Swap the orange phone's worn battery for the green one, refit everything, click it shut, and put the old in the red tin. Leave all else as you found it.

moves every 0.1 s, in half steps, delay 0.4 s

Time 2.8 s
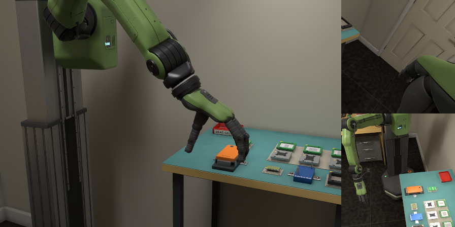C514 R523564438500600500595500468096t515488623i521606624m504606625r487607622e454463463

hold
R500496500
R500486500e500486500
R500472500e502470501
R499458502e500460500
R499450502e496454500
R499444502e494452498
R499448502e494454498
R499452502e497454501
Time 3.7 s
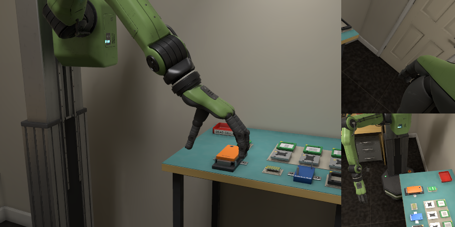C514 R523560438500600500595500468096t515488623i521606624m504606625r487607622e454457463

R499454502e498456499
R500456500e500456500
R499454502e498456499
R499454502e500456500
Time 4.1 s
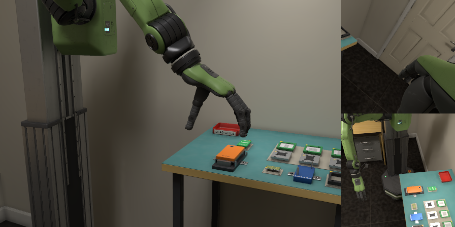C514 R523548438501600500595499469096t515488623i521606624m504606625r487607622e453446463

R500454500e498456499
R500456500e500458500
R499462502e504460500
R499474502e506470502
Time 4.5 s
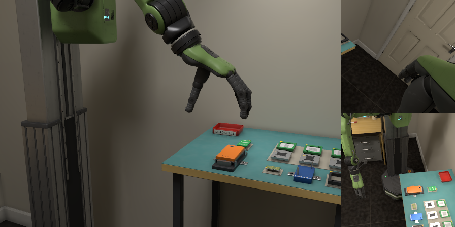C514 R523538438501600501595499469096t515488623i521606624m504606625r487607622e453436463

hold
hold
hold
hold
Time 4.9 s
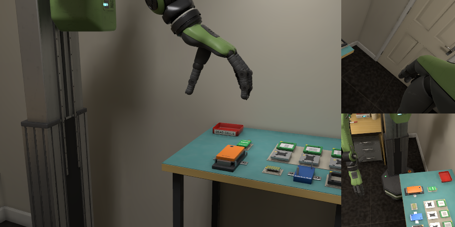C514 R523530438500600500595500468096t515488623i521606624m504606625r487607622e454428463

hold
hold
Rr500499500
Ri501500500m501500500r500482501
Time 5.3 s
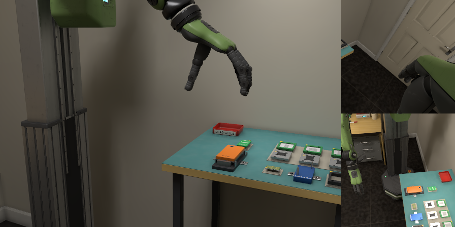C514 R523529438500600500595500468096t515488623i521606624m504606625r487607622e454428463

Ri502500500r501452490
Rm502500500r502437461
Ri502500500r502455449
hold
Rr501498479
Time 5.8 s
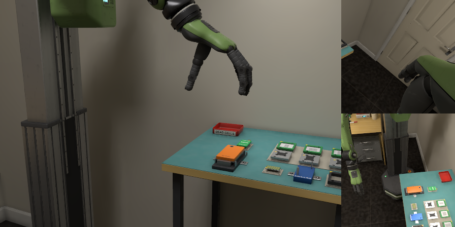C514 R523529438500600500595500468096t515488623i522605624m505606625r488586622e454428463

hold
R498500499t500503501i500494501m500497500r500500495
R486512496501506498500t500511501i500486501m500488500r500500498
R472528492502512497500t500511501m500488500
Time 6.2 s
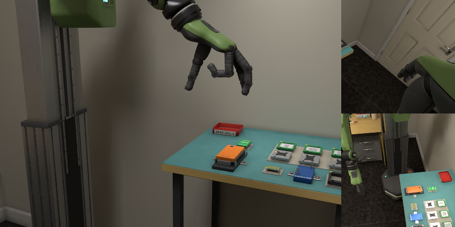C514 R523529438500600500595500468096t515488623i524605624m506606625r490541571e454428463

R451544487503520495500t500511500i500496500m500489500
R433556483506526494500t500504500i500498500
R415568481507534493500t500504500i500497500m500498500
R401574484507540493500t500501500i500498500m500499500
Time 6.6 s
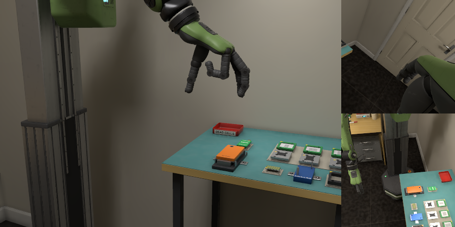C514 R520532437501600501593499464083t515497625i524593626m506597625r490540566e451429461

R393576488504542493500
R391572492503542495500
R391568496504542498500
R390562500504542498500
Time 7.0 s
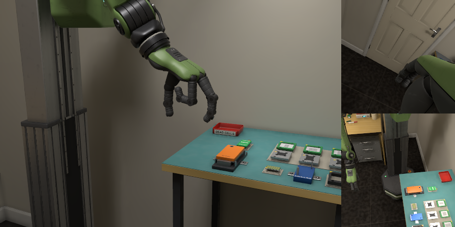C514 R503546433508600505582496443074t515502624i524590625m506592625r490540566e437439454

R388558504503544499500
R387554505500544500500
R387548508500542500500
R388546511502544501500
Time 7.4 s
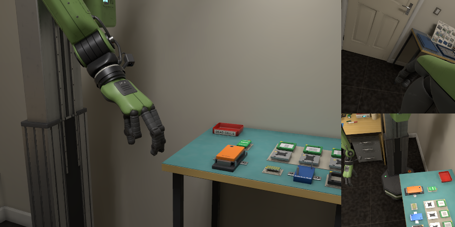C514 R479561432513599504559496420074t515502624i524591626m506591625r490540566e418453450

R388542515501544503500
R389540517500542504500
R390538522500542504500
R390536527497542505500
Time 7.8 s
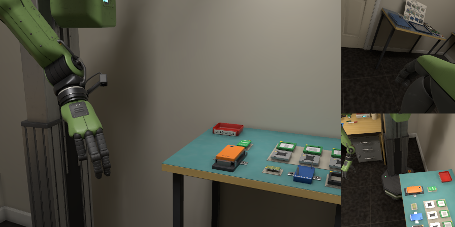C514 R454572433514599501529496404074t515502624i524591626m506591625r490540566e398465453

R391534529497544505500
R394532531498542506500
R404528534498536506500
R422522533498532506500
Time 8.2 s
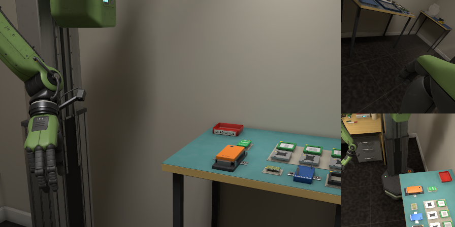C514 R430580437510599496497496400074t515502624i524591626m506591625r490540566e381475461

R443518525500524504500
R459514519500516504500
R476506511499510502500
R492502505
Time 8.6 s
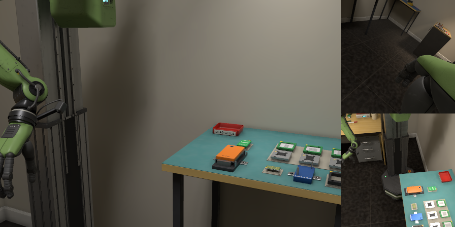C514 R409586444505600492469494405074t515502624i524591626m506591625r490540566e369482470

hold
hold
hold
B501500506
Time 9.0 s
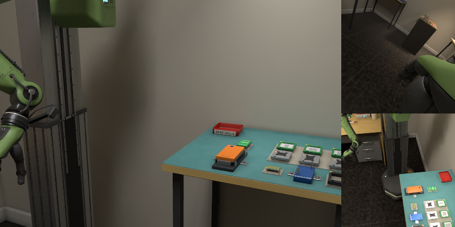C514 R403588447503600491461493408074t515502624i524591626m506591625r490540566e366484474

B503500516
B506500529
R506500499 B509500541
R507500500 B511500552
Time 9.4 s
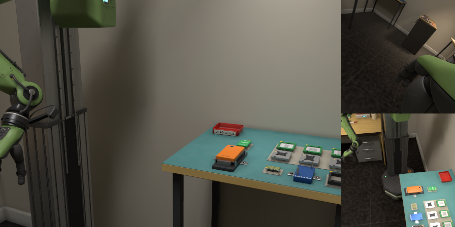C514 R404588446503600491462493408074t515502624i524591626m506591625r490540566e367485474

B513501560
B514501567
B515501572
R502500501499498502500 B516501575
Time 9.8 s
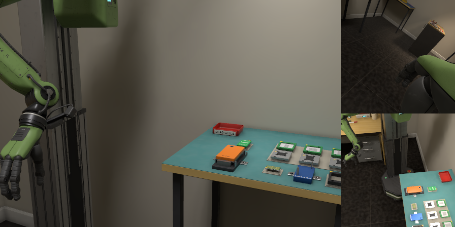C514 R423588445504600492473493404074t515502624i524591626m506591625r490540566e383485468

B517501576
R502500501500500500500 B516501575
B515501572
B514501567
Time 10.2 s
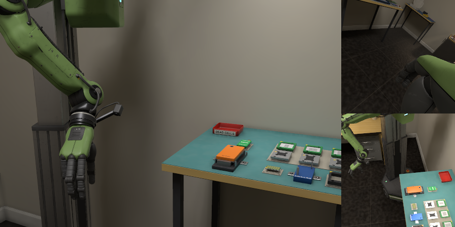C514 R459588448505600493495493400074t515502624i524591626m506591625r490540566e414485462

B513501559
R497498501 B511501550
B509501540
B506500529
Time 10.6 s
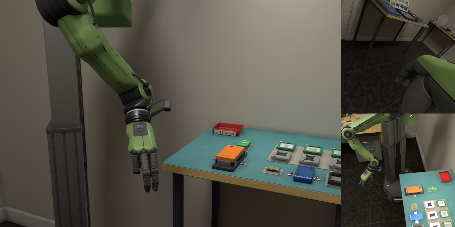C514 R494588459507600494517493402074t515502624i524591626m506591625r490540566e447485463

B503500516
R495498497 B500500506
B498500508
R498500499 B495500518
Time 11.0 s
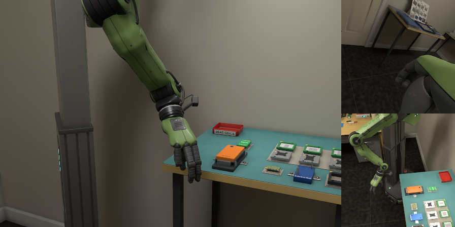C514 R513588469507600495529493405074t515502624i524591626m506591625r490540566e466485466

B492500531
R502500504 B488500542
B486500551
B484499559
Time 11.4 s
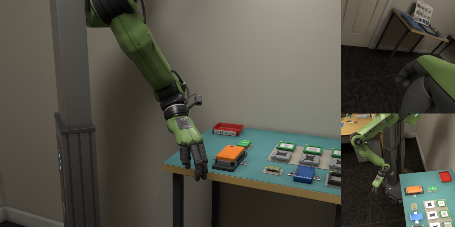C514 R515588471508600495532493406074t515502624i524591626m506591625r490540566e469484467

R500500500 B482499567
R502500501 B480499572
B479499575
B478499578
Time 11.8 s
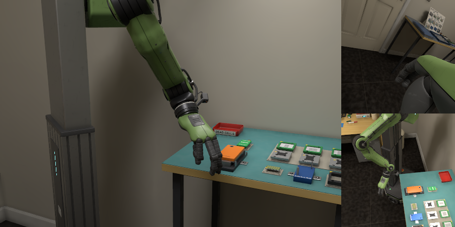C514 R525588481508600496546493411074t515502624i524591626m506591625r490540566e480485470

B478499580
B478498580
B479498577
B481499571
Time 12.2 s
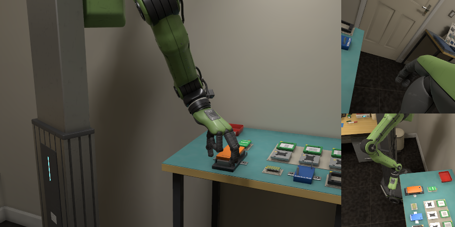C514 R537588499509600498564493424074t515502624i524591626m506591625r490540566e495485478

B483499564
B484499558
B486499549
B489499538
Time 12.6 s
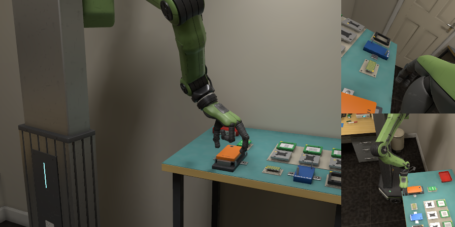C514 R545588520509600500580493440074t515502624i524591626m506591625r490540566e509485490

B492499527
R500500500 B495500516
R499500497
hold
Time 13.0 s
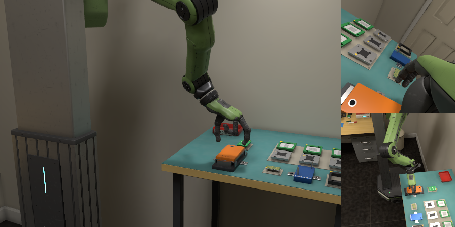C514 R548588534509600502588493454074t515502624i524591626m506591625r490540566e517485499

hold
hold
R500498500
R500492500e500492500
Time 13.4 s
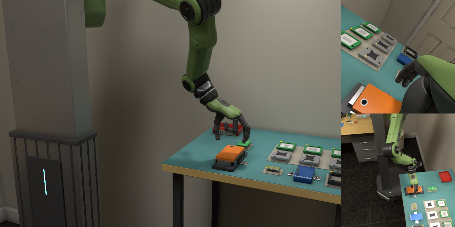C514 R548588537509600502590493456074t515502624i524591626m506591625r490540566e518485501

R500486500e498486499
R500486500e498486499
Re498494499
hold
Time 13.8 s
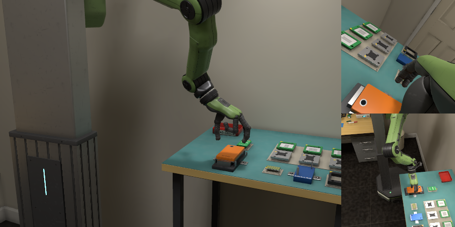C514 R548588536509600502590493456074t515502624i524591626m506591625r490540566e518484501

R499500502
hold
hold
R499492502497498498500t500501500i500499500m500499500
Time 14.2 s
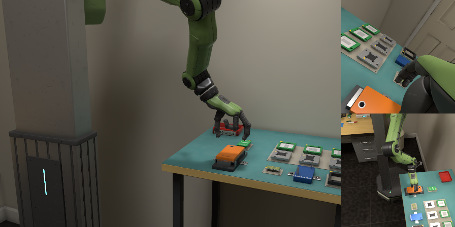C514 R548586536509600502589493456074t515502624i524591626m506591625r490540566e518482501

R501488503492496497500
R503508499493496500500
R502532497497500505500
R499538494503504507500
R497530498507504504500
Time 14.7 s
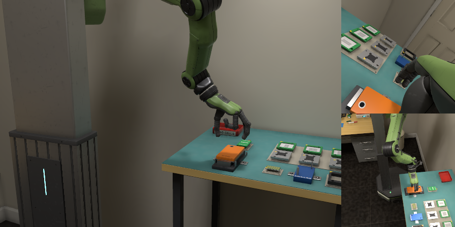C514 R548584537510600499590491458073t515503624i524590626m506591625r490540566e519482501

R498516499
hold
hold
hold
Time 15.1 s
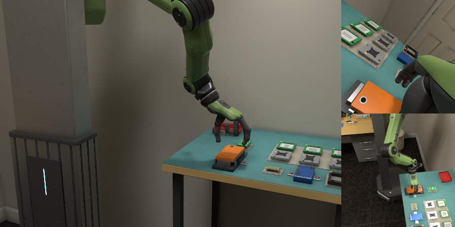C514 R548591536506600500590495456072t515503624i524590626m506591625r490540566e512489499

R500512500499500502500
R502526501
R501528503500502504500
R499524502
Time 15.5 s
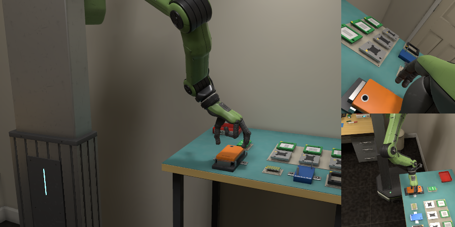C514 R548592536506600500590495456072t515503624i524590626m506591625r490540566e512490499

R500520500501500503500
R500516500
R500510500499500502500
hold
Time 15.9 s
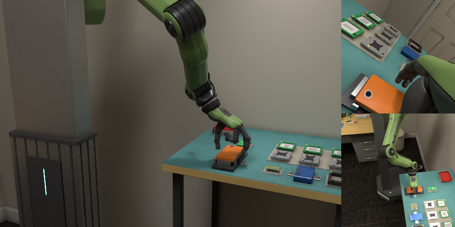C514 R548598536503600500589497455072t515503624i524590626m506591625r490540566e507497499

hold
hold
Rt500505500i500496500m500495500
hold
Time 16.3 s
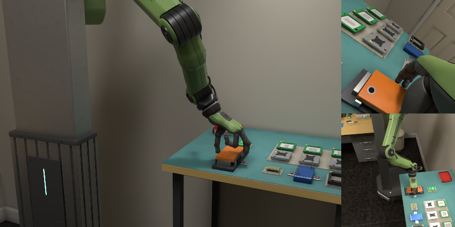C514 R548600536502600499590498456072t515503624i524590626m506591625r490540566e506499500

Rt500505500i500496500m500495500
Rt500505500i500496500m500495500
Rt500505500i500496500m500495500
Rt500505500i500495500m500495500
Rt500499500i500495500m501500500
Rt500508500i500497500m500496499
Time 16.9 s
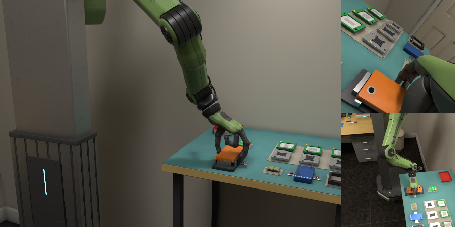C514 R548600536502600500590498456063t515508624i524586626m506585625r490540566e506499500

Rt501527496i499488499m500487497r500500498
Rt503544488i498480497m499479494r500500497
R499496502t504548484i498476495m499477493
R500490500501500498500t504548483i498474494m499474492r500500497
R500484500r500500497
R500482500499500497500
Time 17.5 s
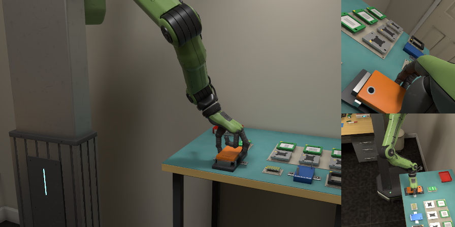C514 R548600536502600500590498456055t515512624i524582626m506582625r490540565e506499500

R500480500499500497500t505548483r500500497
R500478500499500497500
R499482502
R498490499i498475495r500501498
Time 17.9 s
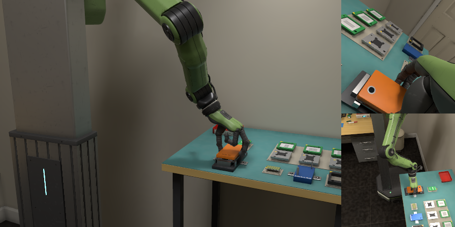C514 R548598536503600500590497456053t515513625i524581625m506581625r490540561e508496499

R500496500500500500500
R500500500
Rm500475493r500501498
hold
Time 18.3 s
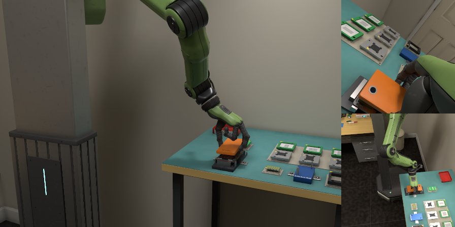C514 R548594536505600500590495456053t515513625i524581625m505581625r490540559e510492499

R497496505501502498500t504542487i498479496m500479494r500501499
R494490513500508496500t503537490i498481497m500481495r500501499
R489490528502516494500t503533492i498483498m500483496r500501500
R482494543500524493500t503531493i498485498m500484496
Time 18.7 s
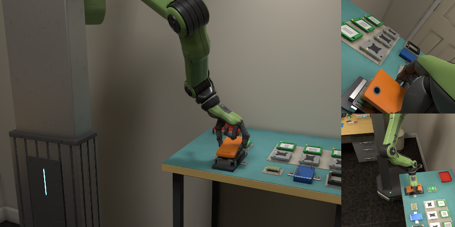C514 R548594536505600500590495456053t515513625i524581625m506581625r490542556e510492499

R477498554499530494500t502529494i498486498m500485497
R475500560498534499500t502527494m500486497
R476500563498534499500t501526495i499487498m500487497
R476500563499536502500
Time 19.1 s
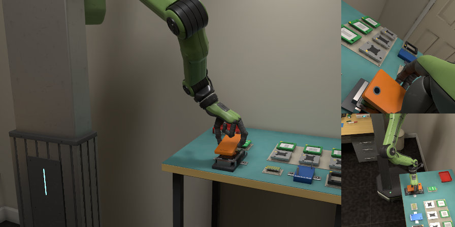C514 R547592540508600500585493448054t515512625i524581625m506581625r490543556e507499501

R477502561501536503500t501525496i499488499
R477504561502534504500
R481516552501530506500t501525496m500488498
R484538540503522507500
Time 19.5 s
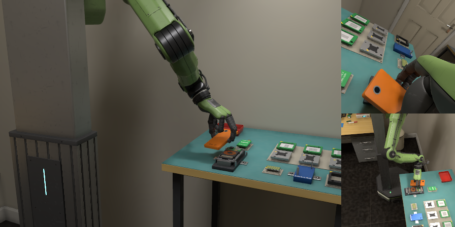C514 R541592553509600497569491428054t516512624i524581625m506581625r490543556e499516511

R491550525506514506500t501524496
R496548509504506505500
R500538500504500505500
R501528498
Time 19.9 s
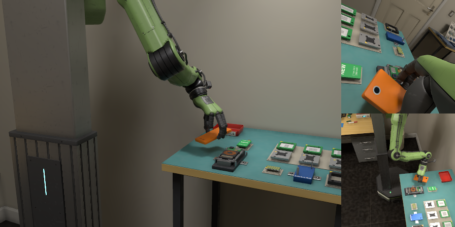C514 R537595565505600496550494414055t516512624i524581625m506581625r490543556e494528525

R498516499502500501500
R497506501
hold
hold
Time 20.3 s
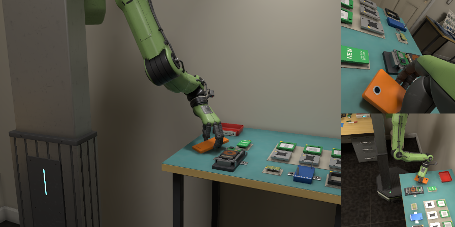C514 R536604568501600499547498412055t516512624i524581625m506581625r490543556e492530529

R500500500
hold
hold
R500500500
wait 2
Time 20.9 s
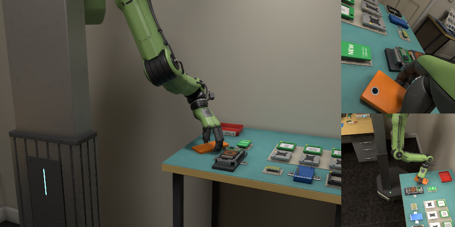C514 R536606568500600499547499412054t515512624i524582626m507582625r490543556e492531529

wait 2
Rt502522497i498489499m499488498
Rt501511499i499495499m500494499
Rt500499500i501500500m501500500
Rt500498500i500502500m501502500
Rt500497500i500503500m500503500
Rt500497500i500504500m500504500
Rt500494500i500506500m500506500r500499503
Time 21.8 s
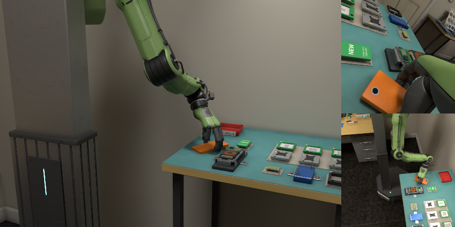C514 R536606568500600499547499412056t515511624i524582625m506582625r490543556e492531529

Rt500494500i500503500m500506500r500499505
Rt500495500r500499505
Rt500499500m499503500r500499505
Rt500501500m499501500r500499505
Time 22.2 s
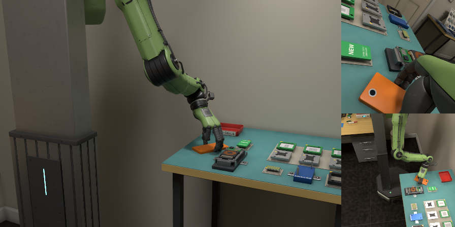C514 R536606568500600499547499412064t515508624i524587626m507586625r490543556e492531529

R500490500m500499500r500499504
R500478500498500496500r500499503
R500468500m500498500
R498466499498500496500
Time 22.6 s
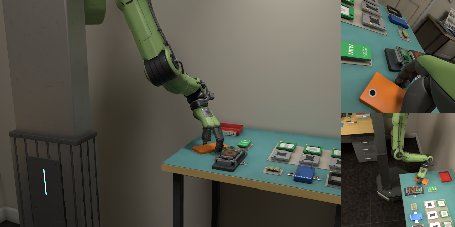C514 R536606568500600499547499412071t515504624i524588625m506591625r490541563e492531529

R498476499m500499500
R500490500498500499500
hold
hold
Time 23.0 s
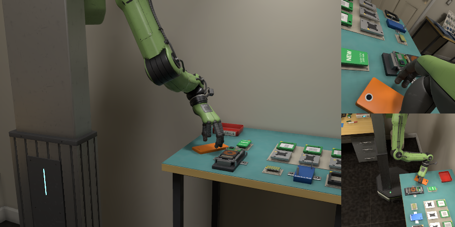C514 R536600567503600498547497412069t515505624i524588625m506589625r490540566e493529527

hold
Ri499501500m500498500
Rt500496501i497506501m499484495
Rt500490500i494512500m499464478
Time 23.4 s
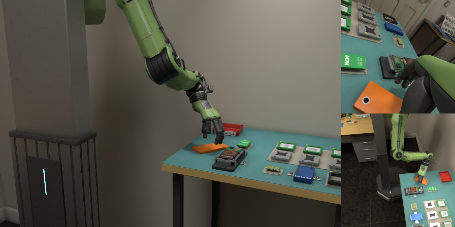C514 R536598567503600497546496412069t515505624i524588625m506589625r490540566e494529527

Rt500485499i493515498m500460460
Rt500487498i494511497m500473457
Ri498506498m500490475
Ri498502499m501497491
Rm501499495
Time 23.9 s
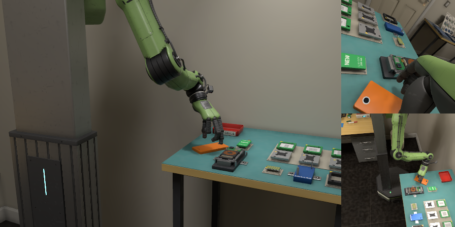C514 R536598567503600497546496412067t515495625i519600626m505554604r490540566e494529527

Ri499500500
hold
Rt500503501i500492502
R502498489500494500500t500512502i500482499
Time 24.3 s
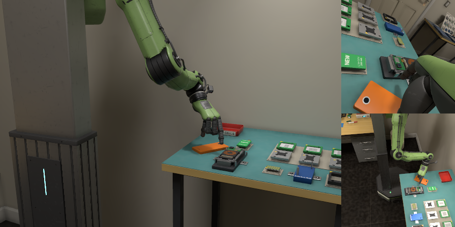C514 R536598567503600497546496412072t515488623i515605623m506543578r490540566e494529527

R508498477498486499500i500483497
R513498458498478499500t500512500i500487490
R517498444498472499500t500508497i500493491
R521498438498466499500t500509491i500496492
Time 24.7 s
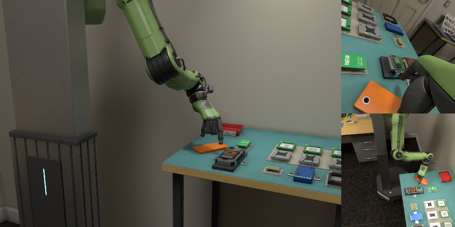C514 R536598567503600497548496412064t515491624i515597625m507543574r490540566e494528526

R522498436498466499500t500512484i500496493
R522496433500464500500t501510494i500498500
R522496433500464500500t499498501i500498497
R521496438502466501500t500500498
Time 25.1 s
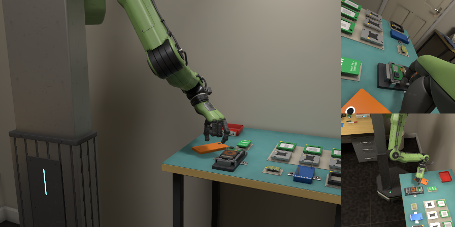C514 R540598556505600496565494424042t516506622i515582614m507543574r490540566e497520514

R521496442502470504500t499502496i500498499
R515498455501476506500t500511494i501494500m500500497r500500497
R511498469500484504500t500501497i500501500m500501500r500500501
R506498483501492503500t500502500i501497498m500500499r500500499
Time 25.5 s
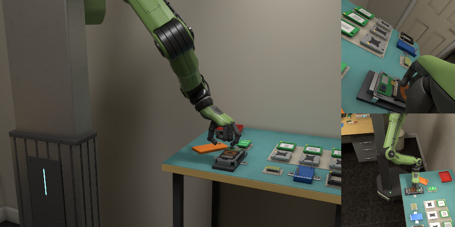C514 R545597541506600498583494444035t516511616i515579610m507543574r490540566e503504502

Rt500495499i500504498m500500502r500500502
R500498500500500500500t499500500i500499500m499500500r500500499
Rt500498498i499503500m500500501r500500501
R500502500
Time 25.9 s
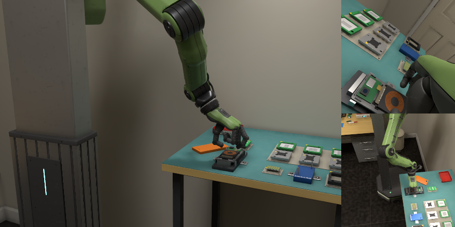C514 R547597534503600499590497456029t516517610i516577610m507544573r490540566e508494499

R500512500499500502500
R500524500501500503500
R499526502500500504500
R500522500
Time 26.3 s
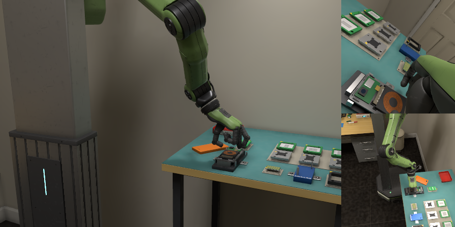C514 R547597534503600499590497456031t515515609i516578609m506543574r490540566e508494499

R500512500
hold
hold
Rt501503498i501497498
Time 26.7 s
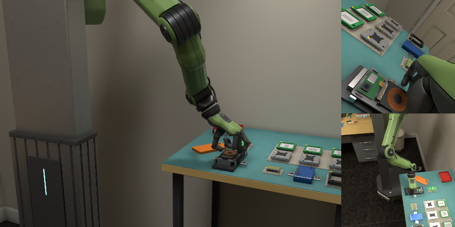C514 R547602534500600499590499456032t515515609i516579609m507543574r490540566e505500499

Rt501504498i501495499
Rt501504498i501496499
Rt501505499i501495500
Rt500501499i500499499
Rt500504499i500496498m500500498r500500498
Rm500500497r500500497
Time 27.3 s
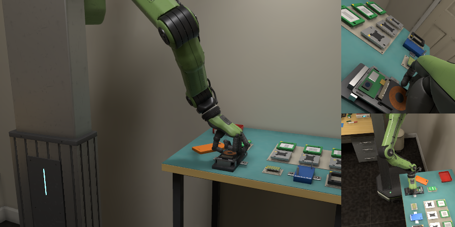C514 R547603534500600499590499456027t516517607i516576608m507543574r490540566e504500499

R500490500i501495499m500500497
R497478501502500497500t500505499i501494499m500500497r500500497
R487476501502506497500m500500497r500500497
R476482501502514497500t500506499i501493498m500500497
R462488504503524495500t500507499i501492498m500500497r500500497
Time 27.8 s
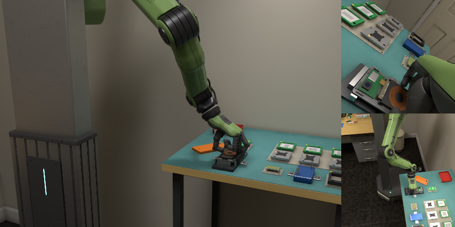C514 R547602534500600499590499456026t517519606i516575607m507543572r490540564e505499499

R451496506504530498500
R442500508502534497500t500508498i501491497m500500497r500501497
R441500507501536498500
R442500508501536498500m500500497r500501498
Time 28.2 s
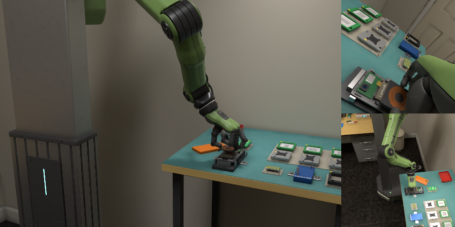C514 R544598534503600501586498449026t517519607i517575608m507543568r490540561e505497498

R444502506501534498500
R444506506500534500500
R446514506500532500500m500501499r500501499
R460532507500524504500
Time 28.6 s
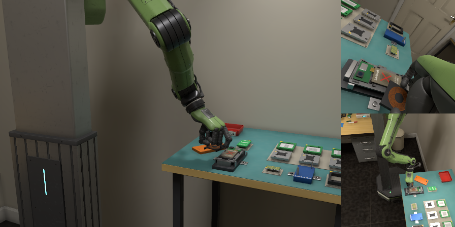C514 R531597536505600501570497429026t516518607i516575608m507544565r490541558e495505498

R476552504497514508500
R490550501497506508500
R497538501498502506500
R500520500
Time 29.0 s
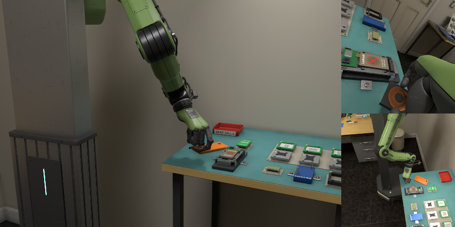C514 R520599537506600501551498414026t516518607i516575608m507544563r490542557e486514500

hold
hold
hold
Rt500507499i501493498
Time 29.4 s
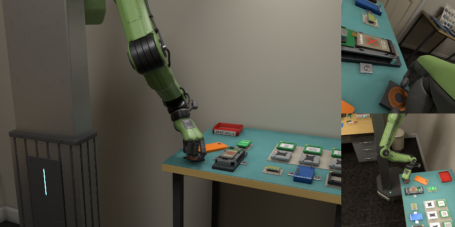C514 R518609537500600499546499411026t516518607i516575608m507544563r490542556e483519505

R500500500t500503499i500497499
R500498500t500499500i500501500
R500496500t499498500i500502500
R500484500499500497500t499496502i499504500
R502468501499500494500i499504502m500499503r500499503
R508454498497494493500m500500506r500499505
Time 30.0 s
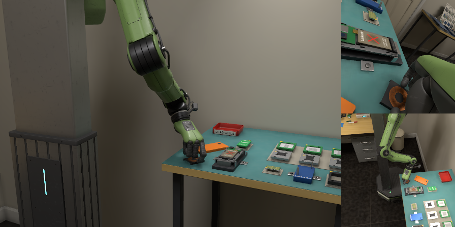C514 R518609537500600499547499411026t517519607i516575608m507544563r490542556e483519505

R518448498497488493500i500501501m500500506r500498506
R534464498498478496500m500500506r500499506
R548482495498470499500m500500505r500499505
R556494494499466502500m500500504
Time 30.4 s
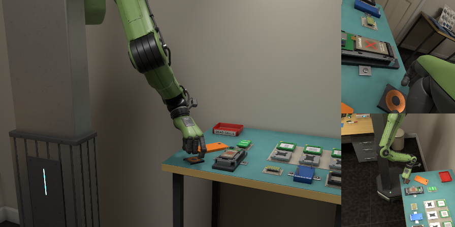C514 R519603537503600498548497412032t516515608i515580609m507544566r490542559e485516502

R559498493499464502500
R559500493499464502500
R558498495501464503500
R554498494501466503500
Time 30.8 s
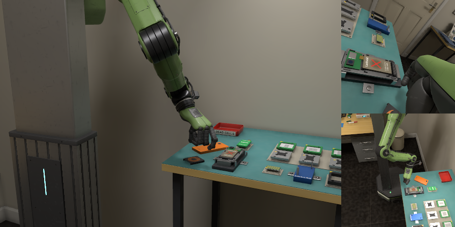C514 R528598536505600498565495424032t516515608i516580609m507544573r490540565e493508499

R551498495501468503500
R541498496499476502500
R528498497500484500500
R516498498500492500500
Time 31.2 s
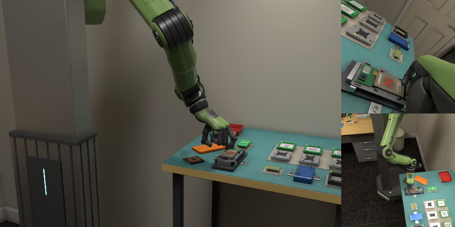C514 R540598535503600499583496444032t516515608i516580609m507544574r490540566e503500498

R504498500
hold
hold
R500512500501500503500t500501499i500499500
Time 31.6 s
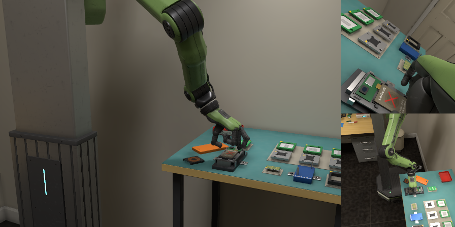C514 R547598534502600499590497456032t516515608i516580609m507544574r490540566e508495499

R502526501502498504500t500503500i500497500
R500528500501500503500t500502498i500498498
R500520500499500502500t500502500i500497499
R499512502499500502500t500505499i500495498m500500497r500500497
Rt500499500i500500499m500500501r500500501
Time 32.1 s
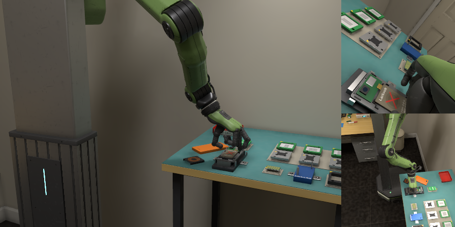C514 R547600534501600500590499456031t516515608i516579609m507544574r490540566e506498499

Rr500500501
hold
Rt501504499i501496500
Rt501506499
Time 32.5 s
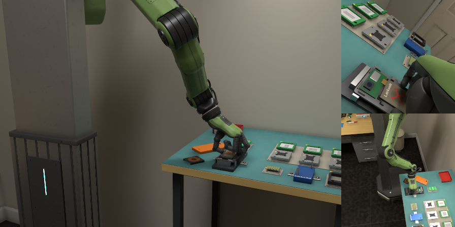C514 R547603534500600499590500456025t516519607i516574607m507544572r490540564e504501500

hold
Ri500495501
hold
Rt500497500i499500500
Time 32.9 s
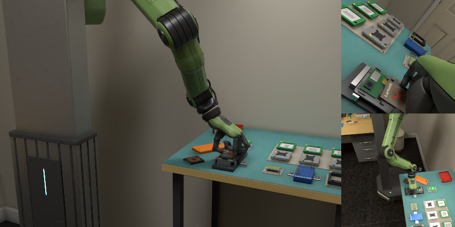C514 R547603534500600499590500456024t516520607i517573607m507544574r490540566e504501500

Rt500500499i501498498m500500499r500500499
Rt500502499m500500497r500500497
R500498500t500504500i501496499
R497486501501500498500t500503500m500500497r500500497
R501476503502500497500t500503499i500495499m500500497r500501498
R511474516503496495500t500504499i500494499m500500497r500501497
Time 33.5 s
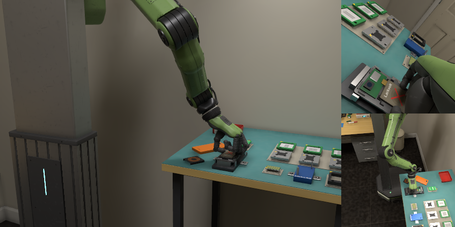C514 R547603534500600499590500456021t517521606i517571607m507544574r490540566e504501500

R520478535503492495500t500504499i500494499m500500497
R533486555503488495500t501505499i501495499m500500497r500500497
R528496545t500498501i500501501m500499500r500499500
R512500518t501502502i500497502m500499507r500499506
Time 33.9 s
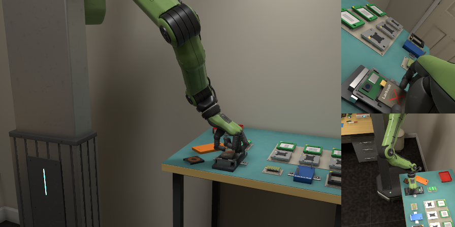C514 R548600535501600500590499456017t517524606i517568607m507544570r490541562e507497499

Rt500502502
Ri500496501
Rt500505500i501495500
R499500502t500505499i501495500
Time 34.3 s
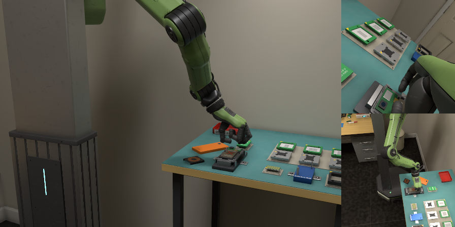C514 R553598544504600502592497462012t517527605i518564607m507544568r490541560e509499502

Ri501495500
Rt500503500i500495500
Rt500503500i500495500
Rt500503500
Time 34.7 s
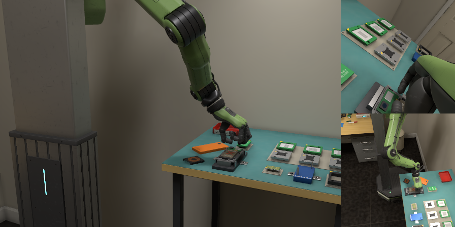C514 R553598543504600502592497462005t517531607i518559608m507543574r490540566e509499502

R499500497t500496500i499509500
R493500488499502502500t500487500i498519499
R485500479497504501500t498481501i497524499
R479498470497506501500
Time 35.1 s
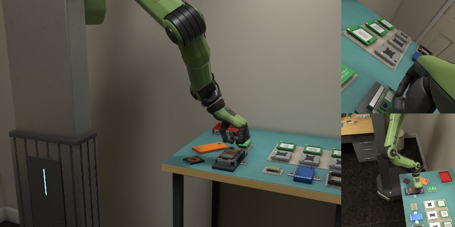C514 R553598544504600502592497462000t517536607i519553608m507543574r490540566e509499502

R475498465497508501500t498492500
R479498470497506501500
R485500476497504501500
Rt501499500
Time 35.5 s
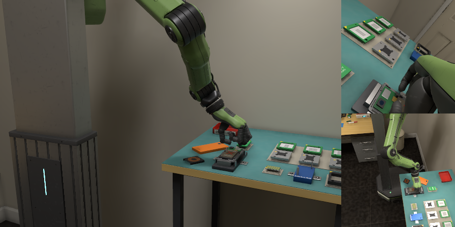C514 R551598540503600501591497460021t517522607i517573608m507543575r490540566e508497501

R497500498
R499500502500500500500
hold
R500504500
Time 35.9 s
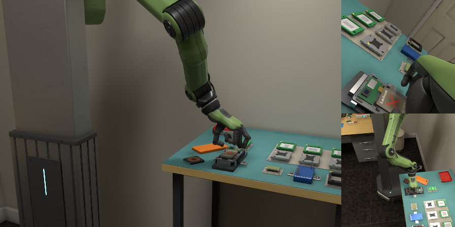C514 R547597534503600499590497456028t515517607i516577607m507543575r490540566e508495499

R500514500501500503500
R500524500
R500526500501500503500
R500520500499500502500
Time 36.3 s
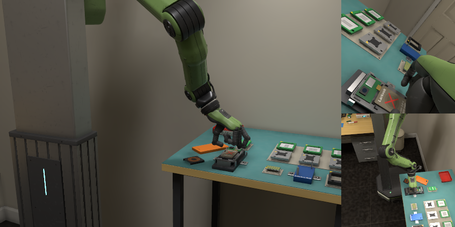C514 R547598534502600499590497456029t516516607i516577607m507543575r490540566e507496499

R500510500499500502500
hold
R500500500
hold
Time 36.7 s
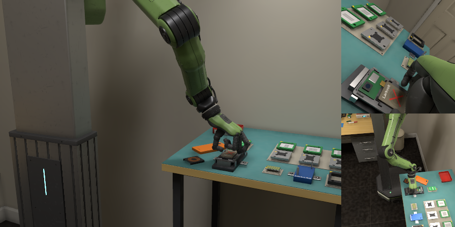C514 R547603534500600499590499456029t516516607i516577607m507543575r490540566e504500500

Rt501506499i501495500
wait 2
Ri500495500
Ri500495500
Ri500495500
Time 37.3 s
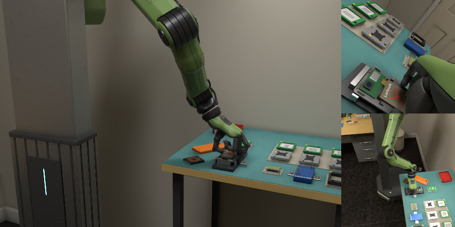C514 R547603534500600499590500456023t517520606i517574607m507543575r490540566e504501500

Rt499499500i500499499m500500499
Rt499502499i500498498m500500497r500500498
R499498502i500498499r500500497
R497486501501500498500t500504499i500495499m500500497
R501476503502498497500t500504499i501494499m500500497r500500497
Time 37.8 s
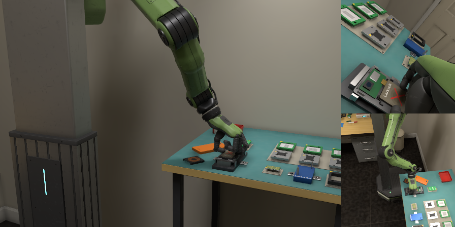C514 R547603534500600499590499456021t517521606i517570607m507543574r490540566e504501500

R512474518503496495500t500504499m500500497
R524478537503492495500t500505499i501493498m500500497r500500497
R538488563503488495500t500506498i501492497m500500497
R549496579503484495500t500507498i501491497m500500497r500501497
R554498585500484496500t501508497m500500497
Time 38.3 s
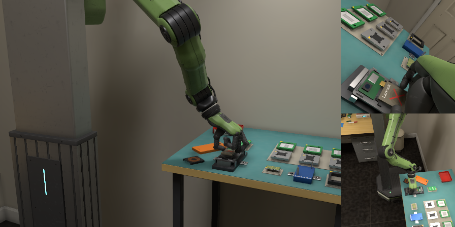C514 R547600535501600500590499457020t517522606i517570608m507543570r490540562e507497499

R554498585500484496500
R553498587498482496500m500501498r500501498
R555498588495482497500
R557498589492482497500
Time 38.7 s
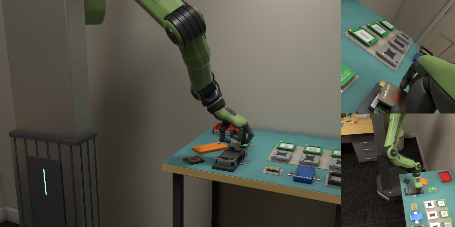C514 R557598549505600502594496466020t517522607i517570608m507543566r490541559e509503506

R557498589491482499500m500501499r500501499
R556496586490484501500
R556500584492484502500
R551510576498484503500
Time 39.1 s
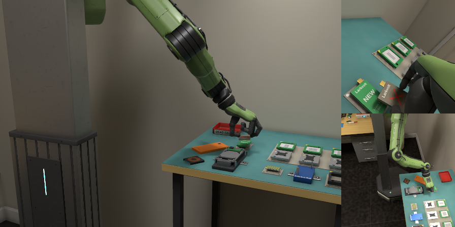C514 R568598568506600500597494478020t518522607i517570608m507544564r490542557e510515519

R542524563502486504500
R525540535504492505500
R508548510507498504500
R501540498508500503500
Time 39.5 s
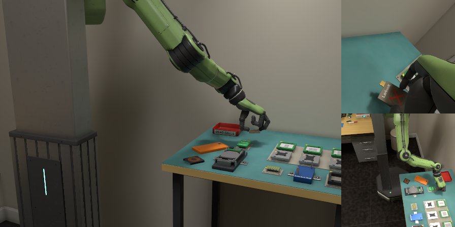C514 R580599587505600495599494491021t518522607i517570608m507545563r490543556e512523539

R500522496
R499510497
hold
R498502499500500500500
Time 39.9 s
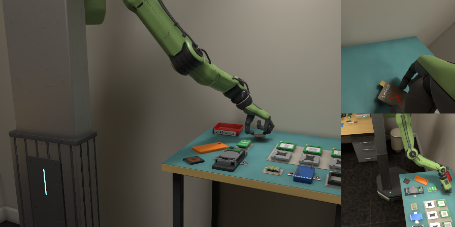C514 R585608594501600498600498496021t518522607i517570608m507545563r490543556e511525550

hold
Rt499506498i501493497
Rt500502500i500498500
Rt500499500i500501500
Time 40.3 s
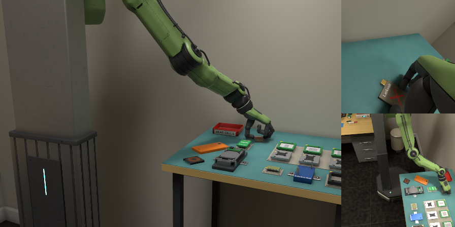C514 R585609594501600500600499496021t518522607i517570608m507545563r490543556e511525551

R498500499t500497500i500502500
R500496500t499496500i499504500
R501486498498500499500t499495500i499506500m500500501
R498474499499500497500i499506500m500499505r500498505
R497458498499502494500i500503500m500498507r500499505
R491448492499506494500m500499508r500499506
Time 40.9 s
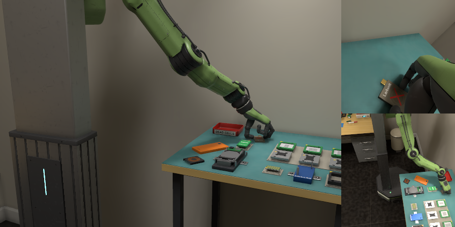C514 R585609594501600500600499496024t517520607i517572608m507545563r490543556e511525550

R472458473499516497500r500499505
R457476453500528500500m499500504r500499505
R449490443502534501500
R445498441502534501500
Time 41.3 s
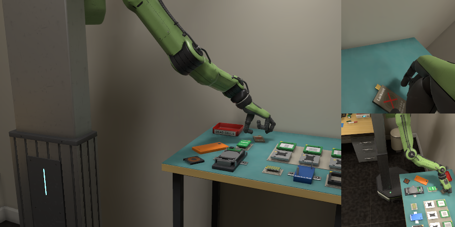C514 R584601593505600499600495494029t517517607i516577608m507543570r490541561e512523543

R446500444500534500500
R453506451500530500500
R470520469501520503500
R484530485501510506500
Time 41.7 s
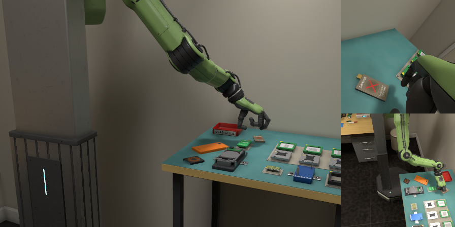C514 R574597581505600499596495471029t517516607i516577608m506543574r490540566e510521531

R493520496501504503500
hold
hold
hold
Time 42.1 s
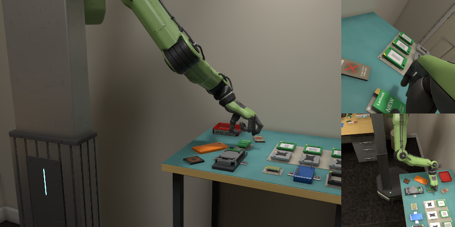C514 R567601573503600499590496456029t517516607i516577608m506543574r490540566e507522527

R500514500501500503500
R500526500502500504500
R500528500502500504500
R502520501501500503500
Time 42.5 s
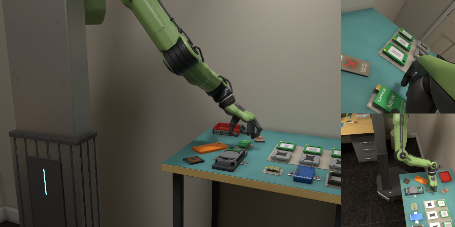C514 R566602573503600499590497456029t517516607i516577608m506543574r490540566e507522528

R500510500
hold
hold
R500500500
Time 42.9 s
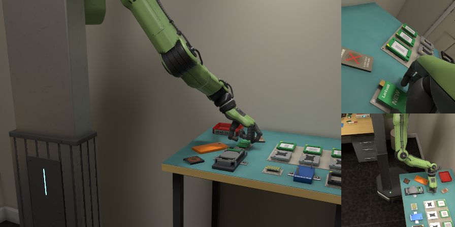C514 R566607573500600500590500456029t517516607i516577608m506543574r490540566e505524531

Rt500504500i500495500
Rt500505500
Ri500495500
Rt501503500i501495500
Ri501495500
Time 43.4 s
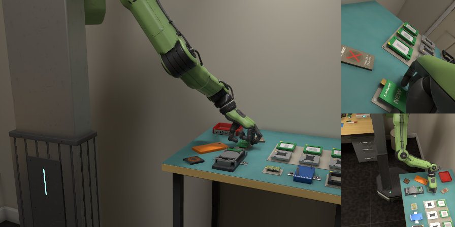C514 R566607573500600500590500456029t517517607i516577608m506543574r490540566e505524531

Rt500502500i500497500
Rt499500499i500498498
Rt499502499i500497498m501500498r500500498
R500498500m501500497r500500497
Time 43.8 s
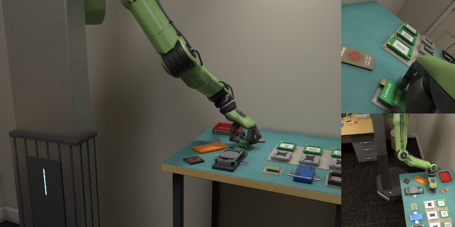C514 R566607573500600500590500456021t517521607i517571608m506543574r490540566e505524531

R500488500t501504499i501495499
R498476499498500496500t501505499i501494499m500500497r500500497
R497464498499500494500t500505498i501493498m500500497r500500497
R492456490497500493500t500506498i501492498m500500497
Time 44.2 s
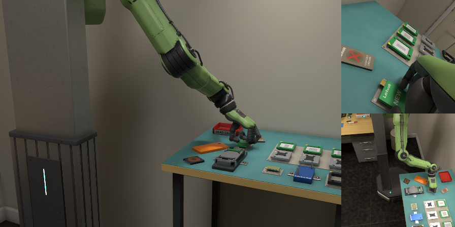C514 R566607573500600500590500455020t516521607i517570607m506543572r490541564e505524531

R480466461497500493500t500507497i501492497m500500497r500500497
R467482433499500494500
R459494419500500496500t500509497i502490496m500500497r500501497
R457498415503500499500
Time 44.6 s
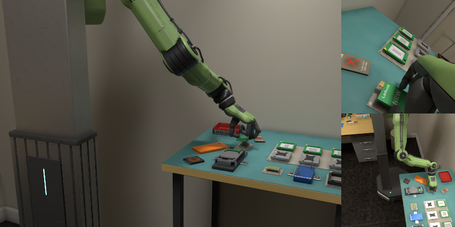C514 R566600572504600498589496455020t517522607i517570608m507543569r490541561e507521526

R457500415
R457502415502500504500m500501498r500501499
R460502422502500504500
R465502429501500506500
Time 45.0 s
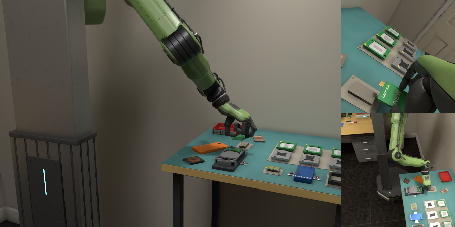C514 R558597556507600499589493456020t517522607i517570608m507543565r490541558e507510511

R474506448501500506500m500501499r500501499
R482508465500500504500
R491506485
R496504495499500502500
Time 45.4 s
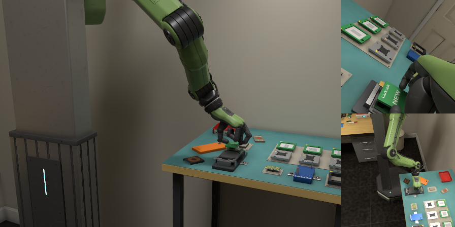C514 R550597539504600500590496456020t517522607i517570608m507544563r490542557e508498501

hold
hold
R498506499502500501500
R498512499506502502500
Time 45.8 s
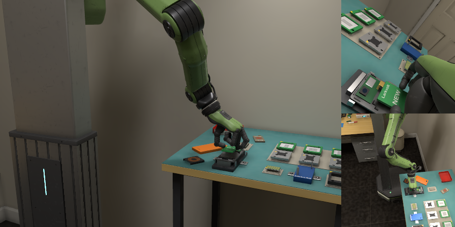C514 R547599534502600500590498456021t517522607i517570608m507545563r490543556e507496499

R500514500
R500512500502500501500
R500512500499498502500
R500510500
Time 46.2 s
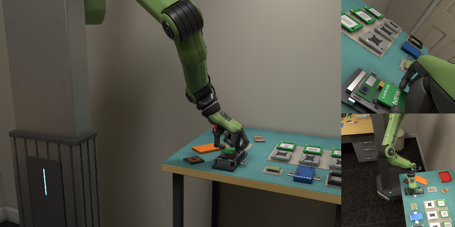C514 R547600534501600502589500455021t517522607i517570608m507545563r490543556e506496499

R500506500
hold
hold
Rt500504499i500495499
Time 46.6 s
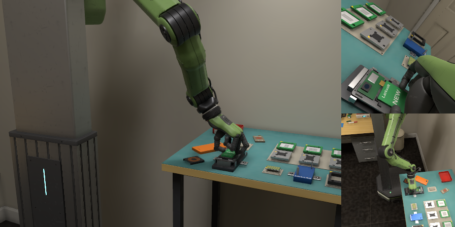C514 R547603534500600502590501455021t517522607i517570608m507545563r490543556e505499499

R500500500t501500500i500499500
Rt500498500i500502500
R500496500t500497500i500503500
R500486500499502497500t498496500i500505500
R496476500t498493502i498509501m500499504r500499503
R482476502499510497500t499495501m500498507r500498506
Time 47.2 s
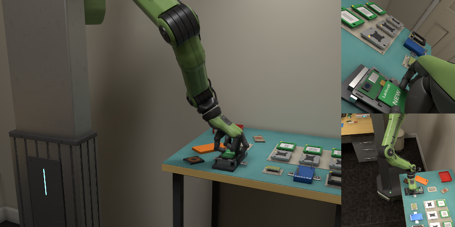C514 R547603534500600502590501455021t518521607i517570608m507545563r490543556e505499499

R469482504500518496500m500498507r500497507
R453490506499526497500i500501500m500500506r500498506
R444498506498532496500m500500505r500499504
R440500509497536498500r500500503
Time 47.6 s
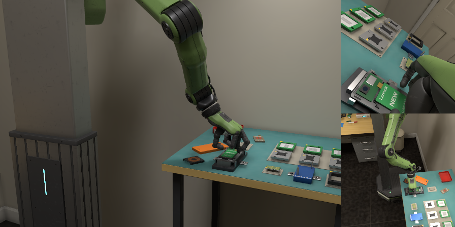C514 R546599534502600502588499452032t516515609i516578609m507544566r490542559e507496498

R440500509498536499500
R441502507498534499500
R442502508498534499500
R444506509500532500500
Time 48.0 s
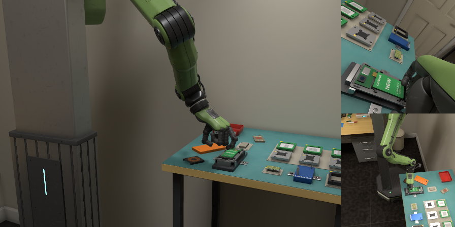C514 R535597535505600500575496434033t516514608i516580609m507543573r490540565e499503498

R449514505499530502500
R467526503500520504500
R484534502
R496524502502502504500
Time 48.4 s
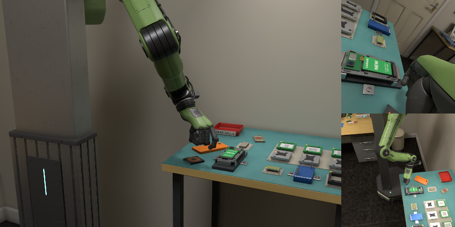C514 R522598537505600498555496417033t516514608i516580609m507543574r490540566e489511499

hold
R500502500500500500500
hold
R499502502
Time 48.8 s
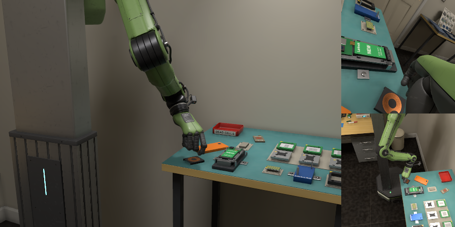C514 R518603537503600498547497412033t516514608i516580609m507543574r490540566e484516502

R500512500502500501500
R500524500502500504500
R500526500
R500522500501500503500
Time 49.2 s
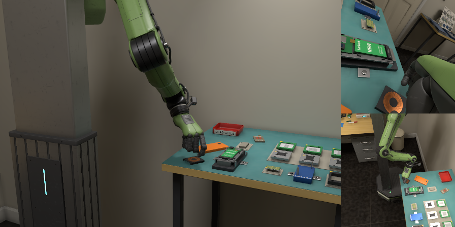C514 R518604537503600498547497412033t516514608i516580609m507543574r490540566e484516502

hold
R499504502
hold
hold
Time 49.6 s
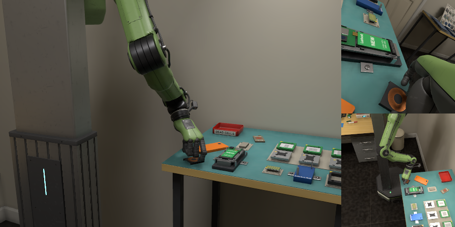C514 R518609537500600499547499412033t516514608i516580609m507543574r490540566e483519504

Rt500504498i500496498
Rt500505498i500495498
Rt500505498
Rt501506499i501495500
Rt500502500i500498500
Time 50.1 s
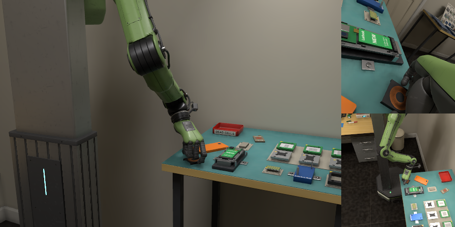C514 R518609537500600499547499412031t516515608i516579609m507543574r490540566e483519505

Rt500503499i500496499m500500498r500500498
R500498500m500500497r500500497
R500486500498500499500t500504499m500500497
R500472500498500496500t500504499i501495498m500500497r500500497
R506456499497496493500
R513446499497490493500t500506499i501493498m500500497r500500497
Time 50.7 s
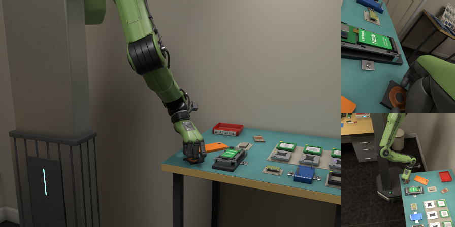C514 R518609537500600499547499412026t516519606i516575608m507543573r490540565e483519504

R531460496498480496500
R549482494498472499500t500507499i501492498m500500497r500501497
R559494493500466500500
R561498494501464503500t500509498i501492498m500500497r500501498
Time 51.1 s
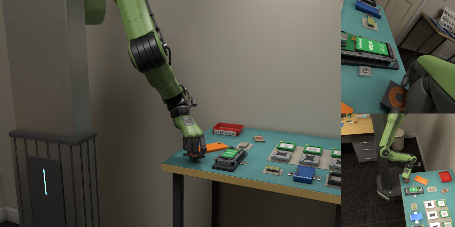C514 R519602537503600498549496413026t516519607i516575607m507543569r490540562e486514501

R559500493501462503500
R559500493501464503500m500501498r500501498
R558500492499466502500
R554500494501468503500
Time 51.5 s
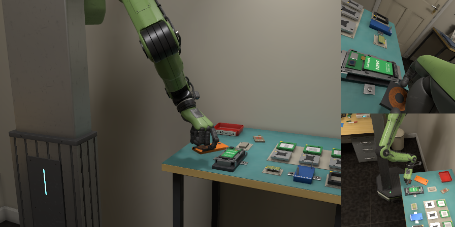C514 R529598536505600498567495426026t516518607i516575607m507543566r490541558e495506499

R542500494501474503500m500501499r500501499
R528498497500484500500
R514498500500492500500
R504498500
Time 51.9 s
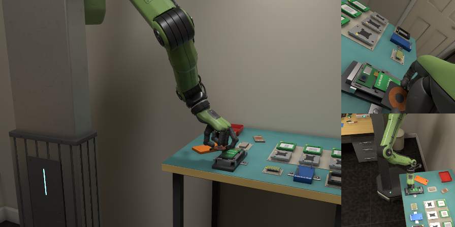C514 R542598534503600499584497446026t516519607i516575608m507544564r490542556e504498498

hold
hold
R500504500503500499500
R500508500506502502500
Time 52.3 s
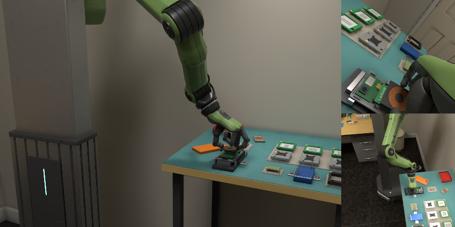C514 R547598534502600499590498456026t516519607i516575608m507545563r490543556e507496499

R499512502506502502500
R499514502
R500514500502500501500
R500512500
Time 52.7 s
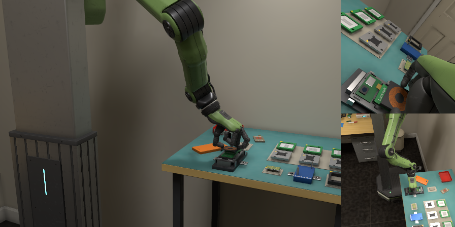C514 R547599534502600501590499456026t516519607i516575608m507545563r490543556e507496499

R499508502499500502500
hold
R500502500500500500500
hold
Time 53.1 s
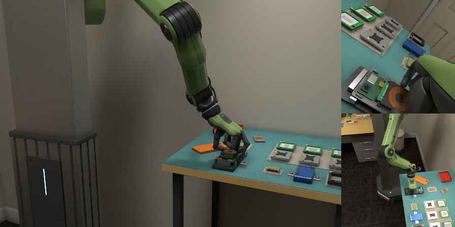C514 R547602534500600503589501455026t516519607i516575608m507545563r490543556e505498499

Rt501506498i501494498
R500500500t500502500i500498500
Rt500499500i500501500
R500498500t499498500i500502500
R500496500t499496502i499504501
R497486501499500497500m500499502r500499502
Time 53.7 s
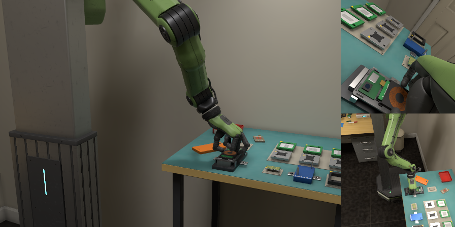C514 R547602534500600503589501455027t516519607i516575607m507545563r490543556e505499499

R498476503499502497500t500498501m500499506r500499505
R492478516500508496500i500501501r500499506
R487486532499516494500m500500506r500499505
R481494547497524493500m500500505r500499505
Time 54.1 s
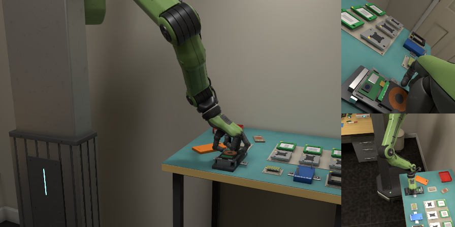C514 R547601534501600503589500455032t515515608i516579608m507545563r490543556e506497499

R477498557496530495500m500500505r500499504
R476500563497534498500r500499503
R478502564498534499500
R478502564499534502500
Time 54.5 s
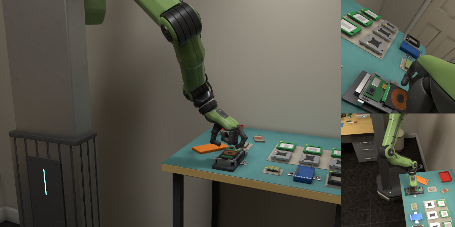C514 R545598540505600502584496445032t516515608i516580609m507544571r490541563e504502501

R477500561499534502500
R478500560501532503500
R480502554501528503500
R483502541501522503500
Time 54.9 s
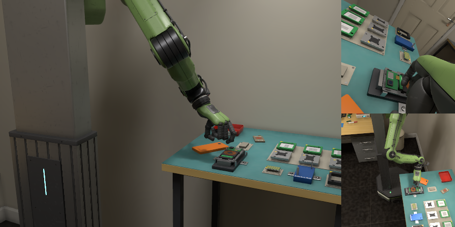C514 R540598554506600498567495426032t516515608i516580609m507544574r490540566e497518511

R489500528499514502500
R495500516499508502500
hold
hold
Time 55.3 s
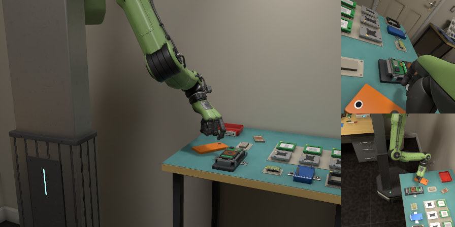C514 R535598565504600497550496413032t516515608i516580609m507544574r490540566e494528524

hold
Rt500499501i500501502m500500501
Rt501495507i501506509m499500511
Rt503487513i503516514m498510532
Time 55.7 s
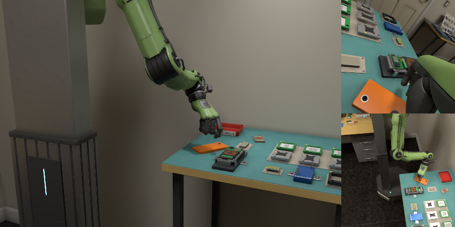C514 R535598567503600497546496411032t516515608i516580609m507544574r490540566e493529527

Rt500479514i505520513m499539547
Rt499480508i507518506m500560538
Rm502547519
Rt499494499i503503499m502529503
hold
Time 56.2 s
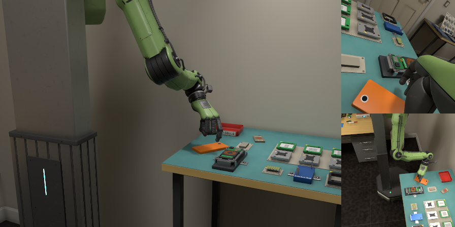C514 R535598567503600497546496412058t518502622i518596624m505553607r490540566e493529527

hold
hold
R500512500502500501500t500511501i501494500m500492499
R500526500503500502500i501490500m500489499
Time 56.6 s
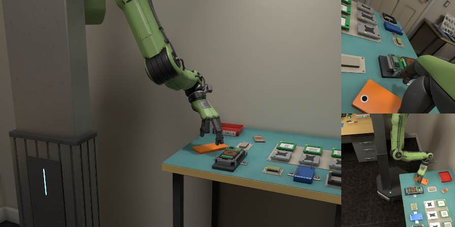C514 R535598567503600497546496412096t515488623i523603625m507604626r490540566e493529527

R499528502502500504500t500513501m500489500
R499526502502500504500t500505500i500498499
R500522500i500501500m500499500
R500516500502500501500t500505500i500498500m500497500
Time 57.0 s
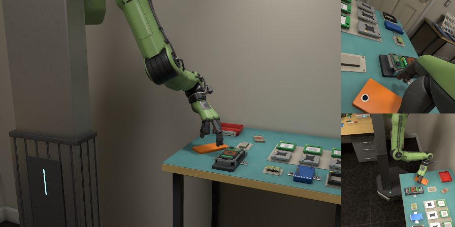C514 R535601567502600498546497412086t515497624i524596626m507599625r490540566e493529527

R500508500t499502500m500497500
Rt500505500
Rt500511500i499495500m500494500r500501498
Rt500516500i499493501m500491500r500500497
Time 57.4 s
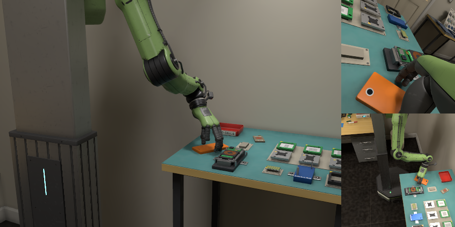C514 R535606567500600499547499411076t516502624i524593625m507593625r490540566e492531529

Rt500516499i499492500m500491499
R501502498500500500500t501524497i500488499m499487498r500500497
R502500497t502524496i500487499m499488498r500500497
R500490496498500499500t502525495i500486498m500486498
R500476496497500498500t502526495i499486499r500500497
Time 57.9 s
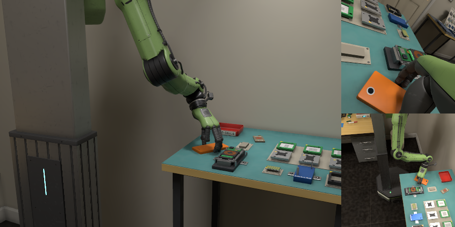C514 R534606568500600500547500412061t515510625i523586626m507587625r490540564e492531529

R501460498496500495500
R502452494496496495500m499487498r500501497
R509458479496486495500
R516470460496478495500
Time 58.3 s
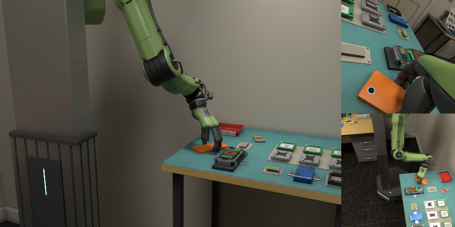C514 R534604567500600499547499412055t515514624i524583625m507583625r490540560e492530528

R522484448496472495500r500501499
R523494443498470496500
R523498443499468497500
R523498446501468498500r500501499
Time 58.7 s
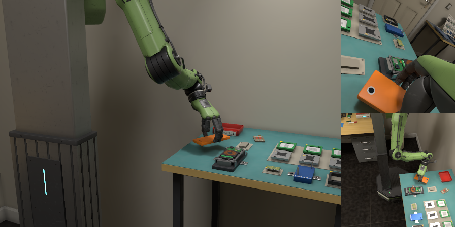C514 R536595564505600496553495415054t515514624i523583626m506583625r490541557e495525520

R524500444500468500500
R524500444502468501500
R522498448501470503500
R520498454501474503500
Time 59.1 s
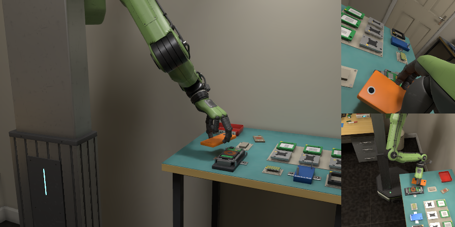C514 R541594552508600497571492430054t515514624i523583626m506583625r490542556e500512507

R516500465501480503500
R509500475500486504500
hold
R502498497
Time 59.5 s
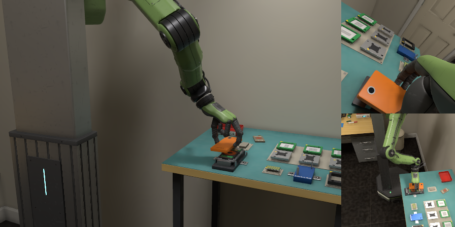C514 R546594540507600499585493448054t515514624i523583626m506583625r490543556e508497500

hold
R500500500500500500500
hold
hold
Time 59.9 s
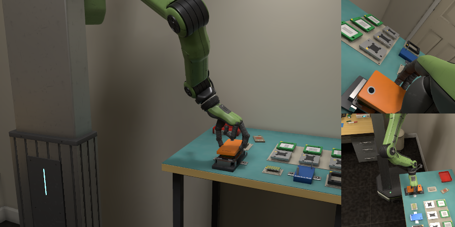C514 R548594536505600500589495455054t515514624i523583626m506583625r490543556e510492499

R499506502499500502500
R499514502496500502500
R499516502496500502500
R499516502498500503500
R499516502
R499514502
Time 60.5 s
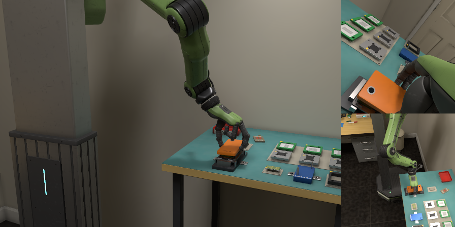C514 R548595536505600499590496456054t515514624i523583626m506583625r490543556e509495499

hold
R500502500500498500500
hold
R501502498500500500500
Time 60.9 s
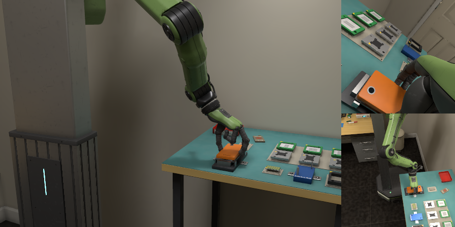C514 R548599536503600498590497456054t515514624i523583626m506583625r490543556e506499500

Rt501531493i499483498m500484497
Rt504545484i498475495m500476493
R503504499t504547483i498474495m500475493
R503508499t504548481i498472494m499474492
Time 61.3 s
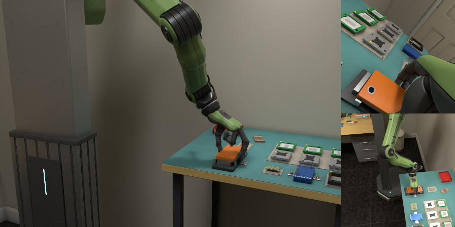C514 R547599536502600498590497456054t515514624i524583626m506583625r490543556e506499500

R502512501501500503500t504548482
R503516499
R503520499
R503520499
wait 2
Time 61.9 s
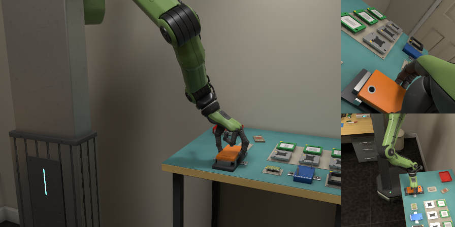C514 R547599536502600498590497456053t515516624i524584625m507584625r490543556e506499500

R503510499t505545484i498474495m499475494
R501504498t504540488i498477497m499478496
R501500498500500500500t503536489i499479497m499480496
R501496498t503534491i499480498m499481497
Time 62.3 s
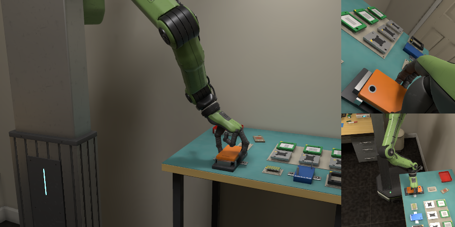C514 R547600536502600497590497456053t515516624i524583625m507584624r490543556e505500500

Rt502527495i499485499m499485498
R500498500
Rt502528494m500486497
hold
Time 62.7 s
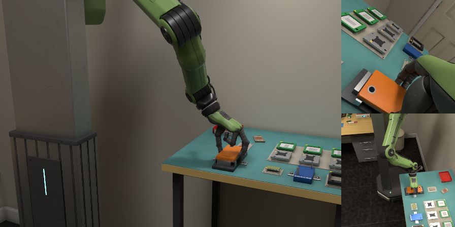C514 R548599536502600497590497456054t515514624i524583625m506583625r490543556e506499500

Rt501522496i499489499m500490498
Rt500507500i500496500m499496500
Rt500499500i500501500m499501500
Rt500498500i500502500m500502500
Rt500497500i500503500m500503500
Rt500496500i500504500m500504500
Rt500491500i500507500m500507500r500498504
Rt500494500i500504500m500504500r500499505
R500498500t500497500i500500499m500500499r500499505
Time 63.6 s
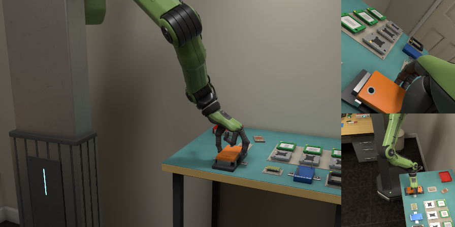C514 R548599536502600497590497456059t515511625i524585626m506585625r490543556e506499500

R500488500501500498500t500501500i500498500m500498500r500499506
R500476500500500496500r500499505
R498472499r500499504
R497476501500500496500
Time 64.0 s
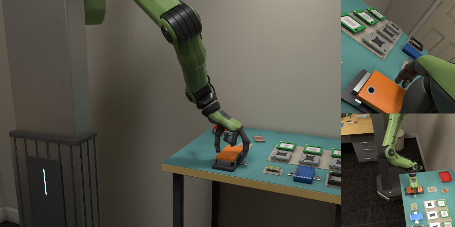C514 R548599536502600497590497456072t515504625i524590626m506591625r490542560e506499500

R500486500
hold
hold
hold
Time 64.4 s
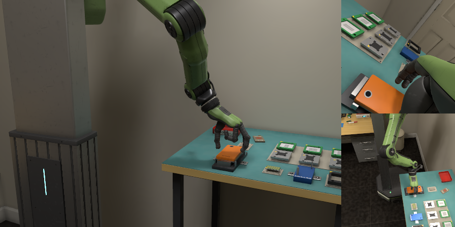C514 R548594536505600498590495456069t515505625i524589626m506589625r490540565e510493499

Ri500501500m500499500
Rt500496500i498505500m499487496
Rt500490500i495511500m499466481
Rt500486499i493514499m499460463
Rt500487498i493511498m500472458
Ri498506498m501487472
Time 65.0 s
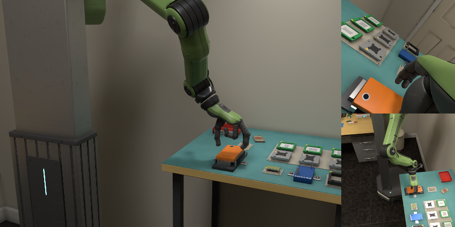C514 R548593536505600498590494456069t515505625i524589626m506588625r490540566e510493499

Ri498502499m501497489
Rm501498493
hold
hold
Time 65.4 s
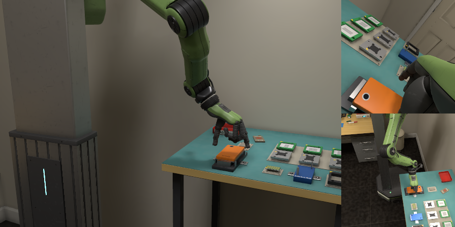C514 R548593536505600498590494456070t515490624i516605624m505546584r490540566e510493499

R508500517500496500500t500506502i500497501m500500499
R522502536501492498500t500515502i500489501
R535504556501490498500t500516500i500488501
R545504570499486497500i500490497
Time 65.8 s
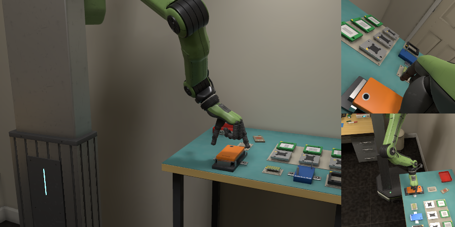C514 R548593536505600498590494456070t515488623i515603625m506543575r490540566e510493499

R550504580499484497500t500507494i500491490
R554506585499484497500t501509488i501488482
R556506586498484499500t501510484i501491485
R558504587498484499500t500504491i500497493
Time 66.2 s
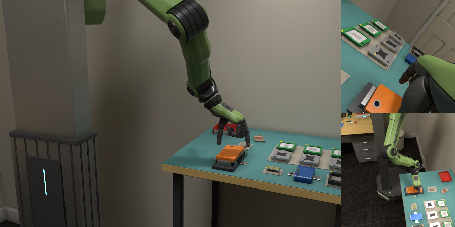C514 R553594545506600499592494462050t515503625i515591626m506543574r490540566e510499504

R556504586500484500500t500503494
R556504586500484500500t499503499i500497499m500500499
R557502585500484500500t500502497i500499498m500501500
R556504584499484502500t500504500i501495498m500500499
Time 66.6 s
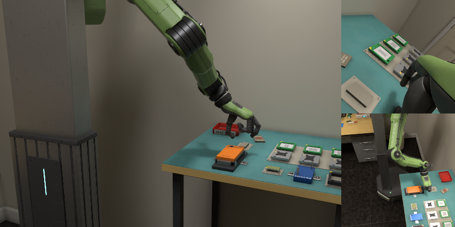C514 R565596564507600498596493473032t516514611i516578609m506543574r490540566e510512516

R550512573499484502500t501500499i500501500m500500501
R542520560501488503500
R525528535502492504500
R508530513502496504500
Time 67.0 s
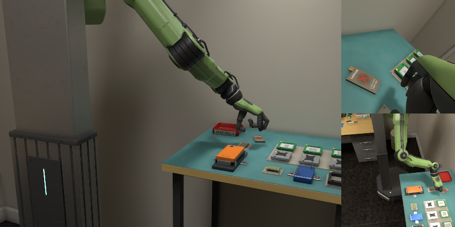C514 R578597583507600499599493485029t516517608i516576607m506544574r490540566e511521533

R501518498
hold
hold
hold
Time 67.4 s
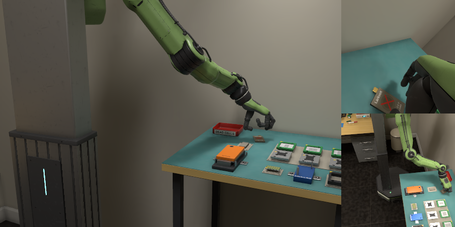C514 R585603594504600499600496493029t516517607i516577608m506544575r490540566e512524547

R500510500499500502500
R500520500
R500520500501500503500
R500516500
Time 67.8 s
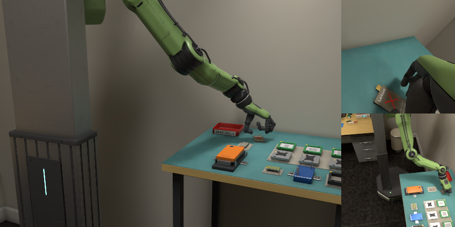C514 R585604594503600500600497493029t516516607i516577608m506544575r490540566e512524547

R500514500502500501500
R500512500
hold
hold
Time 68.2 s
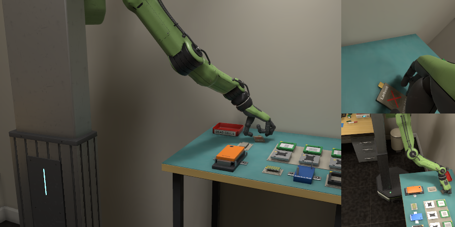C514 R585608594501600500600499493029t516516607i516577608m506544575r490540566e511525550

R500500500500502500500
hold
R499500502500500500500
Rt500505499i500496500
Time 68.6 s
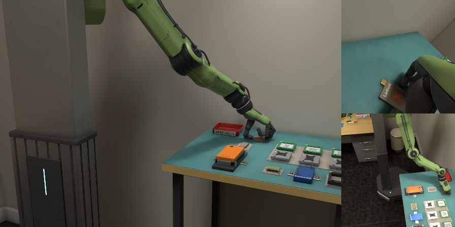C514 R585610594501600501600499493029t516516607i516577608m506544575r490540566e511525551

Rt500506499i500495500
hold
Ri501495500
Ri500495500
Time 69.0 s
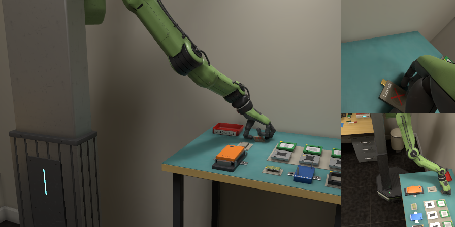C514 R585610594501600501600500493028t516517607i516577608m506544575r490540566e511526552

Rt500501500i500498500
Rt500499500i500498499m500500499
Rt500502499i500497498m500500497r500500498
Rr500500497
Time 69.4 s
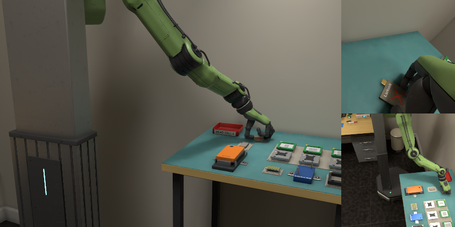C514 R585610594501600501600500493020t516522606i517571608m506544575r490540566e511525552

R500492500t501504499i501496499m500500497
R498480499499500497500t500504499i501494499m500500497r500500497
R498470499498500496500t500505499m500500497
R499464502498498496500t500506498i501493498m500500497r500500497
R493450510497494493500t500507498i501492497m500500497r500501498
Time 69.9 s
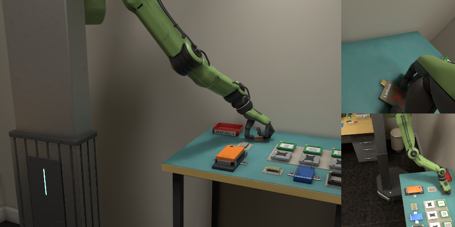C514 R585609594501600501600499493020t517522606i517570607m506544572r490540563e511525551

R484440521494488494500
R464444541495480497500t500508497i501491496m500500497r500501498
R448456559496474500500
R435472567498470503500m500500497r500501497
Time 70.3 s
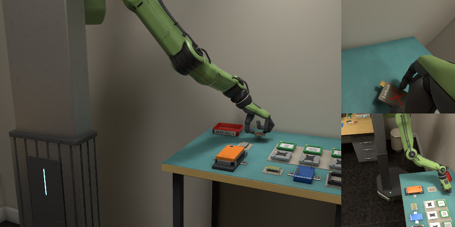C514 R584601595504600499600495495020t517522607i517570608m506544568r490541560e512524545

R431484570500472504500
R433498564503476507500
R440508556505480508500m500501499r500501499
R454514542503486507500
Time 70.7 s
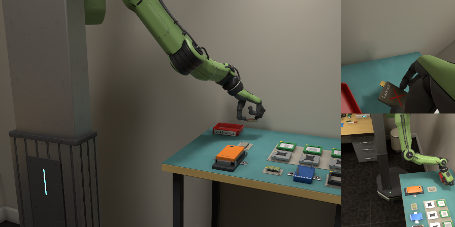C514 R574591606506600497599494513020t517522607i517570608m506544565r490542558e510524541

R469516530503492507500
R485512516
R494506506
hold
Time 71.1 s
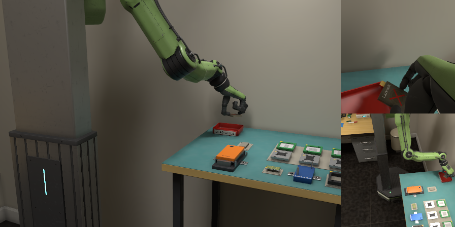C514 R562591617502600499596499528020t517522607i517570608m506545563r490543556e504529545

hold
hold
R500506500e501506498
R500514500e501514498
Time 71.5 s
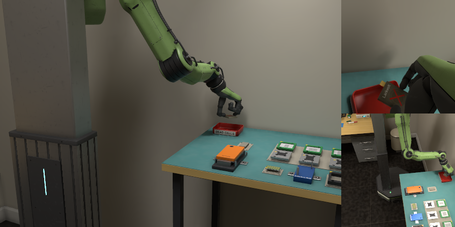C514 R560593619500600500596500529020t517522607i517570608m506545563r490543556e503530546

R500514500e500516500
hold
hold
hold
hold
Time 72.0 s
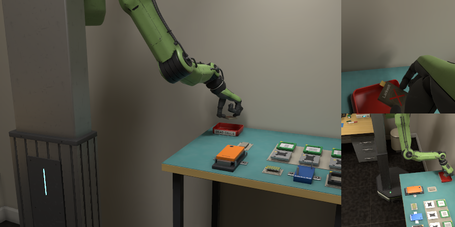C514 R560595619500600500596500529020t517522607i517570608m506545563r490543556e503532546

R500514500502500501500
R502530501
R501536503503498502500
R499536502503498502500
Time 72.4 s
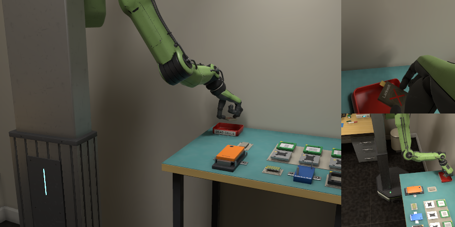C514 R560595619500600500596500529020t517522607i517570608m506545563r490543556e503532546

R498534499502500504500
R500528500
R500522500502500501500
R500516500502500501500
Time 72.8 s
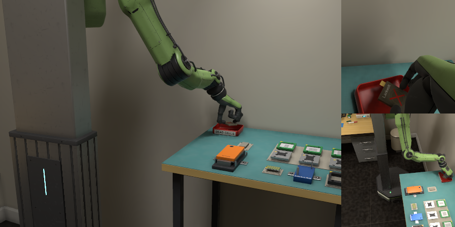C514 R560603620498600502595501530020t517522607i517570608m506545563r490543556e502534549

R501508498
R501502498
hold
hold
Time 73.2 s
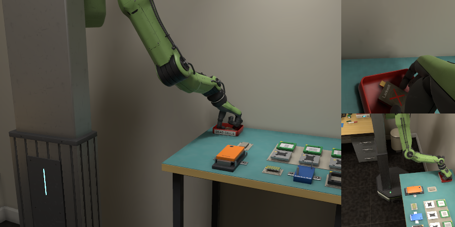C514 R559608620496600503595502530020t517522607i517570608m506545563r490543556e501534551

Rt500504499i501495499
R500498500t500501500i500499500
Rt500498500i500502500
R500494500t500497500i500503500
R500482500499500497500t499495500i499505500
R498468499i499505500m500499505r500498504
R497460501499500497500m500498507r500499505
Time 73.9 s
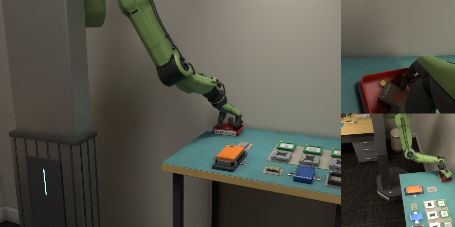C514 R560608620497600503595502530021t517522607i517570608m506545563r490543556e501534551

R499460502499500497500m500498508r500499506
R499474502499500497500m500500506r500499506
Rt500500499m500501504r500499505
hold
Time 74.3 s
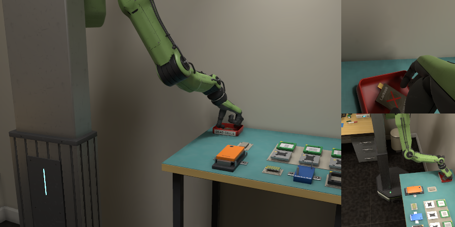C514 R560603619498600503596501530028t516517607i516575608m506544565r490542558e502534548

Ri500500499m500500502
R500498500t499497502i499504502m500500501
R498484499498500499500t499492510i499512514
R496468500498498496500t499487516i499512517
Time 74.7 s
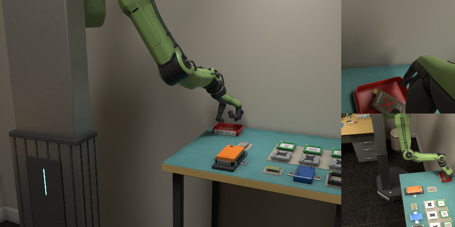C514 R560599619500600502596500530028t516517607i516576608m506543573r490541565e502533547

R492450497496496495500t501488514
R485438493492496495500t502493508i500504504
R476428489492498495500t501498503i500502501
R468424487491500496500t499499501
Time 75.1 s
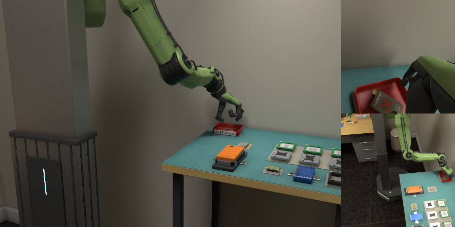C514 R559595619501600502595499530041t515510616i515588621m506543574r490541565e503532545

R466432483488500497500
R466444483489500498500
R470460483493502500500
R477476488494504501500
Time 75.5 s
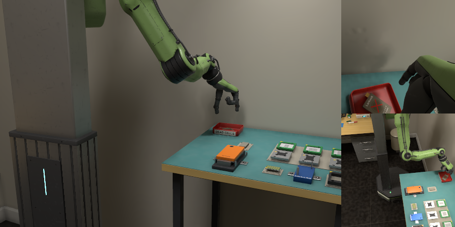C514 R555580617505600496595497532050t516503624i515592625m506543574r490541565e506529540

R487490494
R496498500497500501500
hold
hold
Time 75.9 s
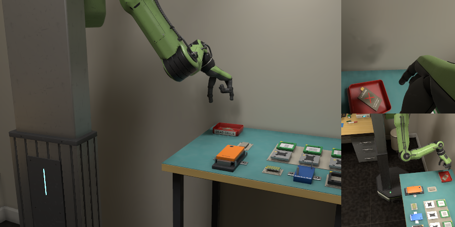C514 R549571613506599490595498531051t515502624i515592625m506543574r490541565e507528537

R500500500
hold
hold
hold
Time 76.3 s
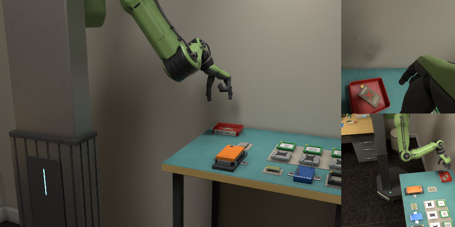C514 R548570613505599489595499531051t515502624i515592625m506543574r490541565e507528537

hold
hold
hold
hold
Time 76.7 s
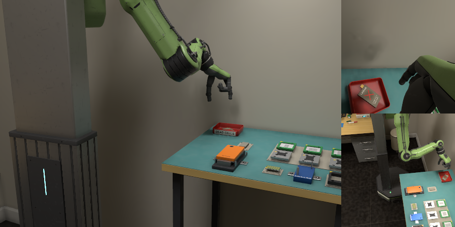C514 R548570613505599489595498531051t515502624i515592625m506543574r490541565e507528537

hold
hold
hold
hold
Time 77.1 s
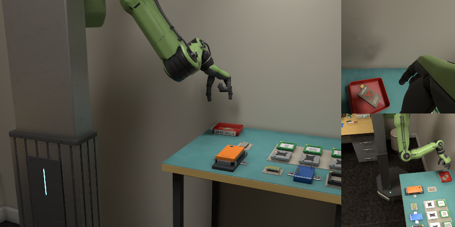C514 R548570613505599489595498531051t515502624i515592625m506543574r490541565e507528537

done
